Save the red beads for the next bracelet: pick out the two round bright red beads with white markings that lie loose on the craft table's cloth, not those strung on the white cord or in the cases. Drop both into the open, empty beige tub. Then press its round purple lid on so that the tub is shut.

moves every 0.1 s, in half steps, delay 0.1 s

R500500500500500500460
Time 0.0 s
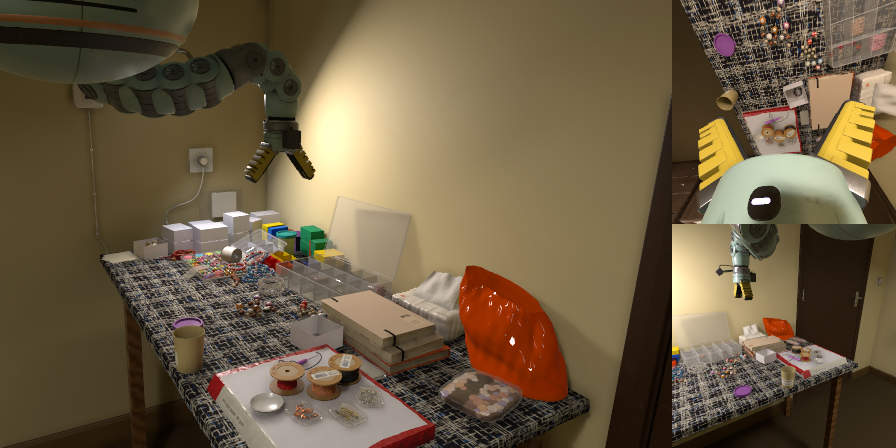C514 R473543519500600500584500554087e440497496

R502508506504508500460
R508520516512522500460
R512532526522534500500
R518540534528544498460
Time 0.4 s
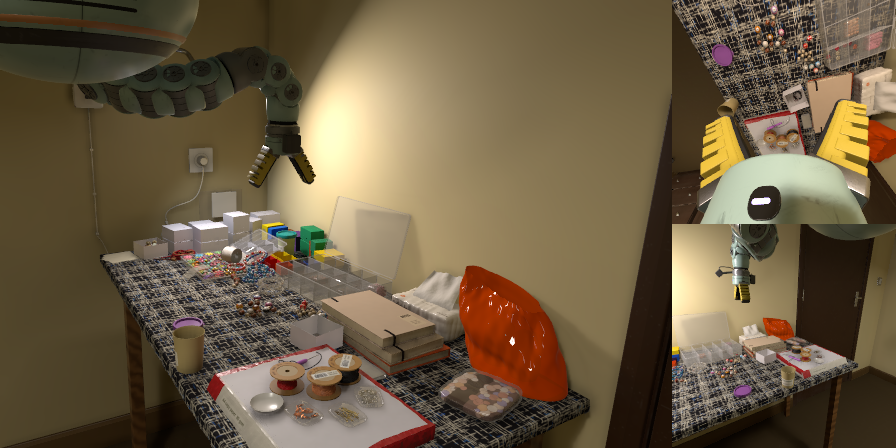C514 R474546521500600505589498546078e440498496

R518544538532550496460
R520546542534552496460
R520546540534552498462
R522544542532552496500
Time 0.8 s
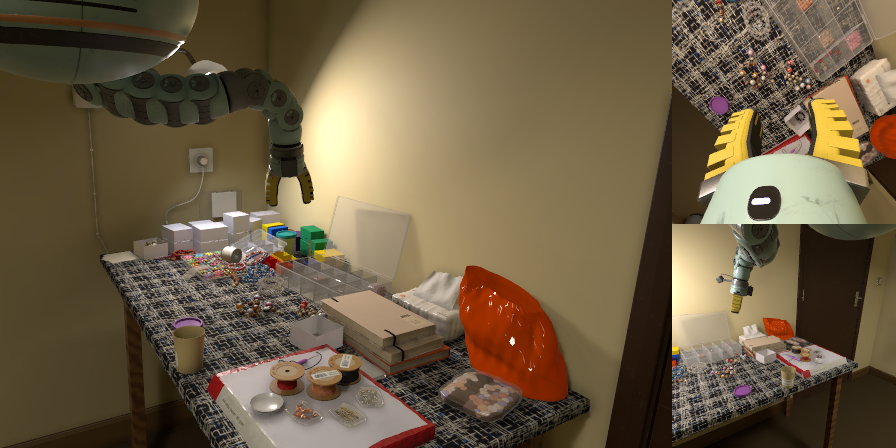C514 R478555529506596526599490511046e439504495

R520544542532552496500
R520546540534552496500
R520546538534552496500
R518544540532550496500
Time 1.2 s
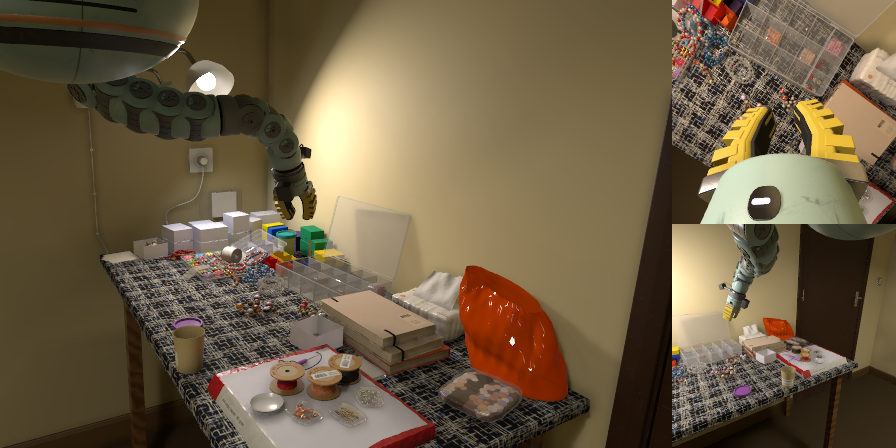C514 R482565537520588542596491473023e436512495

R516536534528544496500
R514530528522536498500
R510518518514522498500
R504506510506510498500
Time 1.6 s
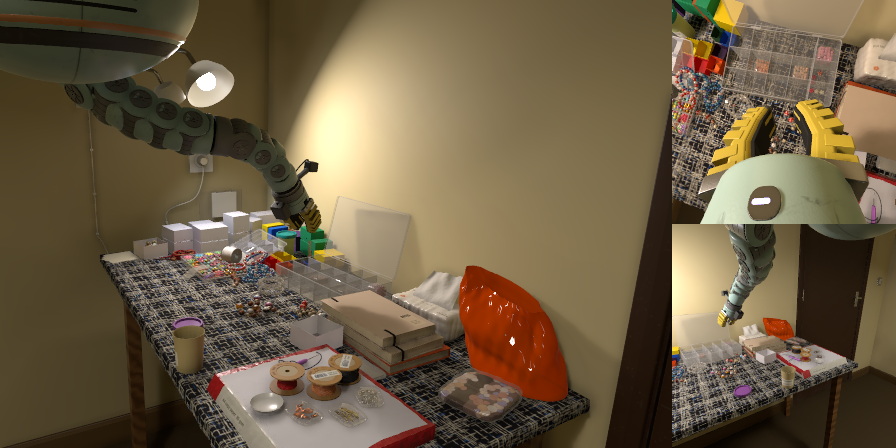C514 R485572544534580549584498446023e432519499

hold
hold
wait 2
R500502500
R500508500e500508500
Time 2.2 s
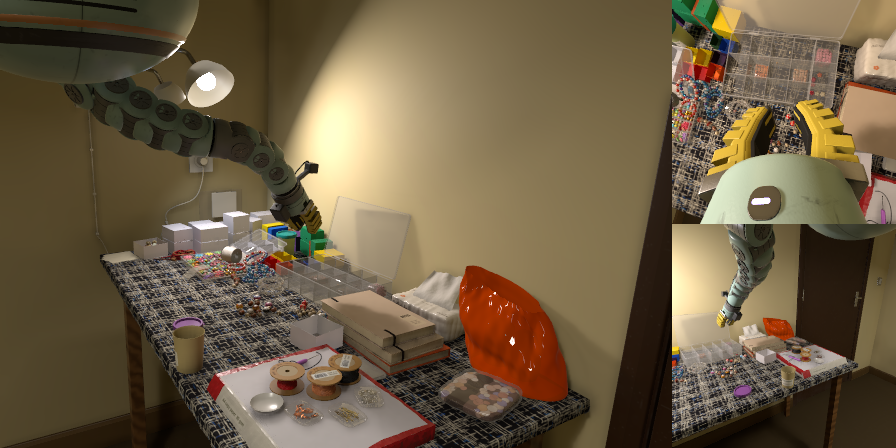C514 R486572544536579550583498444023e432520499

R500520500e498522498
R500534498e500536498
R502546498e500544500
R502556500e500548506
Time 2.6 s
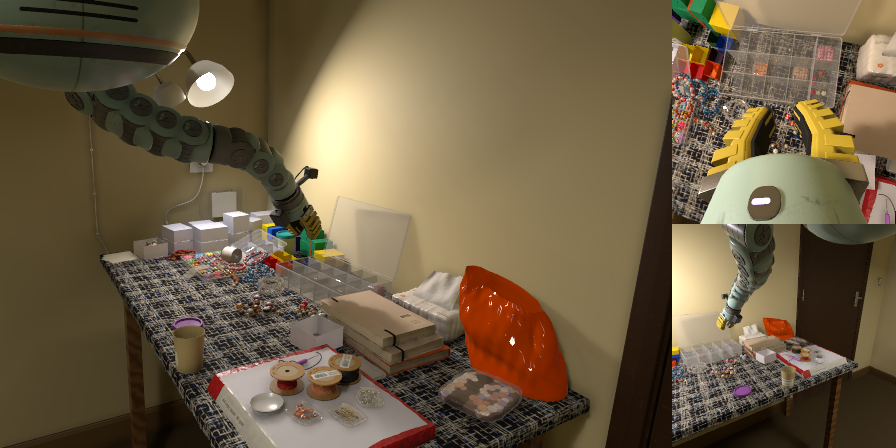C514 R485576544536579550583498444023e432524499

R500552502e500546506
R498548502e500546502
R500546500e498548498
R500548500e500550500
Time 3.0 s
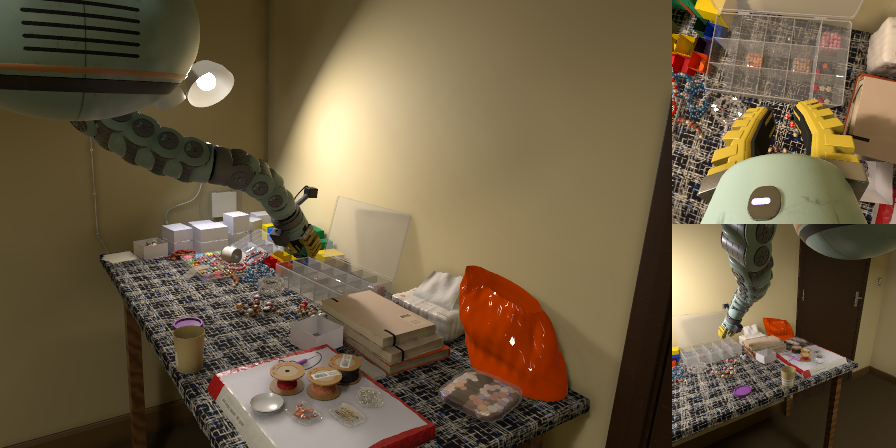C514 R486587544536579550583498444023e432534500

R500546500e500548498
R500540500e500542500
R502540500e500540500
R500540500e500540500
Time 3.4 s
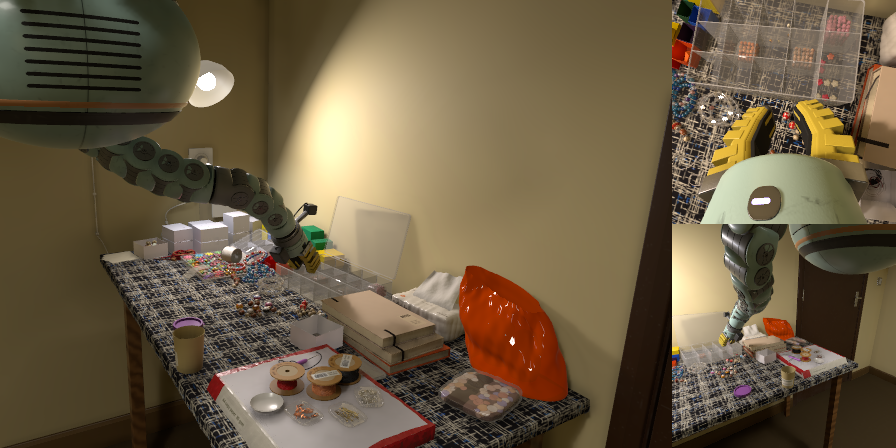C514 R486597544536579550583498444023e432543500

R500538500e500540500
R500538502e498542498
R500534500e498542494
R500522500e500532494
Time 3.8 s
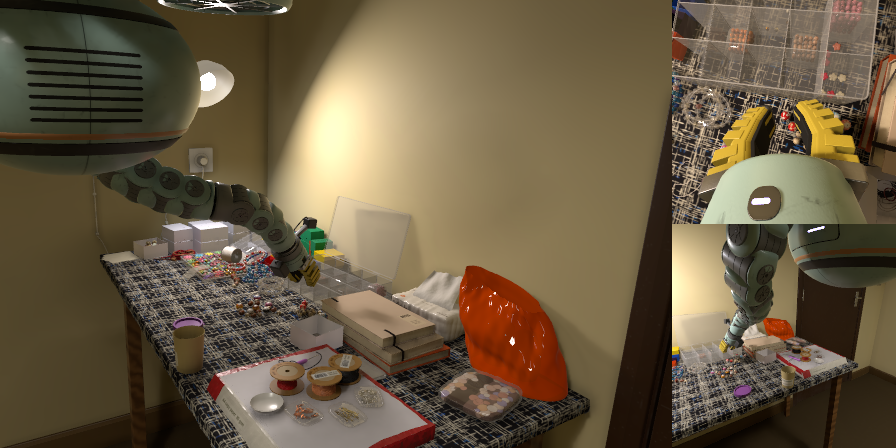C514 R486605544536579550583498444023e432552500

Re500512498
hold
hold
hold
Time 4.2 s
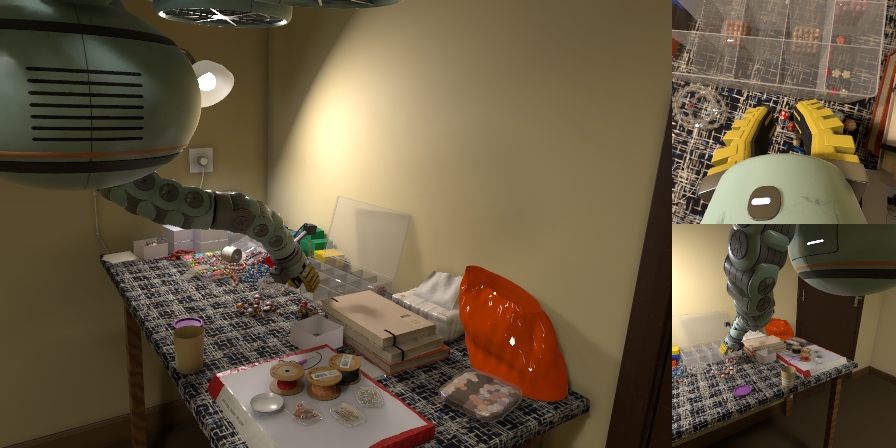C514 R486608544536579550583498444023e432556499

hold
R500502500
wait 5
R504520506
R508538512502500500500
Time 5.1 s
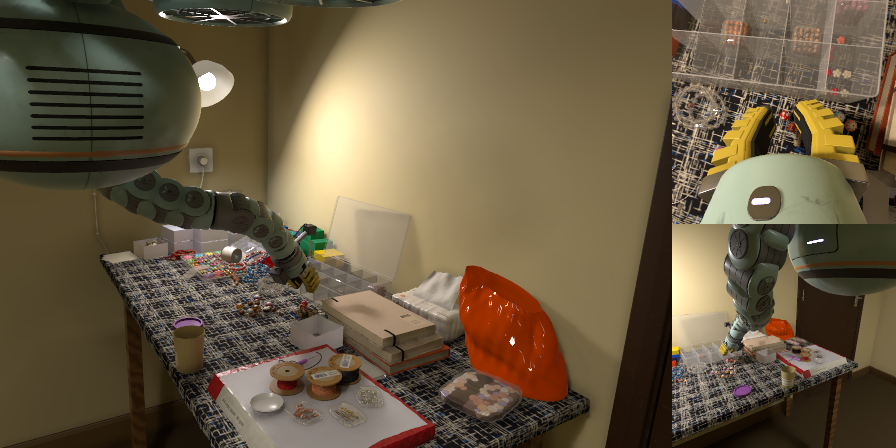C514 R486608544536579550583498444023e432556500

R506544514
R502540506
R498536500
R498528500
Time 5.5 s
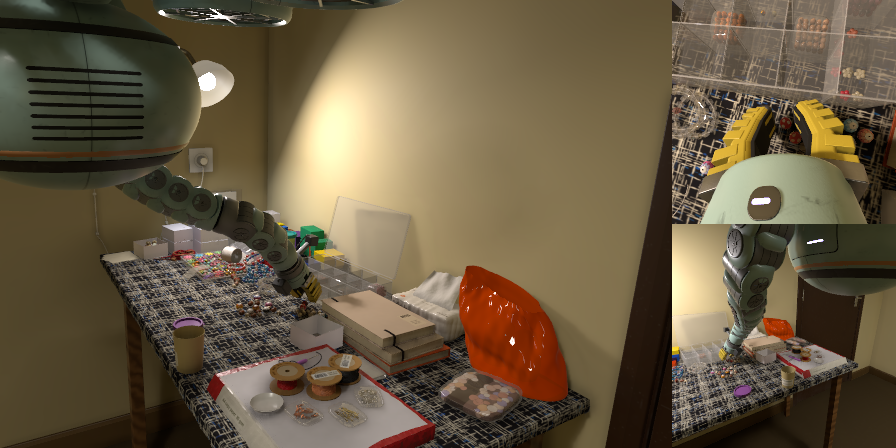C514 R487616547536579551583499444023e434556506

R498518500
hold
hold
R498504502498500500489
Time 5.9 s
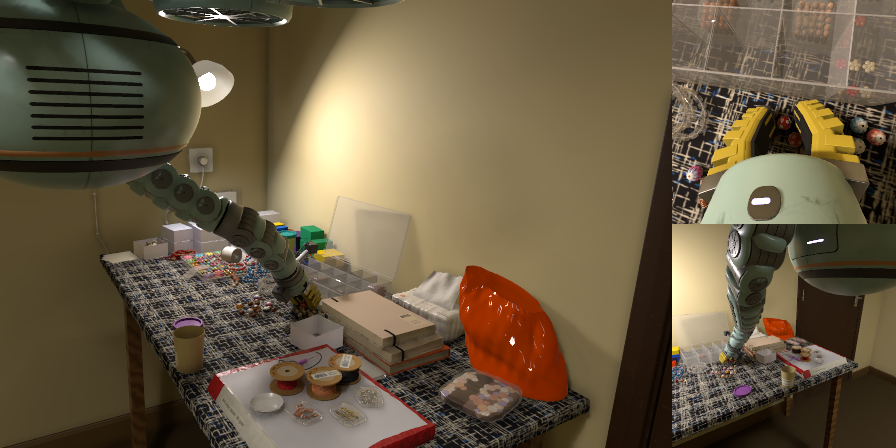C514 R487619547536578551583498444023e436557507

hold
hold
hold
R500504498500502498500
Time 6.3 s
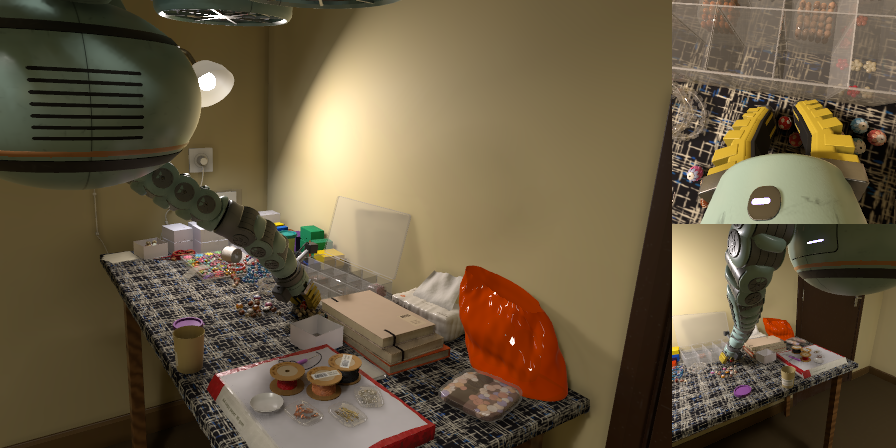C514 R487619547535579550583499444019e436556508

hold
hold
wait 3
R502502498
R502496498
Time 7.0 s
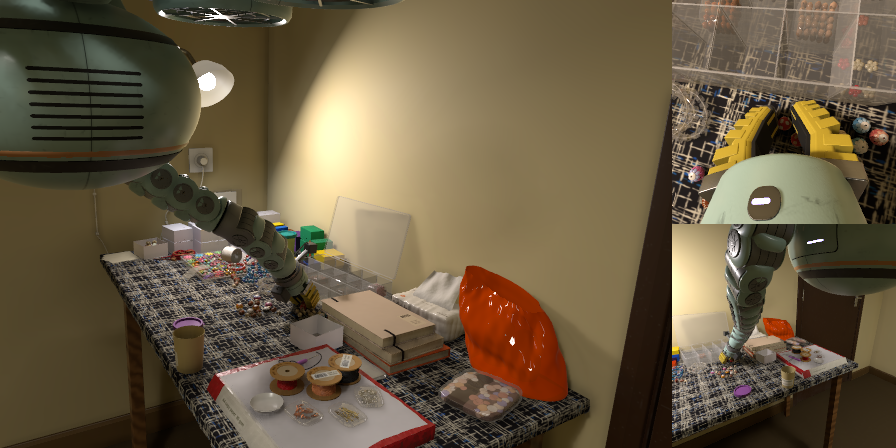C514 R487619547536578551583498444016e435557507

R502494498e500492504
Re500492504
hold
hold
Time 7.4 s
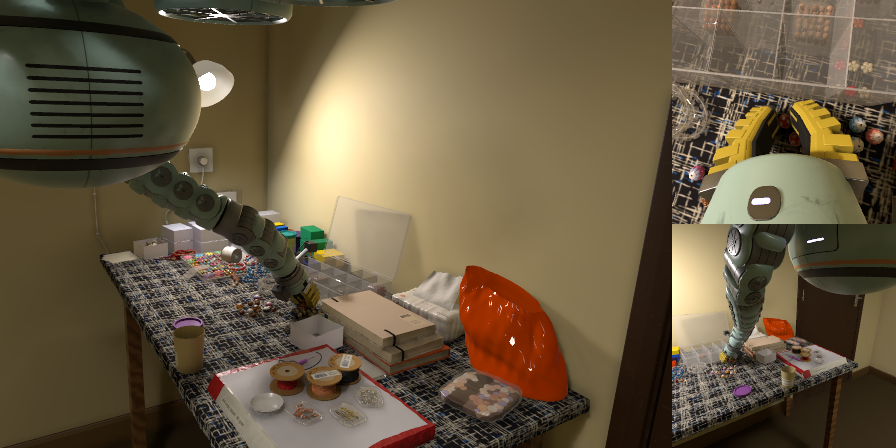C514 R487618547536578550583498444015e435556508

hold
hold
R500472498
R500446494
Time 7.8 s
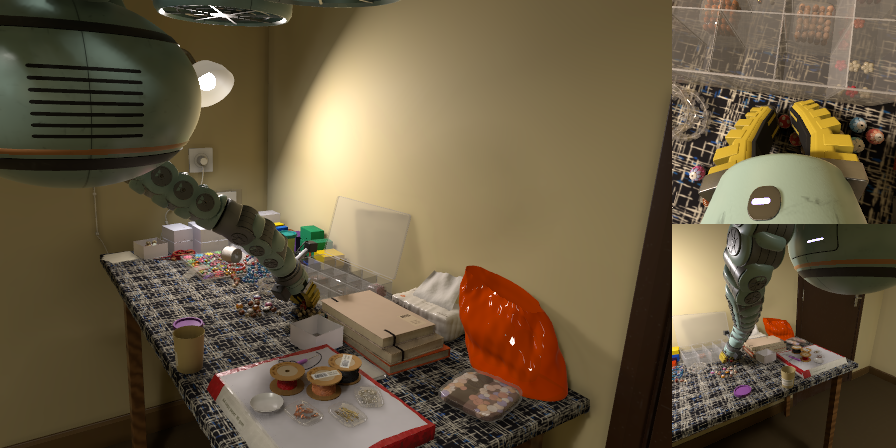C514 R487619547536578550583498444015e435556508

R492432484
R484432474502500500500
R472440462498496502500
R461454448488488508500
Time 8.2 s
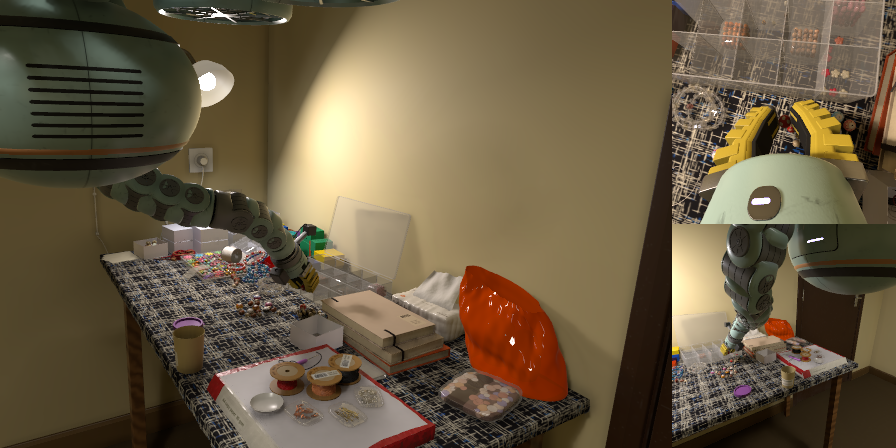C514 R485606543537579550582497443015e431554498

R451470432478484512500
R445484417474482514500e489484426
R439494409474482514500e481496430
R441496407476484512500e475500434
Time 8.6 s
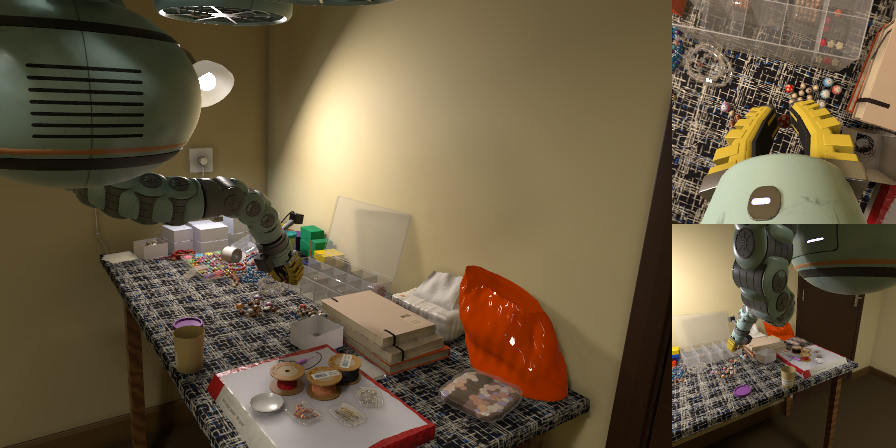C514 R475600530527587541588496452015e429549482

R439502407478484512500e471500438
R441502405478484512500e467500442
R441500405478484512500e467498448
R443500407478484512500e464498452
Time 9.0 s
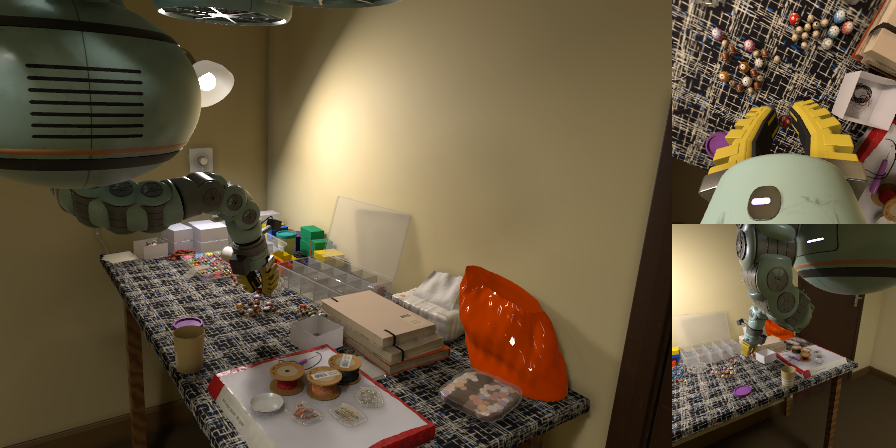C514 R464599513518594530592495461015e423549469

R441502407478484512500e462494454
R441502407476484512500e460490456
R441502407478486512500e456496460
R443504411480486510500e454494462
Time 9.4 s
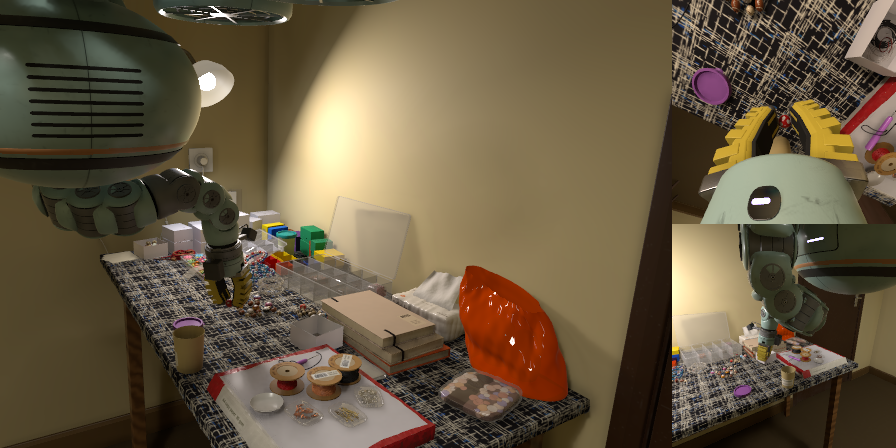C514 R451599492507599514596497474015e415548459

R449506417482488510500e456492466
R459506436486490508500e462498478
R470506456e472508488
R486504478496498502500
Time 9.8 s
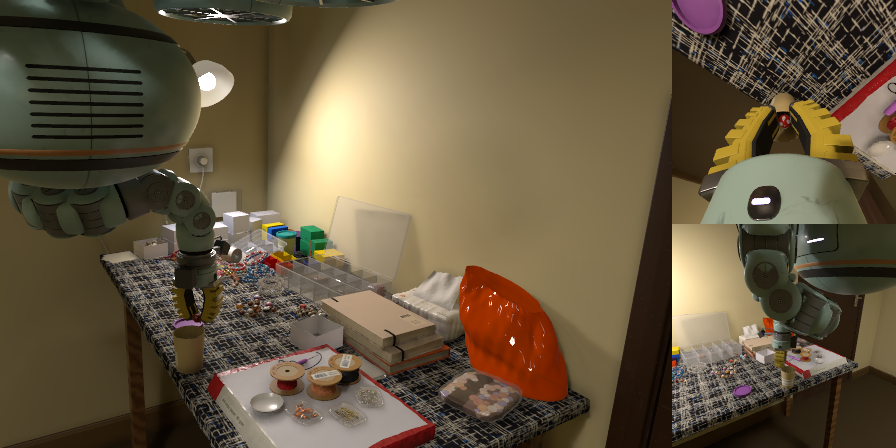C514 R440600476501600502598500482015e405547452

hold
hold
hold
R498500500500500500507
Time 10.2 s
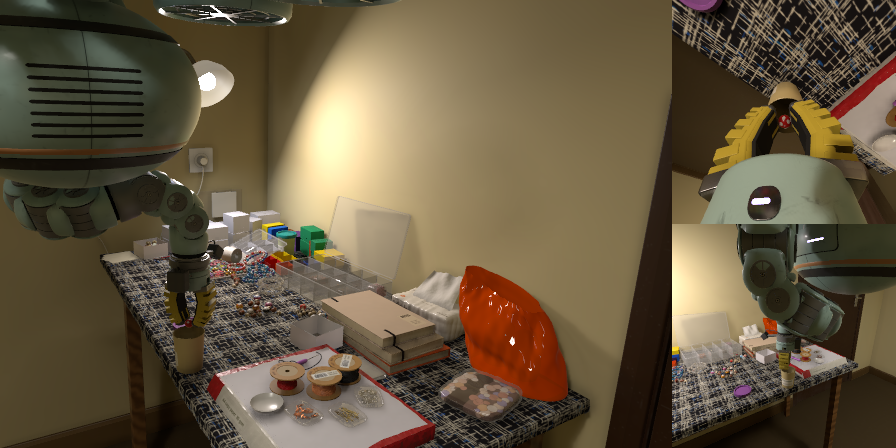C514 R438600473500600500599500483015e403547452

hold
hold
hold
hold
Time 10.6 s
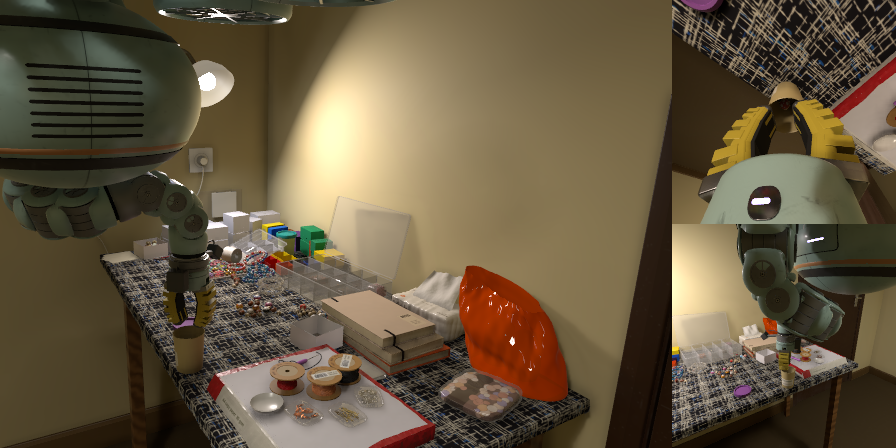C514 R438601473500600500599500483023e403547452

hold
R506498508
R520492526502496500500
R534484548504490500500
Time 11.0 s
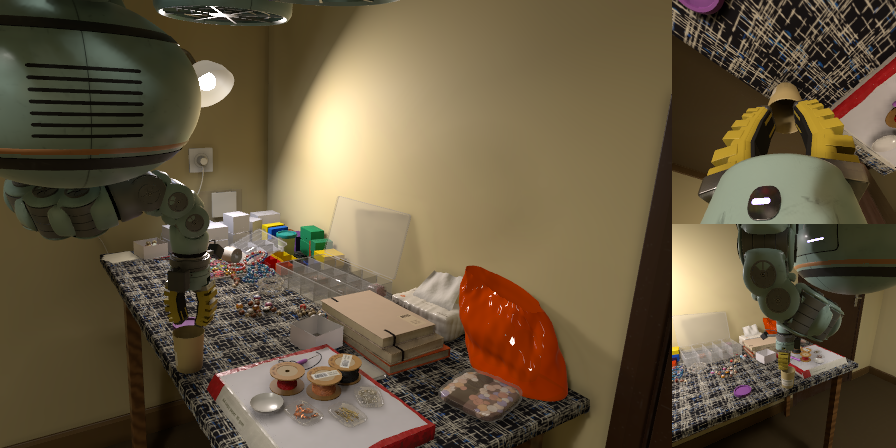C514 R439600474500600500599500483023e404547452

R547478566504488500500e564488533
R553476579506486500500e572486543
R557474583506486498500e571484553
R555474585506486498500e567478557
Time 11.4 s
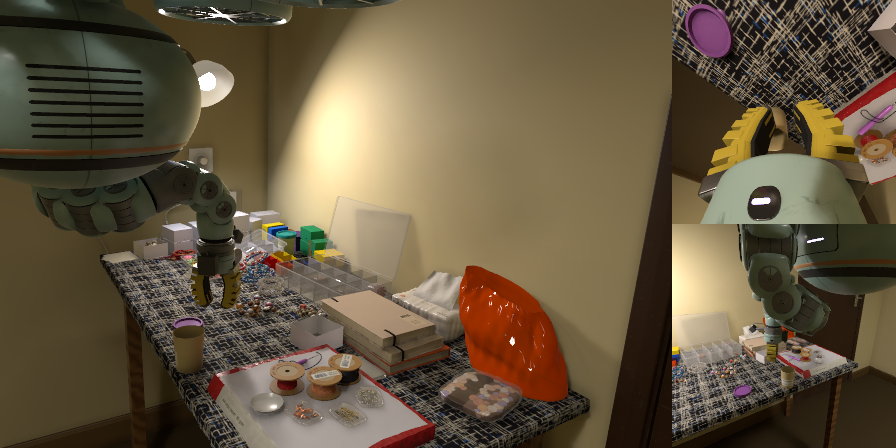C514 R449596488499600504600501493023e416546459

R557472583506486498500e565480563
R559472583506486498500
R557472583506484498500
R555474583506484498500e547474578
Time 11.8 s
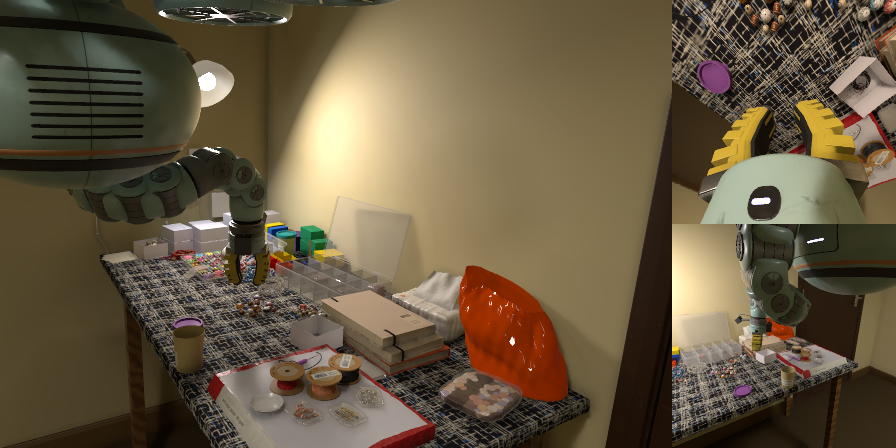C514 R461590505500600508600500503023e429543472

R557472583506486498500
R557472583506486498500
R557472583506486498500
R555474579506486498500
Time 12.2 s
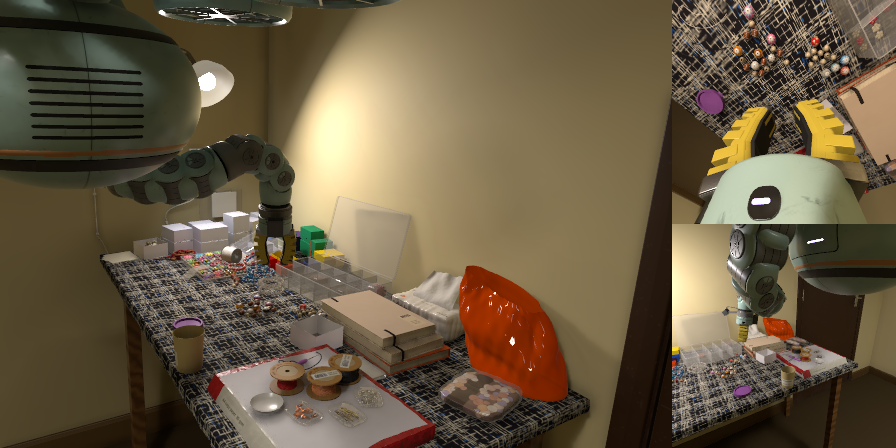C514 R472585522498599513599500513023e439537490

R551476573504488498500
R545480566504488496500
R537484554502490498500
R534486538502492498500
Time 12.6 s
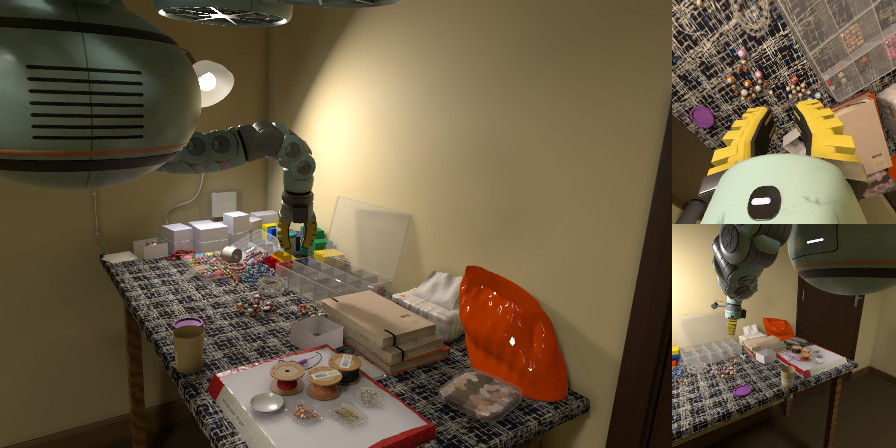C514 R482580538497599516597499523023e445529512

R522490520
R512496504500500496500
hold
R500500498
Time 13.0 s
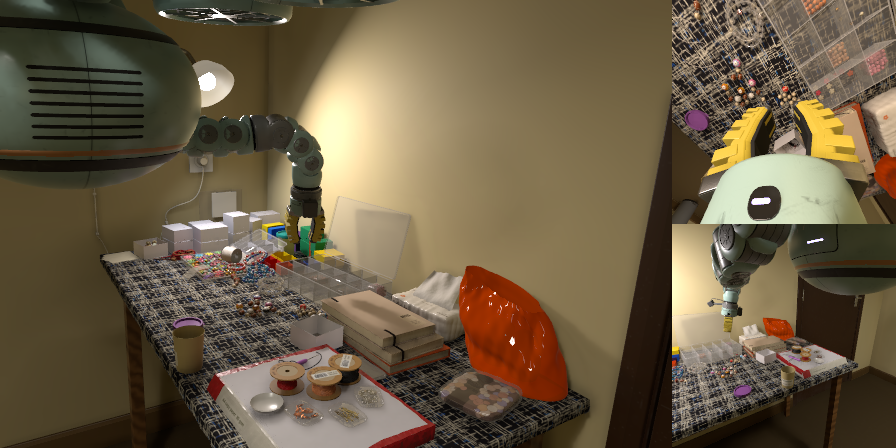C514 R485579541498599517597498525023e448522519

hold
R500500500
hold
R500508500
R500522500e500520500
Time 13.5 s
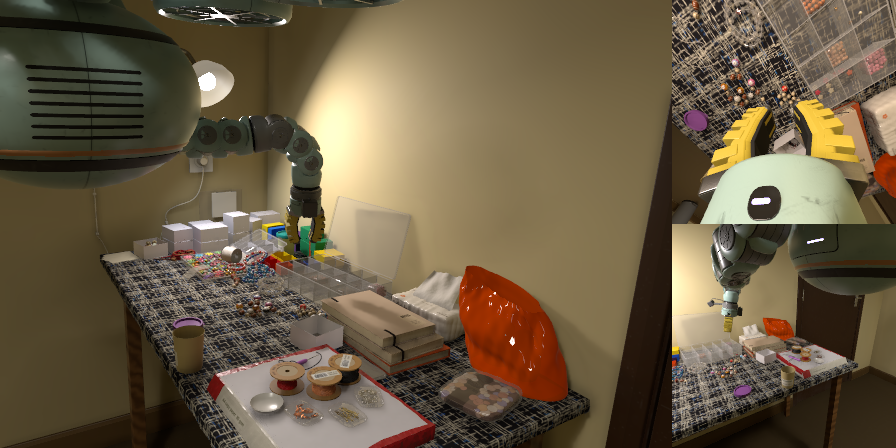C514 R485579541498599517597498525023e448523519

R500536498e500536500
R500548498e500548498
R500552500e502546500
R500546502e502540500
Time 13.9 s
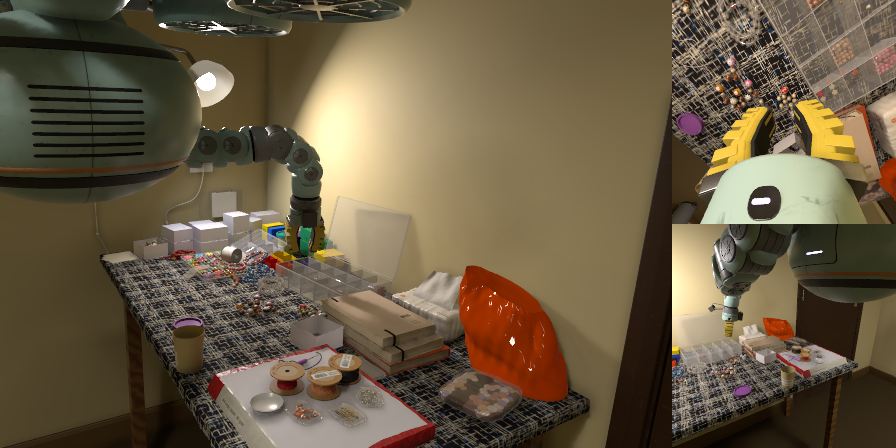C514 R485586541498599517597498525023e448529519

R502534500e500534500
R502536500e500538500
R500538500e500540500
R500540498e500540500
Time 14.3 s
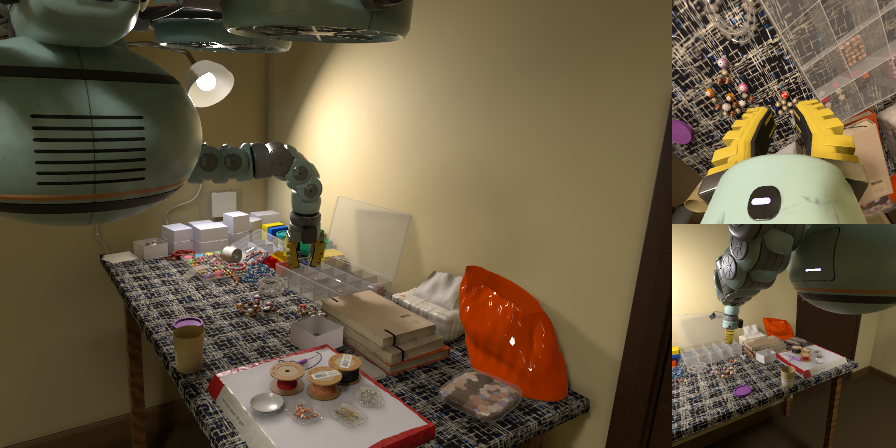C514 R485594542498599517597498525023e448537519

R500540500e500542500
R500542500e500542500
R500542500e500542500
R500540500e500542500
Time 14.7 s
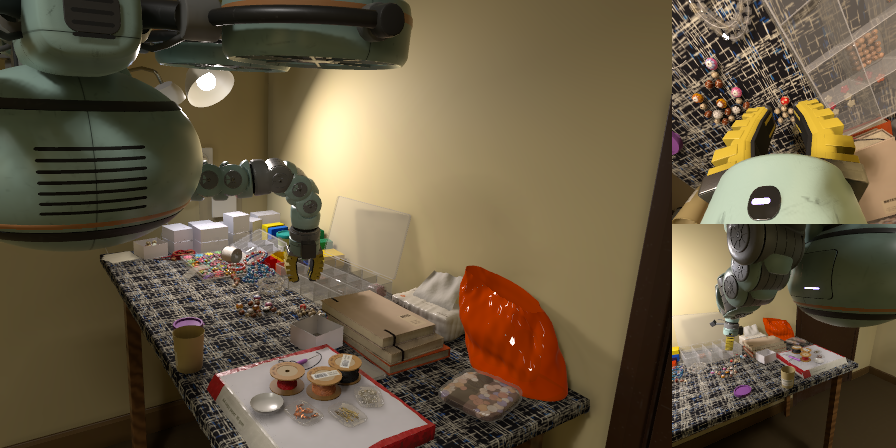C514 R485603541498599517597498525023e448546519

R500534500e500540500
R500522500e500530498
R500508500e498512500
hold
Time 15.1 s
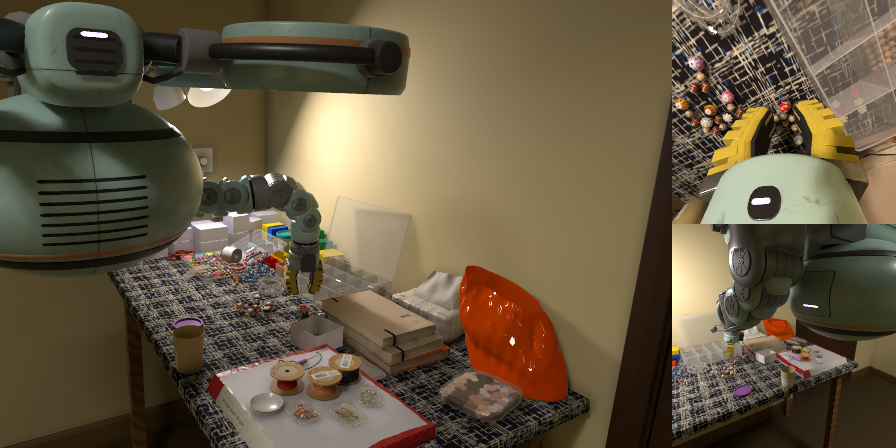C514 R485610541498599517597498525023e448554518

hold
hold
hold
R498518504
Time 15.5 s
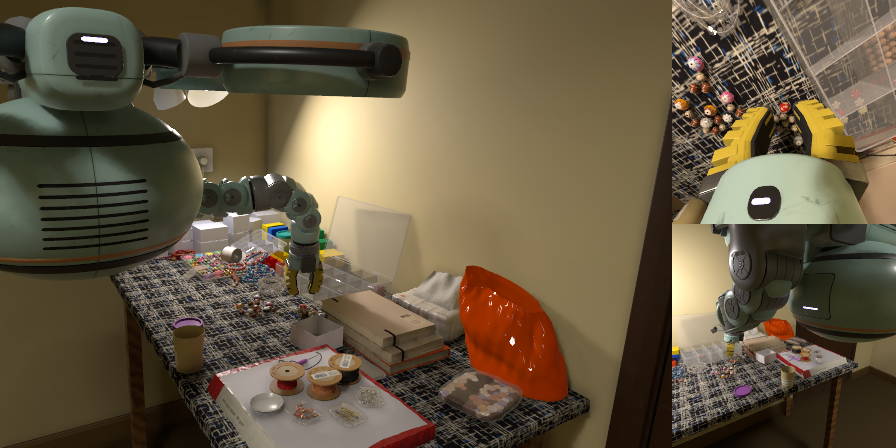C514 R485610541498599517597498525023e448554519

R498534506
R498540504
R500534500
R500530500
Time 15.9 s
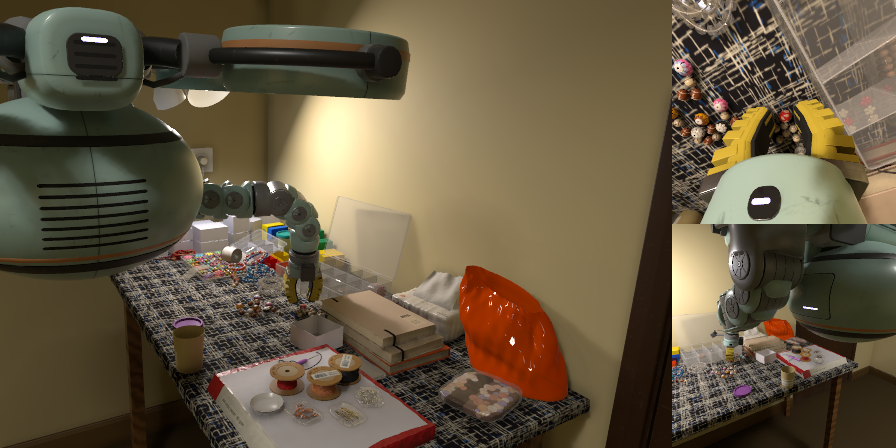C514 R485616542498599517597498525023e449555520

R502522502
R500514500
hold
hold
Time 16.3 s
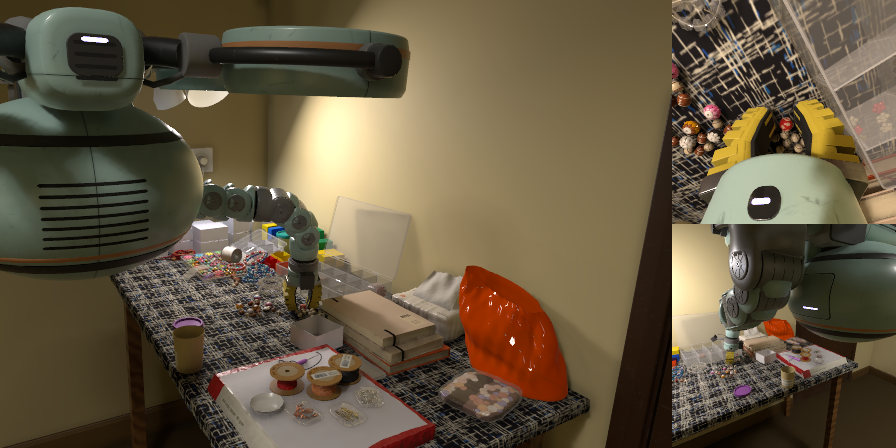C514 R485620542498599517597498525023e449556520

R500500500500500500489
hold
hold
hold
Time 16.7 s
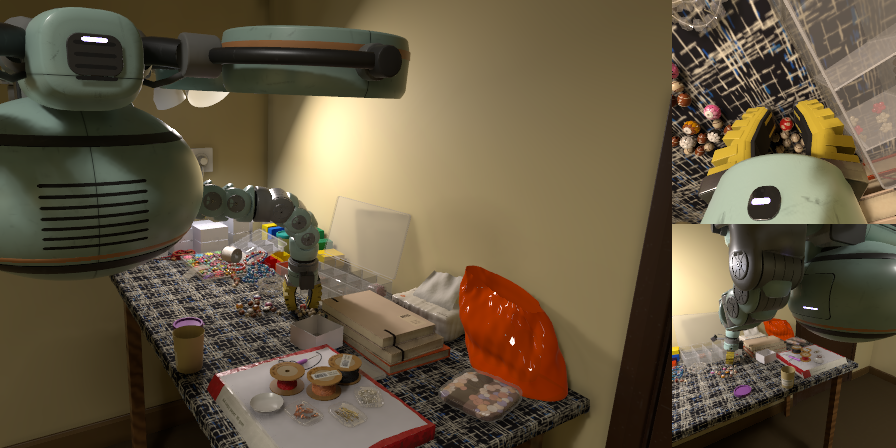C514 R485620542498599517597498525023e449557520

hold
hold
R500502500
hold
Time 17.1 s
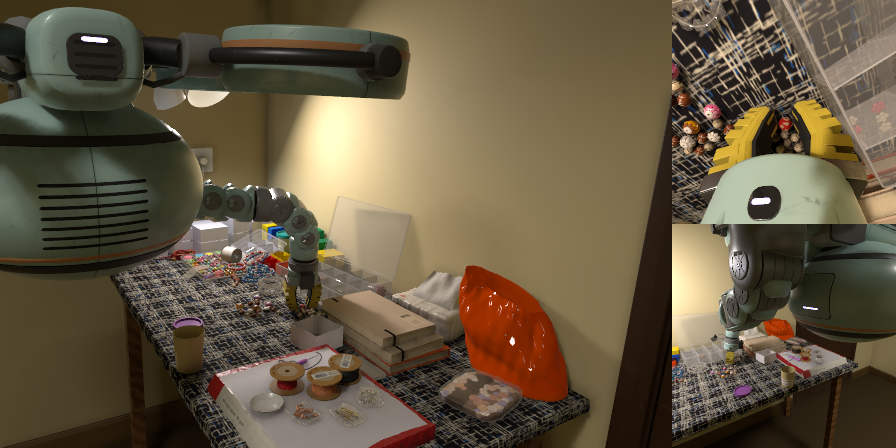C514 R485620542498599517597498525018e449556520

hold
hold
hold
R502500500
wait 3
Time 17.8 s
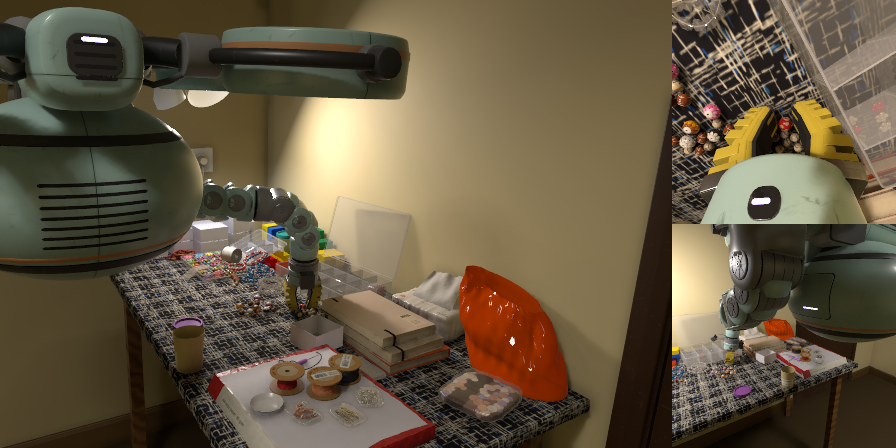C514 R485620542498599517597498525018e449556520

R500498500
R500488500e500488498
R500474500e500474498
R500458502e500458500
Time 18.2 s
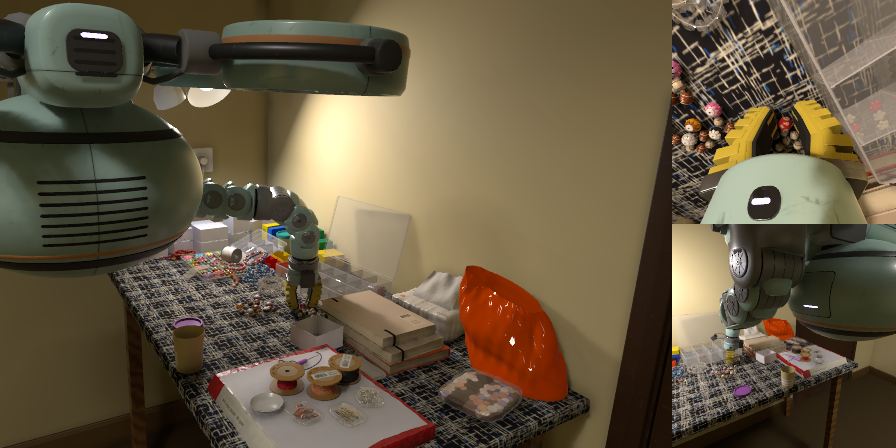C514 R485618542498599517597498525018e449556520

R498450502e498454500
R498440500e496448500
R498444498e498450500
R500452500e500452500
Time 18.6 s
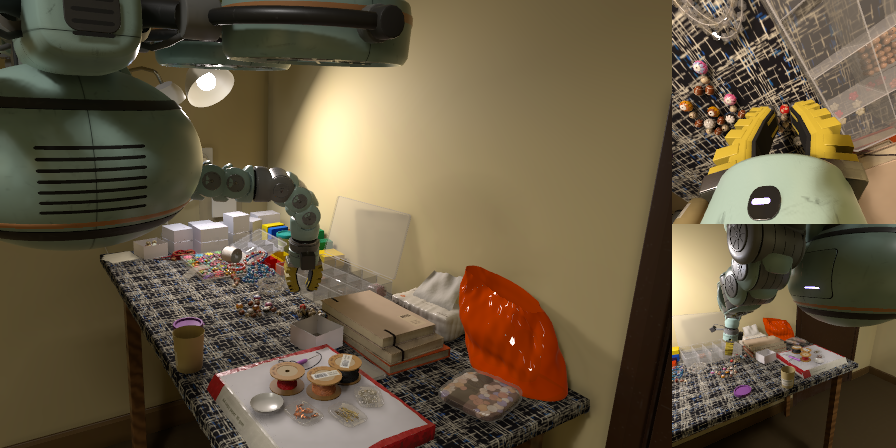C514 R485607542498599517597498525014e449546520

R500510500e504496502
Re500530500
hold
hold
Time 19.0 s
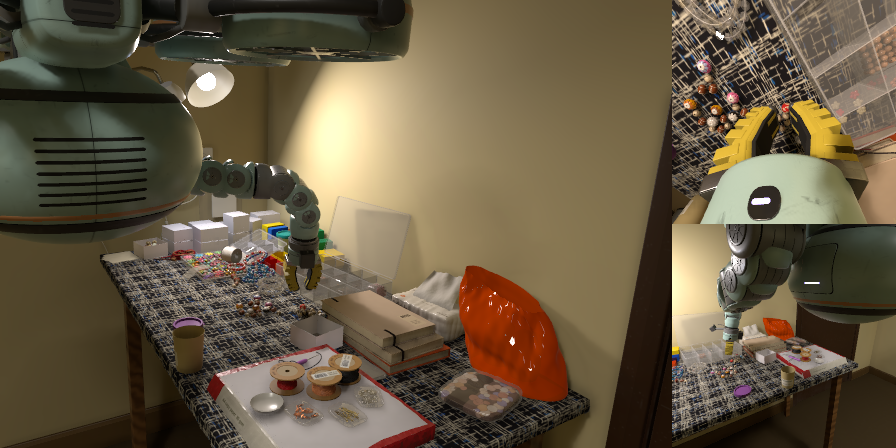C514 R485607542498599517597498525014e449544520

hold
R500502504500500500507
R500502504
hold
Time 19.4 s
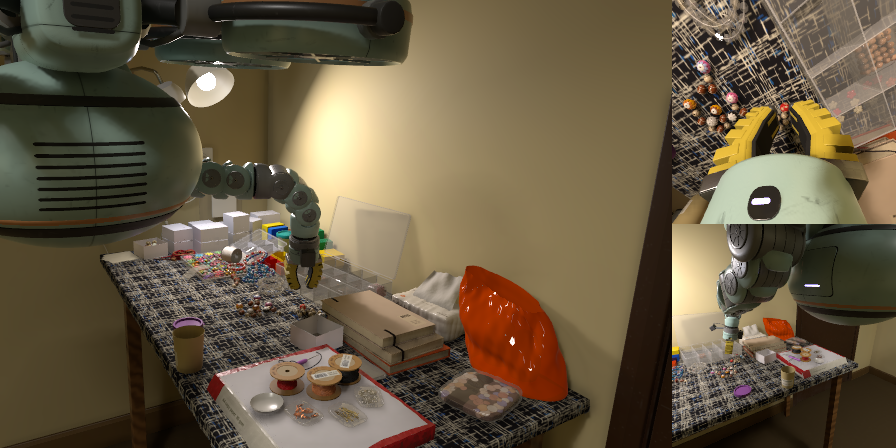C514 R485607542498599517597498525014e449545520

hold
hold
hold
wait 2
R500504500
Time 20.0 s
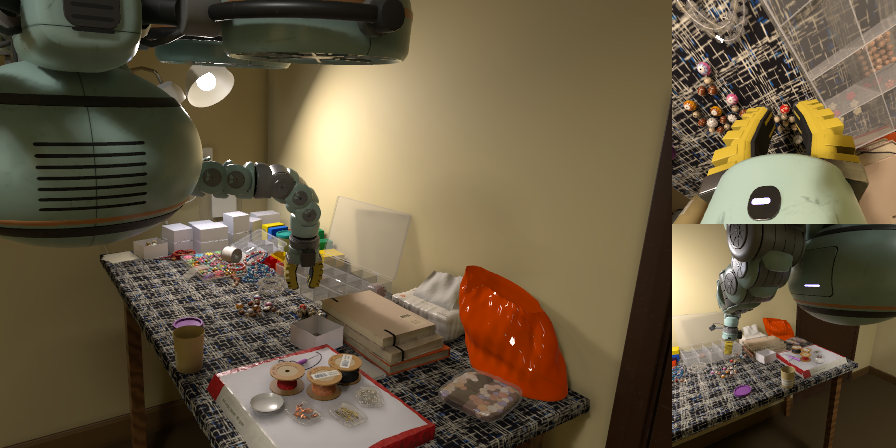C514 R485607543498599517597498525023e449544520

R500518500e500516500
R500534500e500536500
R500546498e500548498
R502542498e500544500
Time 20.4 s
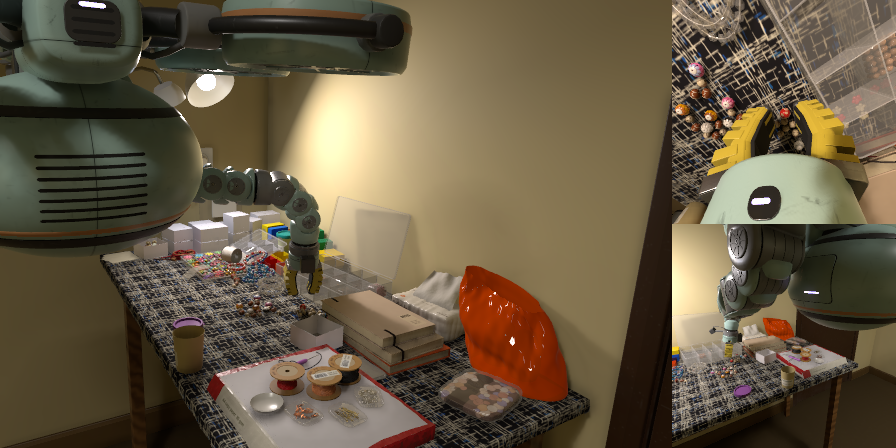C514 R485612543498599517597498525023e449548520

R502532500e500534500
Re498518498
hold
hold
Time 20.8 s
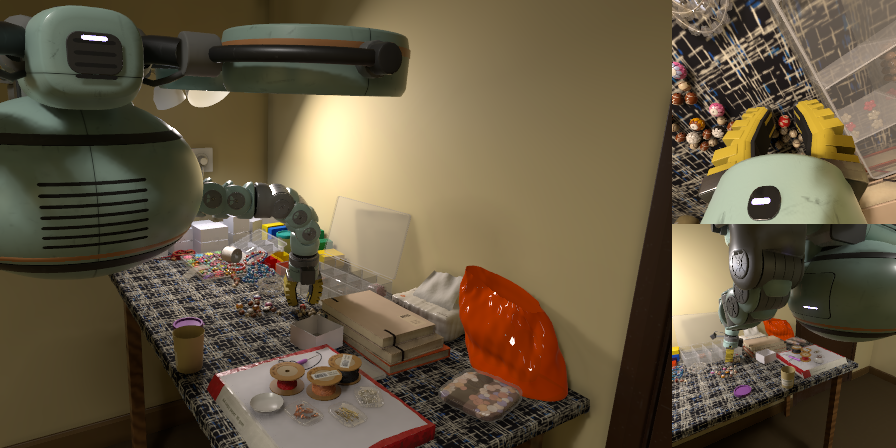C514 R485617543498599517597498525023e449555520

hold
R500502498
hold
R498506498
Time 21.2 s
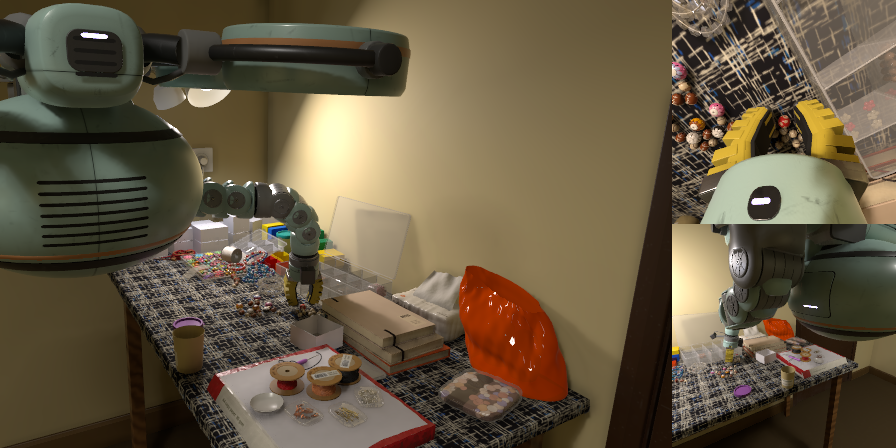C514 R485617543498599517597498525023e449555520

R498512496
R500514494
R500512496
R500506498
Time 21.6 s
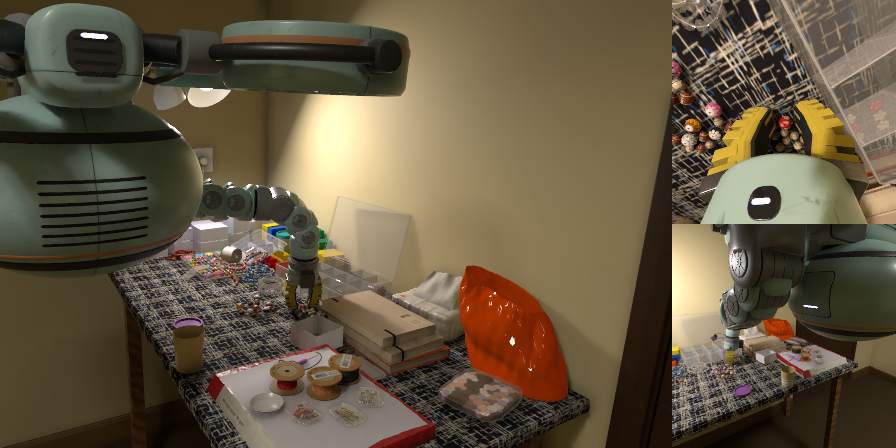C514 R485619542498599517597498525023e449556520

hold
hold
R500500500500500500489
hold
hold
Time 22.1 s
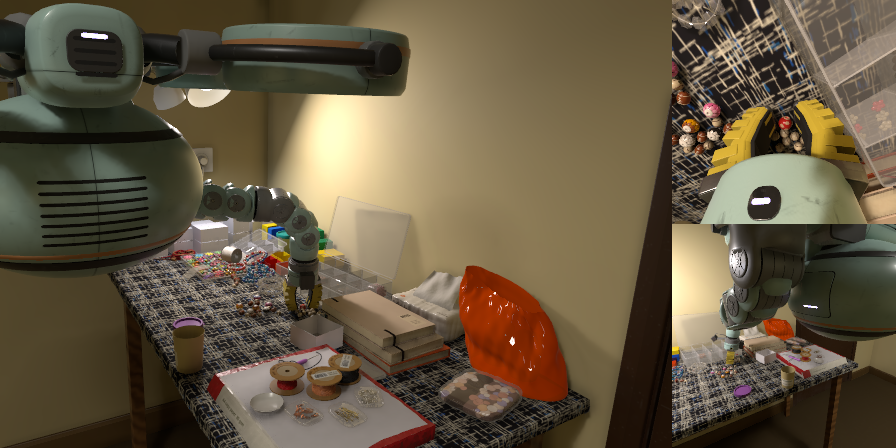C514 R485620542498599517597498525023e449556519

hold
hold
hold
hold
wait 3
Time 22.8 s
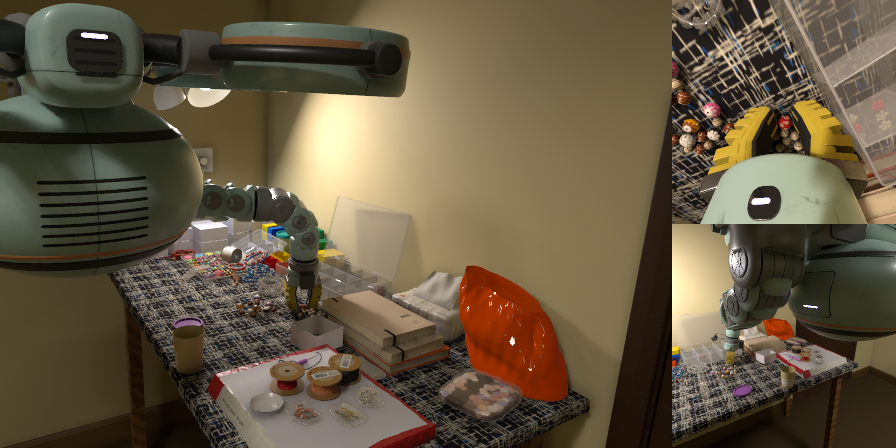C514 R485620542498599517597498525018e449556519

hold
R500500500
R500498500
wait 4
R500496500
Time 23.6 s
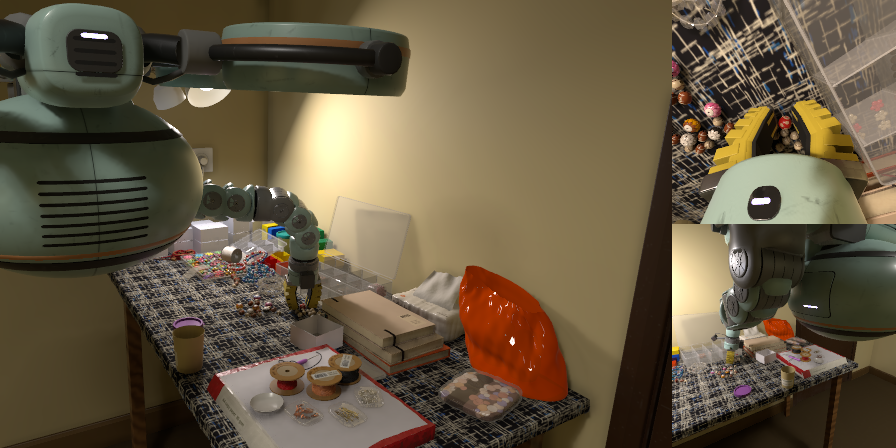C514 R485620542498599517597498525018e449556519

R500494500
R500488500
R500486500
hold
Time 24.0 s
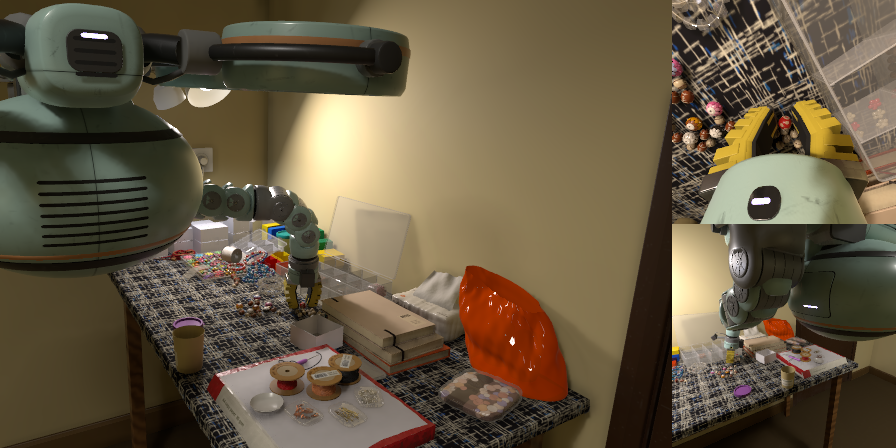C514 R485618542498599517597498525018e449556519

hold
hold
hold
R500496500
R500486500e498484502
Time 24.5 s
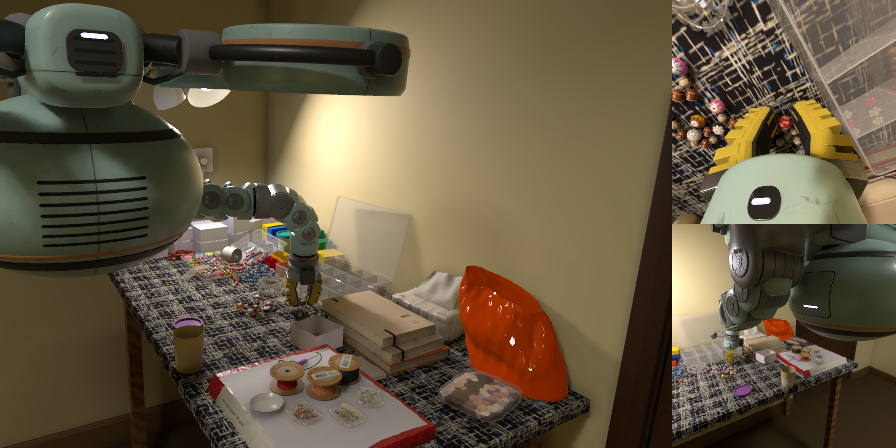C514 R485617542498599517597498525018e449556519

R500472502e498470502
R502458502e498460500
R500456500e498464498
R500458498e498462498
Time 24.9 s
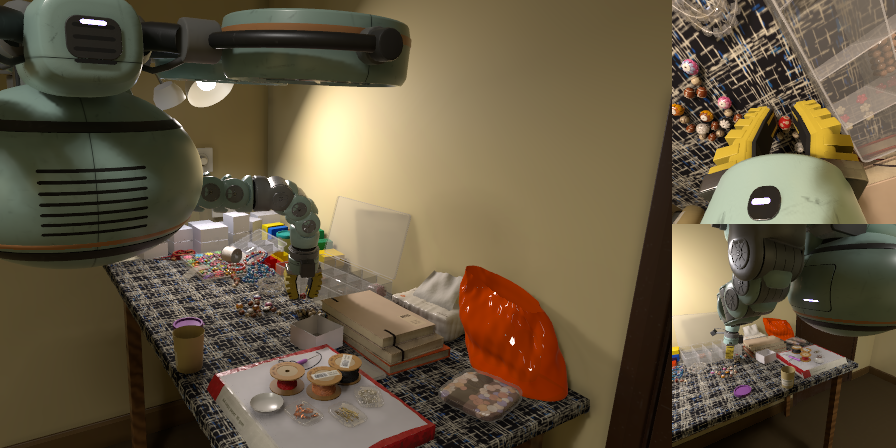C514 R485612542498599517597498525018e449551520

R498462500e500462500
R498462500e500460500
R500460500e500458500
R500462500e500460500
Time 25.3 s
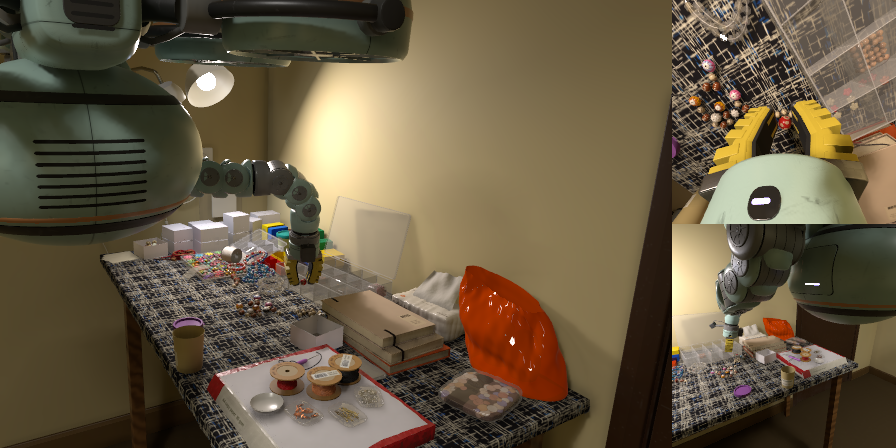C514 R485603542498599517597498525018e448543519

R500462500e500462500
R500464500e500462500
R500464500e500462500
R500462500e498462500
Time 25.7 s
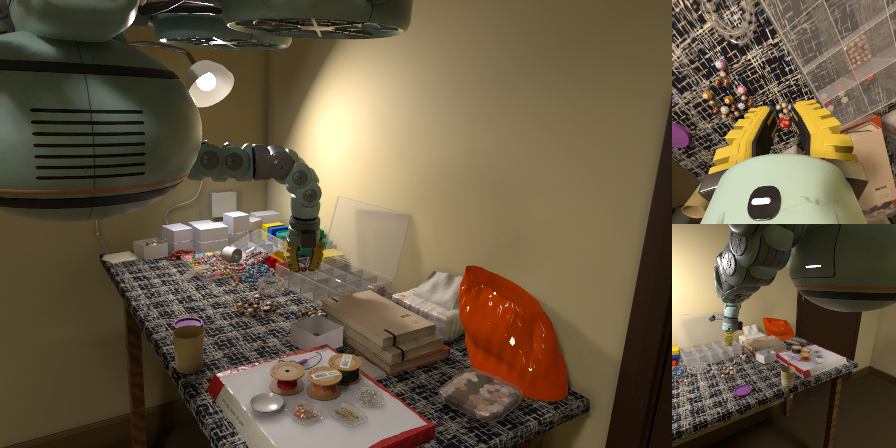C514 R485595542498599517597498525018e449534519

R500464500e498466498
R500464500e500464500
R500466500e500464500
R500472500e500466500
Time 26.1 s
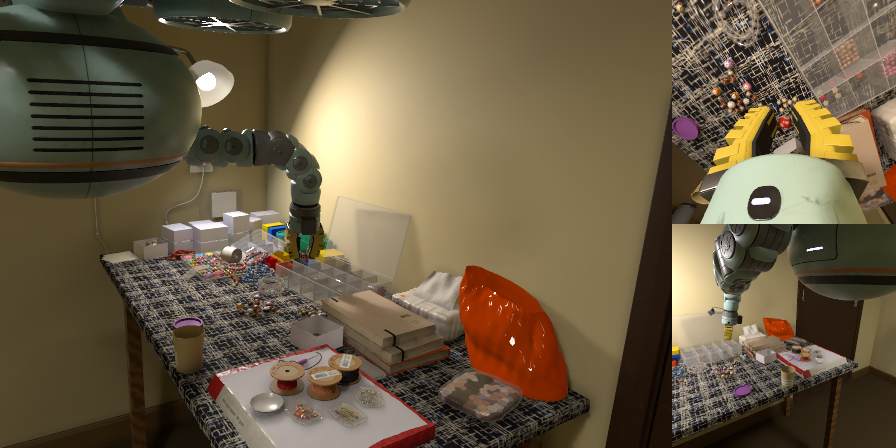C514 R485587542498599517597498525018e448527519

R500484500e502476500
Re500488498
hold
hold
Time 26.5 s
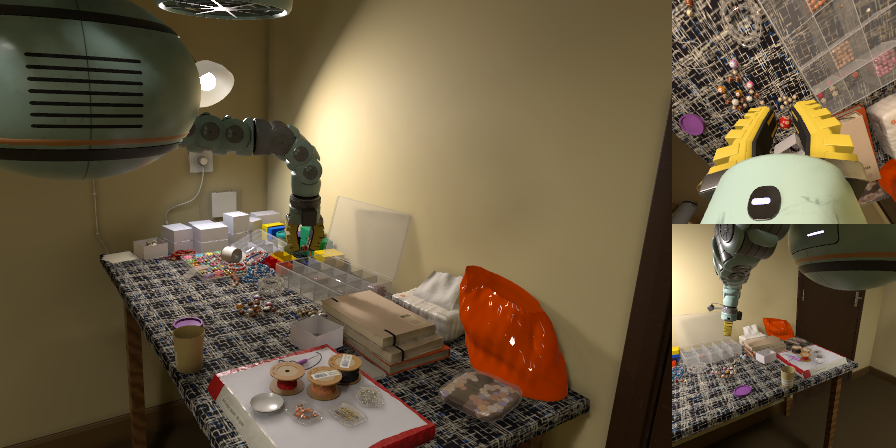C514 R485584542498599517597498525018e449522519

hold
R486506480500504500500
R472512458500506500500
R461516438496508500500
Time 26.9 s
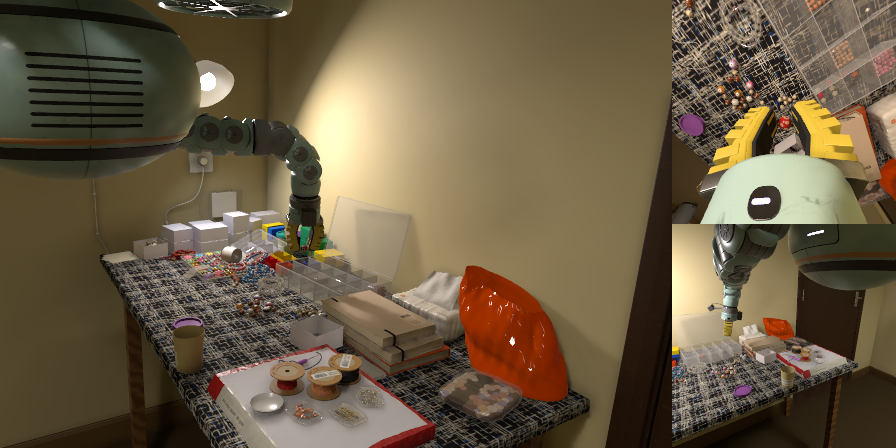C514 R484584541498598517597498524018e447524518

R461514436498508500500
R459512436498508500500
R455514430498508502500e473530392
R449516427498508502500
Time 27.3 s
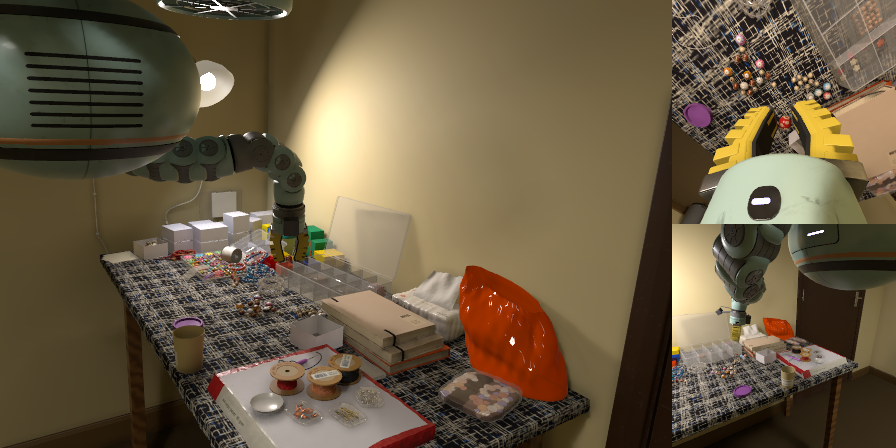C514 R476587528500599515598497518018e439533502

R447518425498508502500
R445520423498510504500
R443522419498510504500e459528406
R443522415498510502500e451540414
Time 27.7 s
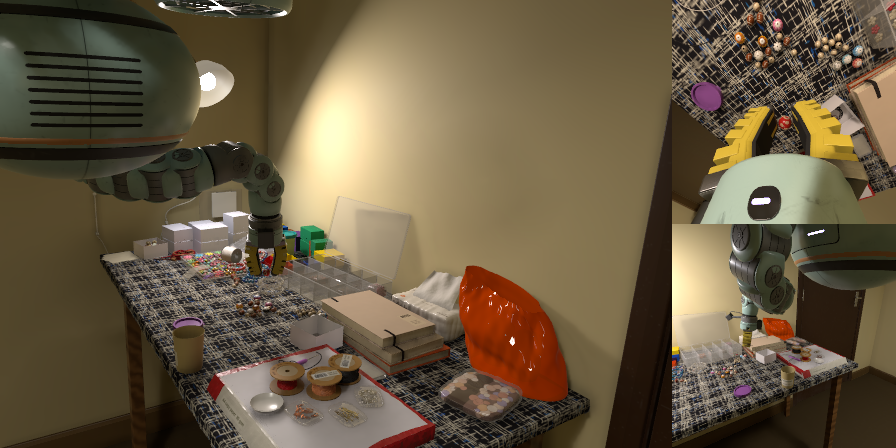C514 R466590513500599513599498513018e433536481

R443518415500512500500e441536419
R443520413498512502500e437526427
R445520413498512502500e435516433
R445520415498510502500e431518443
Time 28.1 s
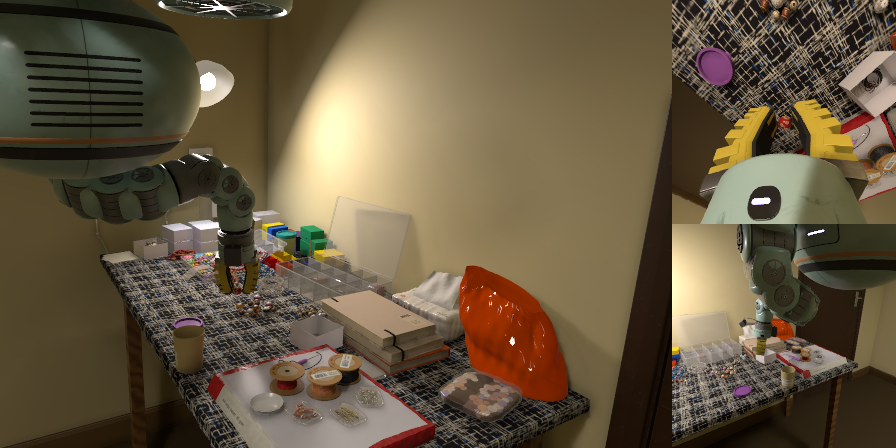C514 R454595496501599511600499505018e421543464

R445518419498510502500e429510449
R447520425496510502500e426506457
R457516436496508500500e440510471
R466512452498506500500e452510482
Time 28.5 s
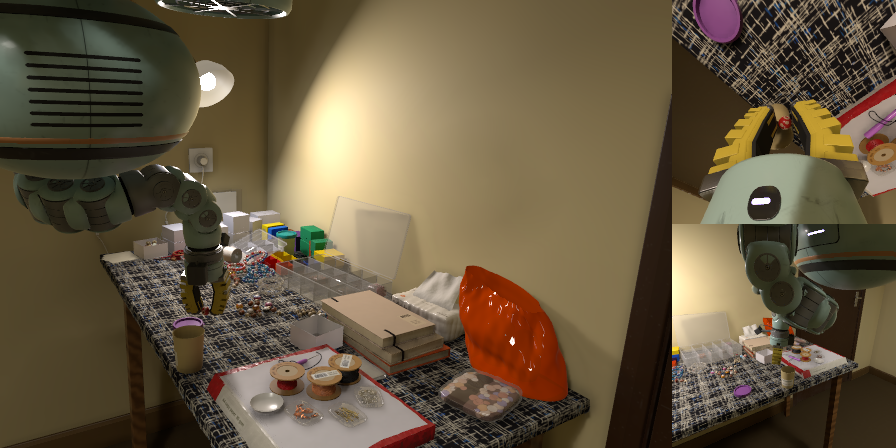C514 R442599479501600510600499498018e407545453

R482506474
hold
hold
hold
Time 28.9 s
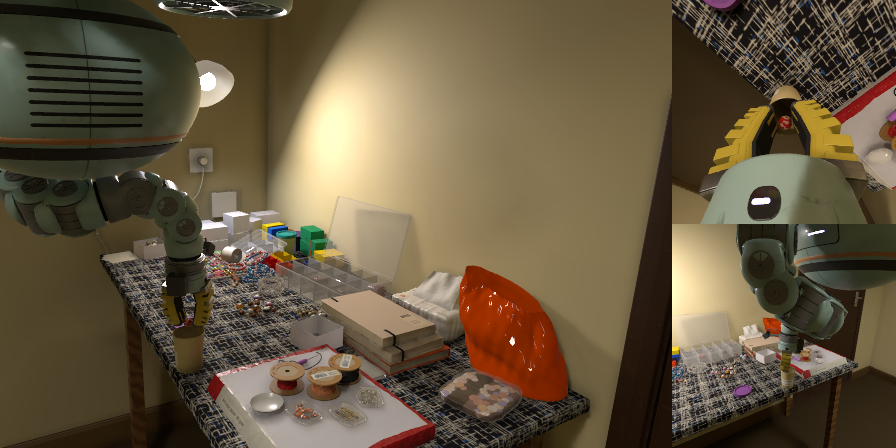C514 R438600473501600509600499495018e400547450

R500500498500500500510
R500500498500500500508
hold
hold
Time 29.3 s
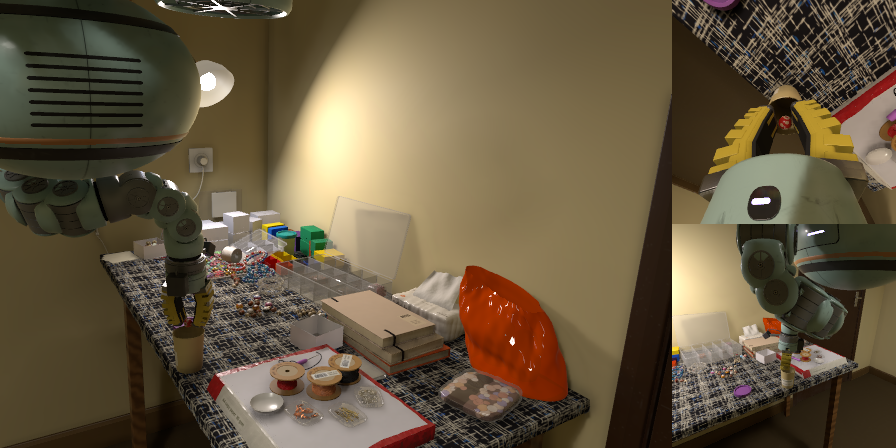C514 R438600472501600509600499495018e400546450

hold
hold
hold
hold
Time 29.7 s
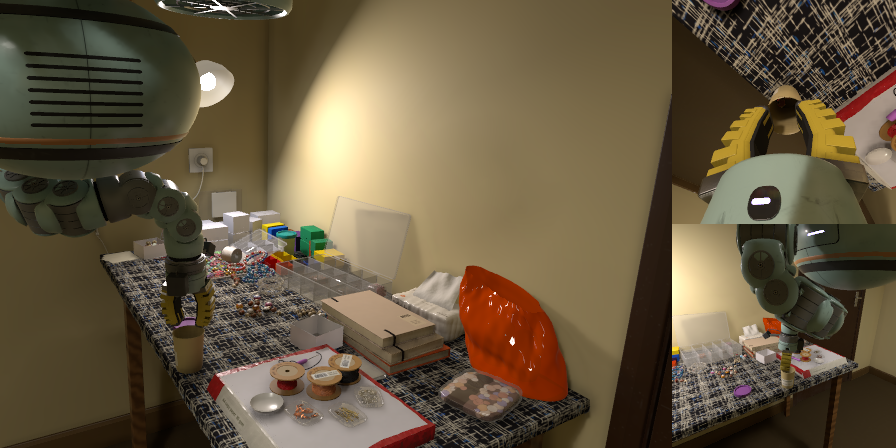C514 R438600472501600509600499495027e400546450

R500500504500502500540
R492500524498506502500
R483500552496512502500e506504522
R475500580496516502500e512504534
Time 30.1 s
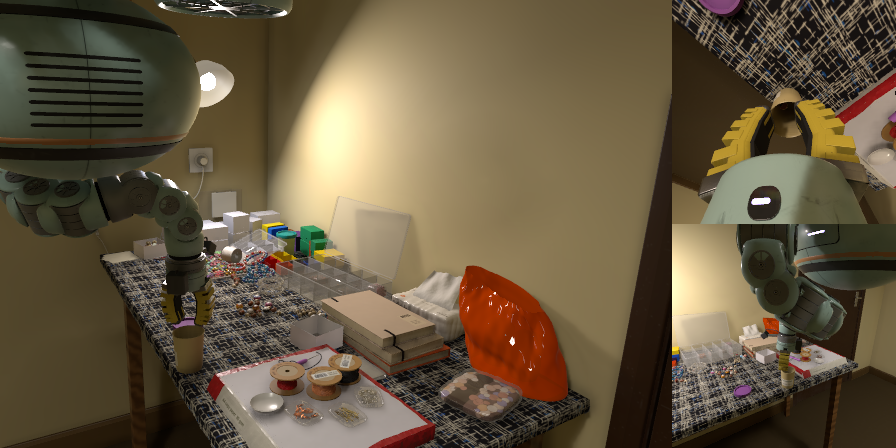C514 R437600475500600508600500492026e400547451

R471500598494520502500e520504544
R469504606494524502500e531504552
R469508604492528502500e537508560
R471518598494526502500e533520570
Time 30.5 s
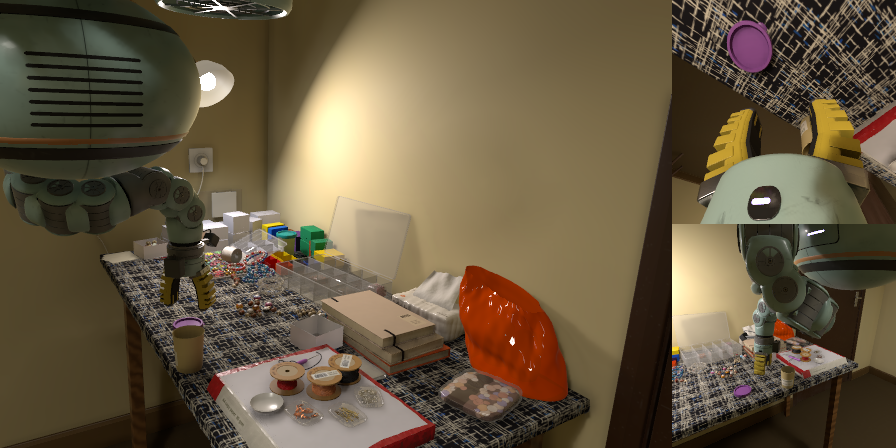C514 R431601495500600503597500477056e404548460

R473532590494520502500
R479544562496512502500e513526552
R488546534e512514526
R496532512e508504508
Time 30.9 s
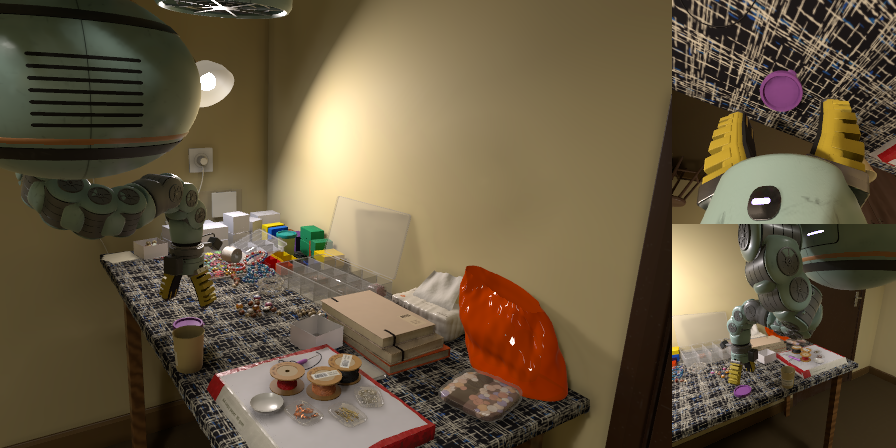C514 R426608511499600499594500465067e410553474

hold
hold
hold
R500518500
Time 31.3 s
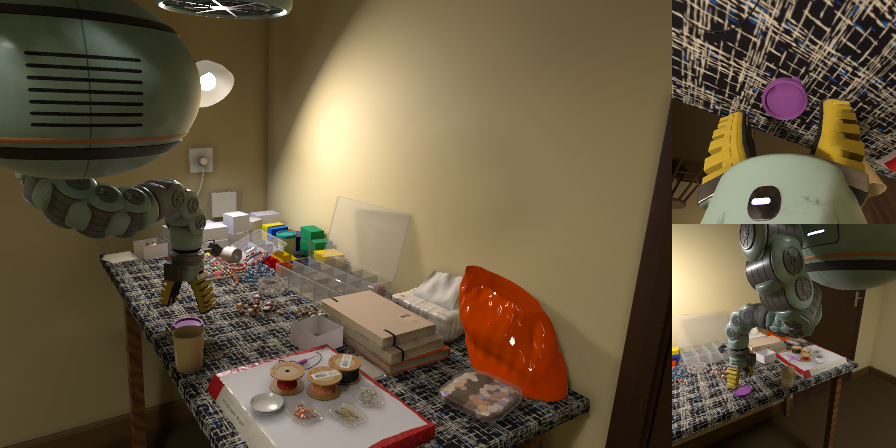C514 R426611512500600499594500465067e411553475

R500534500502502498500
R500538498
R500532498
R502526502
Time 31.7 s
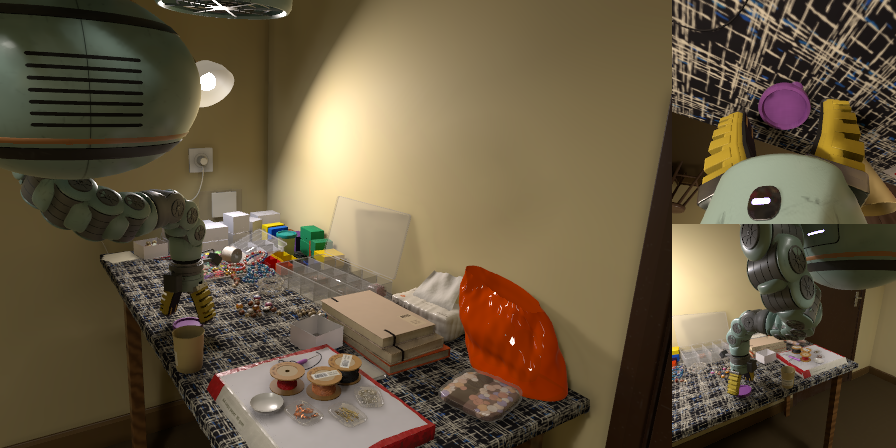C514 R426617512500600500593500464067e410556475

R500522500
R500512500
hold
hold
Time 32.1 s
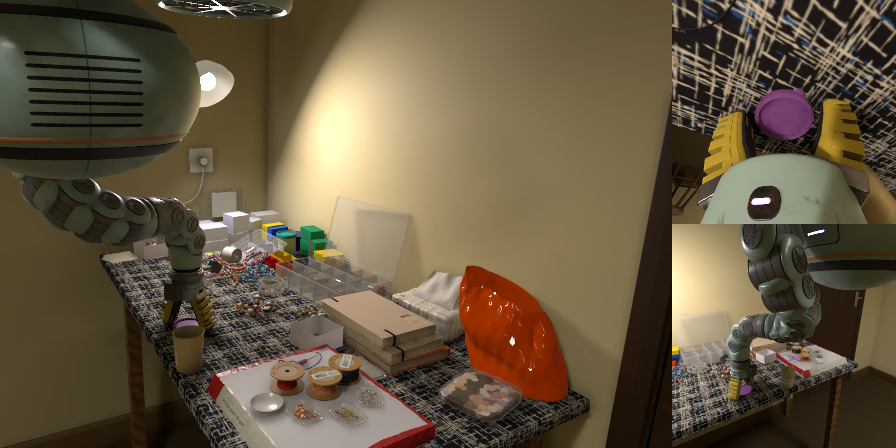C514 R426621512500600500593500465067e410558476

R500500500500500500480
R500500500
hold
hold
hold
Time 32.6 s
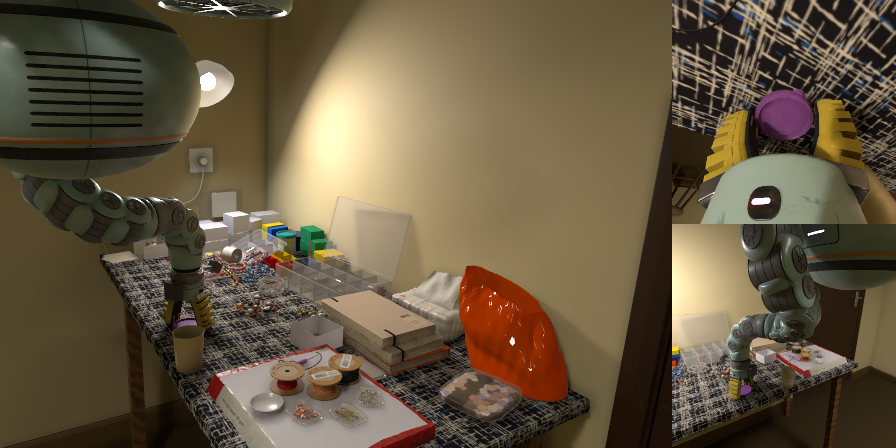C514 R426621512500600500594500465058e410558476

hold
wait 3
R500502500500500500504
hold
hold
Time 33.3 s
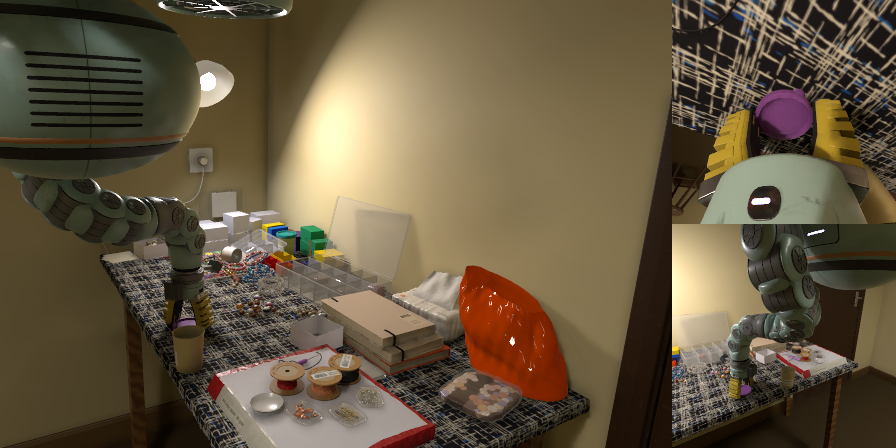C514 R426621512500600500593500464056e410558476

hold
hold
hold
R500472500
R500440498
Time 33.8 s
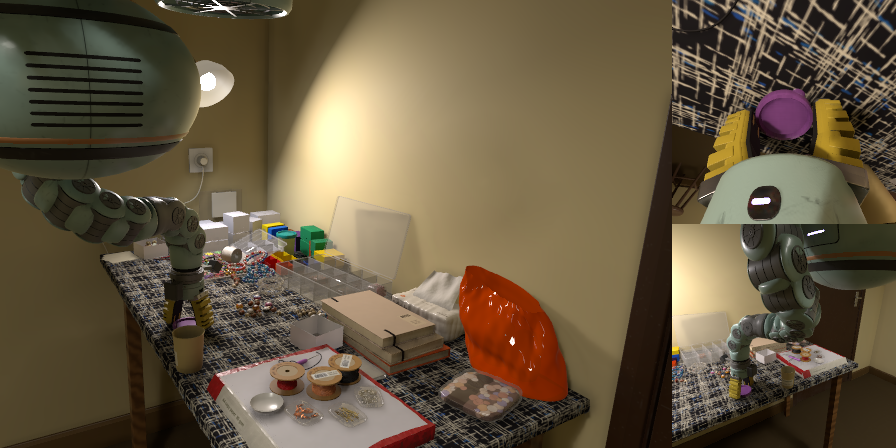C514 R426621512500600500593500464056e410558476

R504416486
R510410468
R521426434
R525450410
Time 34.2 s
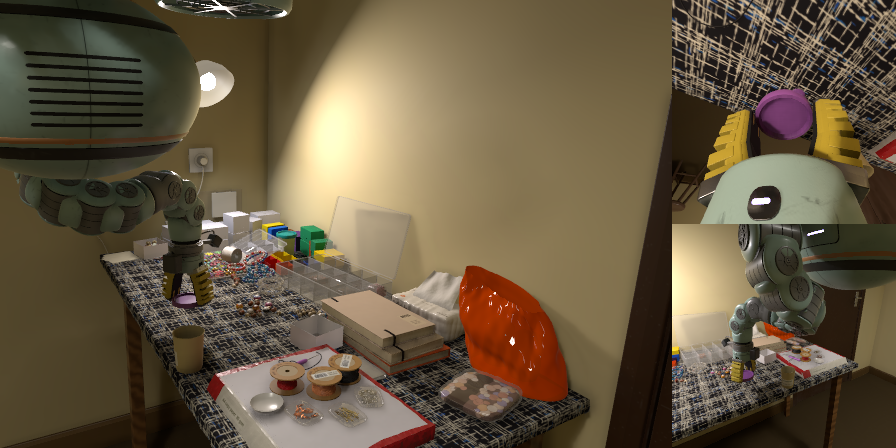C514 R427603508501600500594499465056e410550471

R529474396e473478434
R529488392e465494442
R529498392e468498450
R529500396e476496456
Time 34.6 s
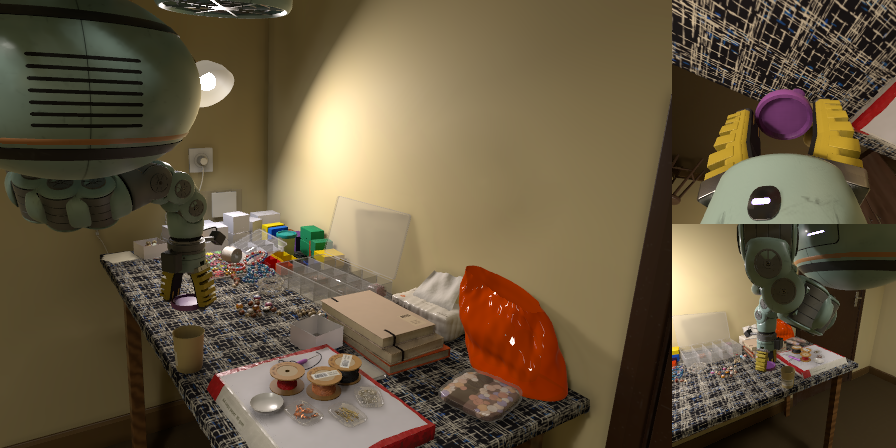C514 R433598487500600500593500464056e406545458

R525498416e482500470
R519498438
R510498466
R504500486
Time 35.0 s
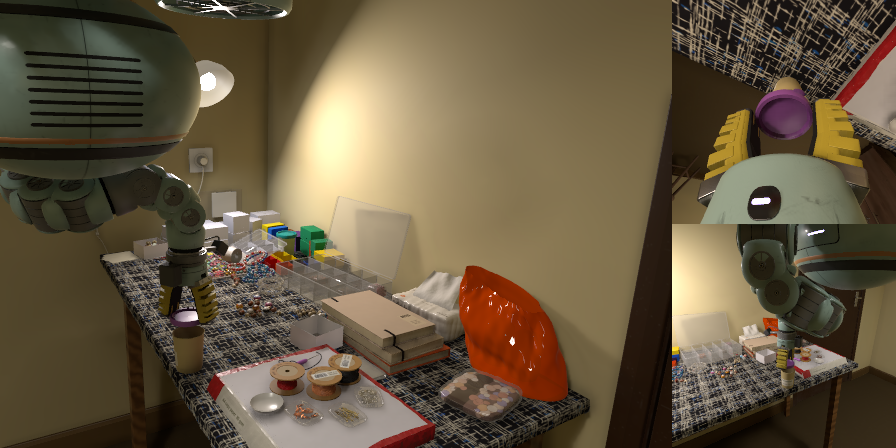C514 R438598471500600500593500464056e402545451

hold
hold
hold
R500514502
R500526502
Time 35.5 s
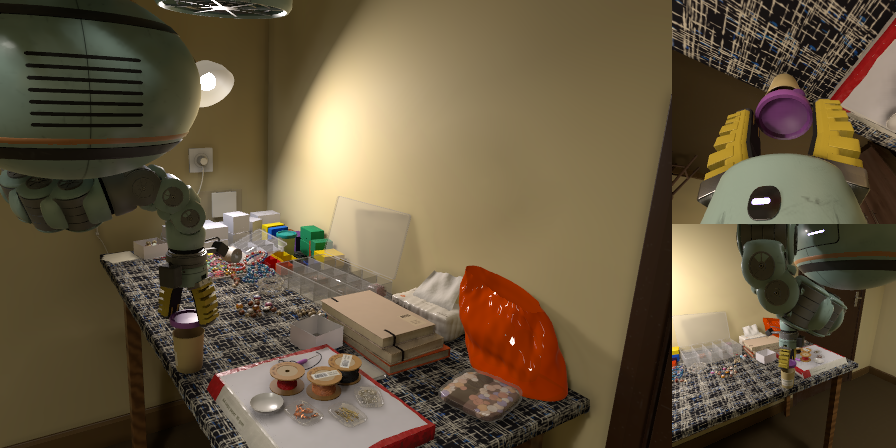C514 R438598470500600500594500465056e402544451

R500526502
R500516500
R500512500
R500512500
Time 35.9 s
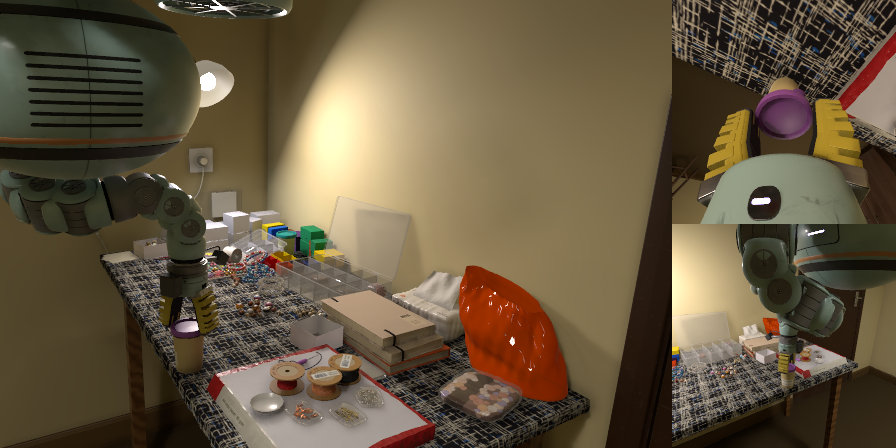C514 R438602471500600500593500464056e402546452

R500514500
R500516500e496514506
R498518500
R498522498500500500490
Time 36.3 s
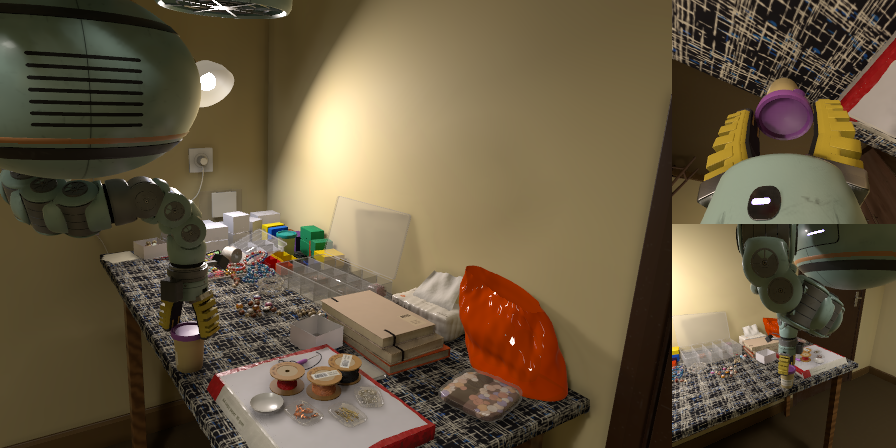C514 R438604471500600500594500465057e402548452

R498520498
hold
R500502500
R500492500
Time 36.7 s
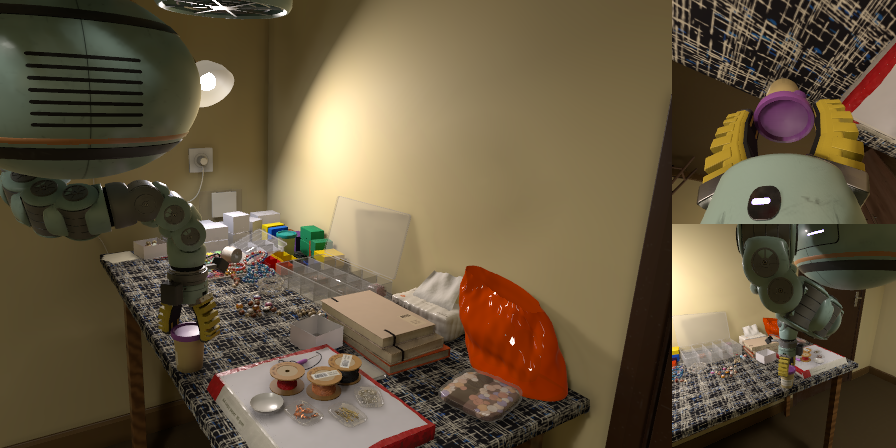C514 R438606470500600499594499465058e401549453

R500486500
R498482500
R498486500
hold
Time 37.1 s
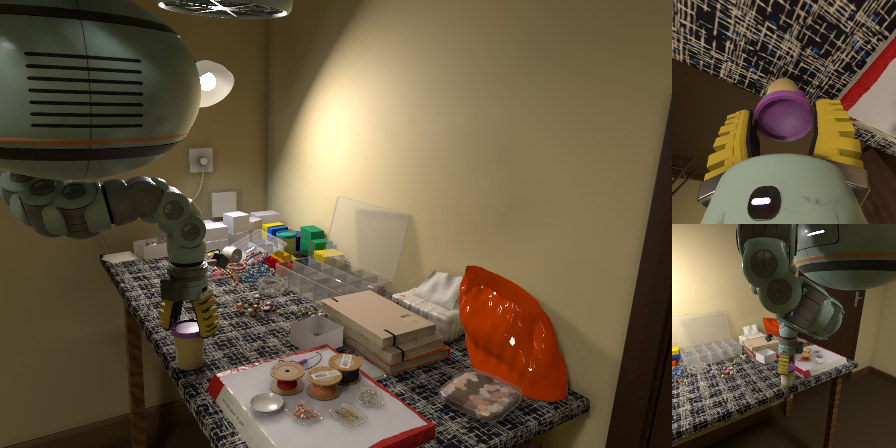C514 R438603470500600499594500465057e401548452

hold
hold
R502506500
R500512500
R500516500
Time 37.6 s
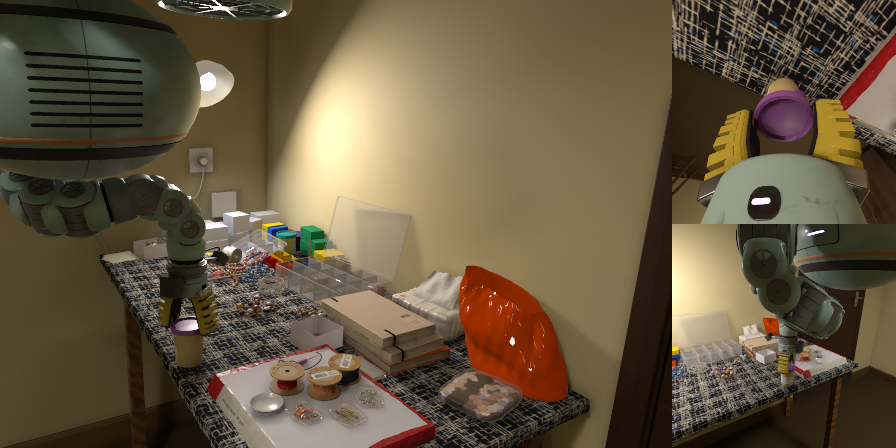C514 R438603470500600500594500465057e401547452

R498514500
R500510500
R500504500500500500516
hold
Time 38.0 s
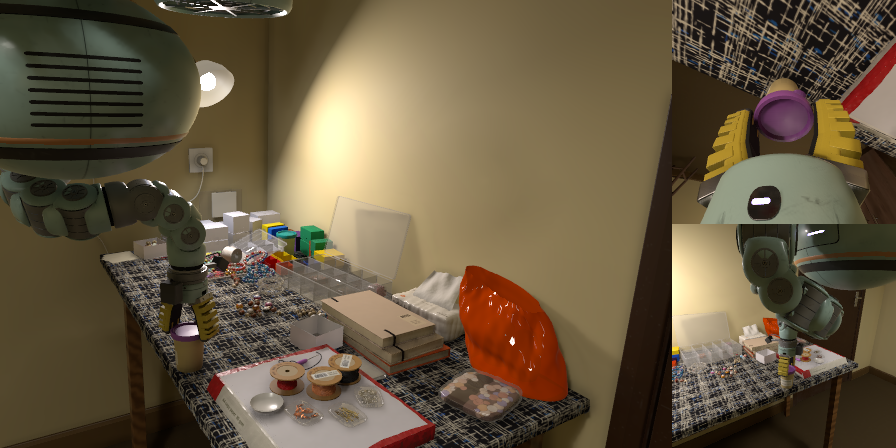C514 R438605471500600499594500465057e401548453

hold
hold
hold
hold
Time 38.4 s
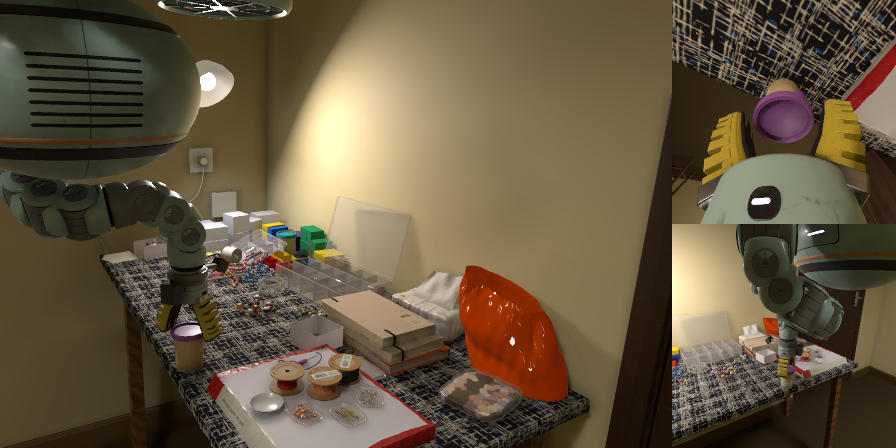C514 R438606471500600500594500465072e401549453

R500496500
R500474500
R506448500
R532436492
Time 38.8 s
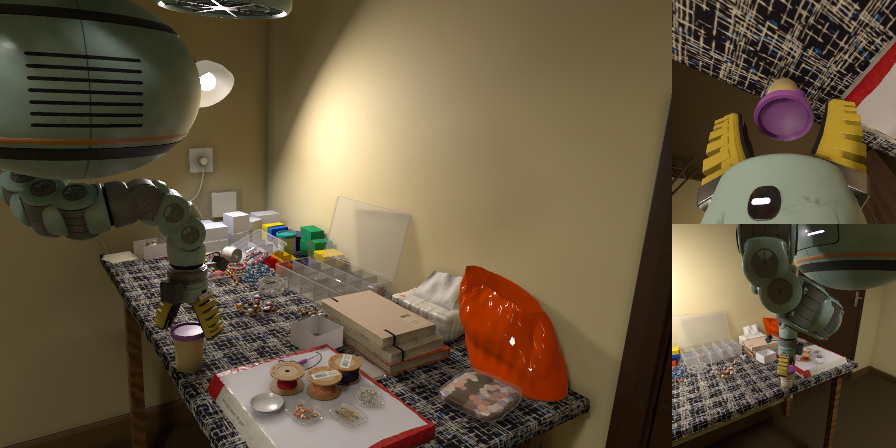C514 R438604471500600500594500465073e401548452

R562438487
R582448483
R584458483
R572468487
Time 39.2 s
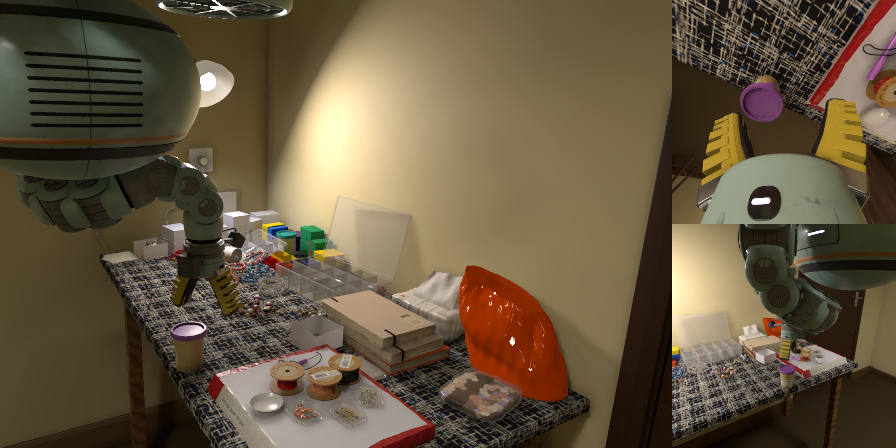C514 R448592468500600500594500465073e411542451

R554476489
R530486494
hold
hold
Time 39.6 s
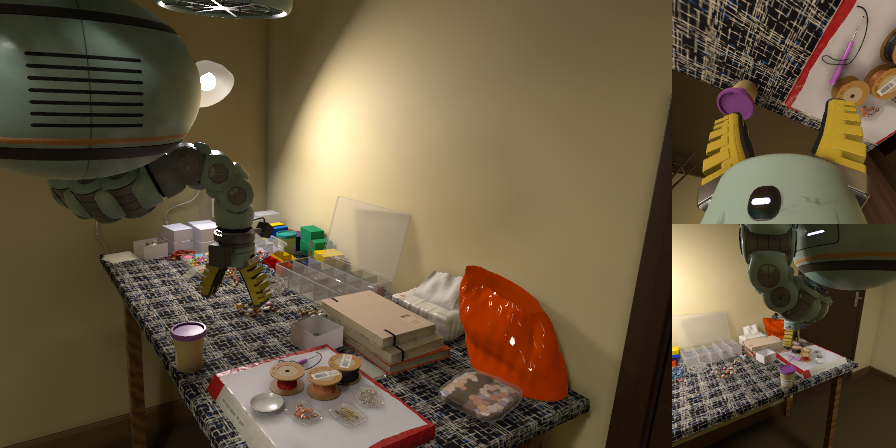C514 R460586466500600500594500465073e422539453

hold
hold
hold
hold
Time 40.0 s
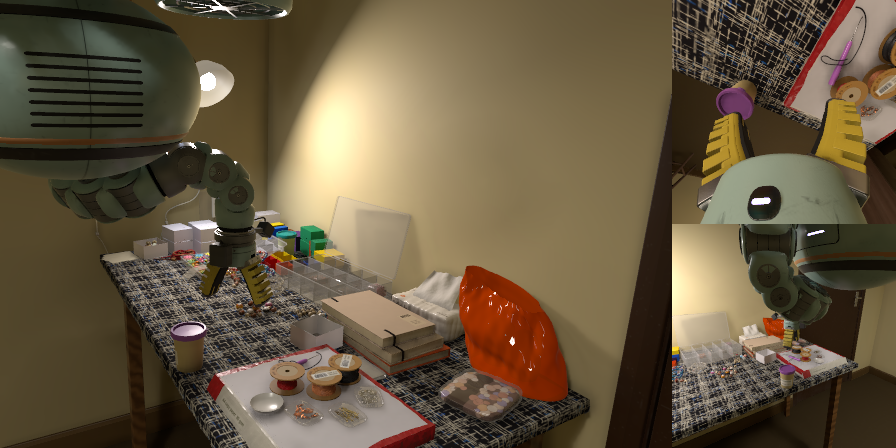C514 R460586466500600500594500465073e422539453

hold
hold
hold
hold
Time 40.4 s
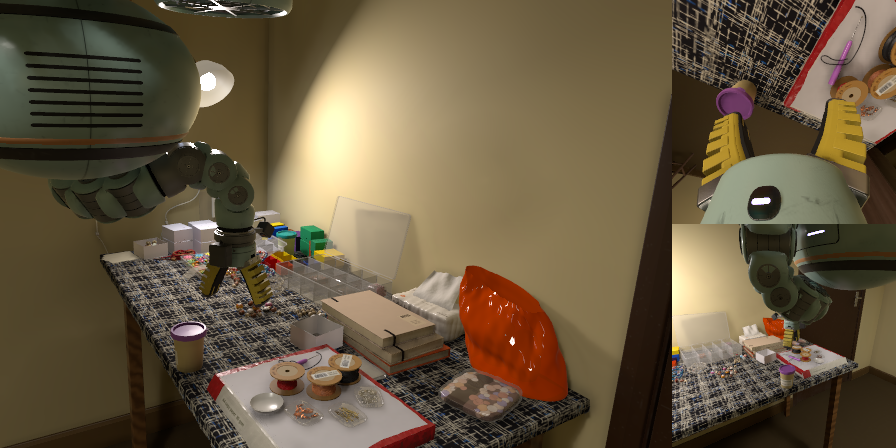C514 R460586466500600500594500465073e422539453

done
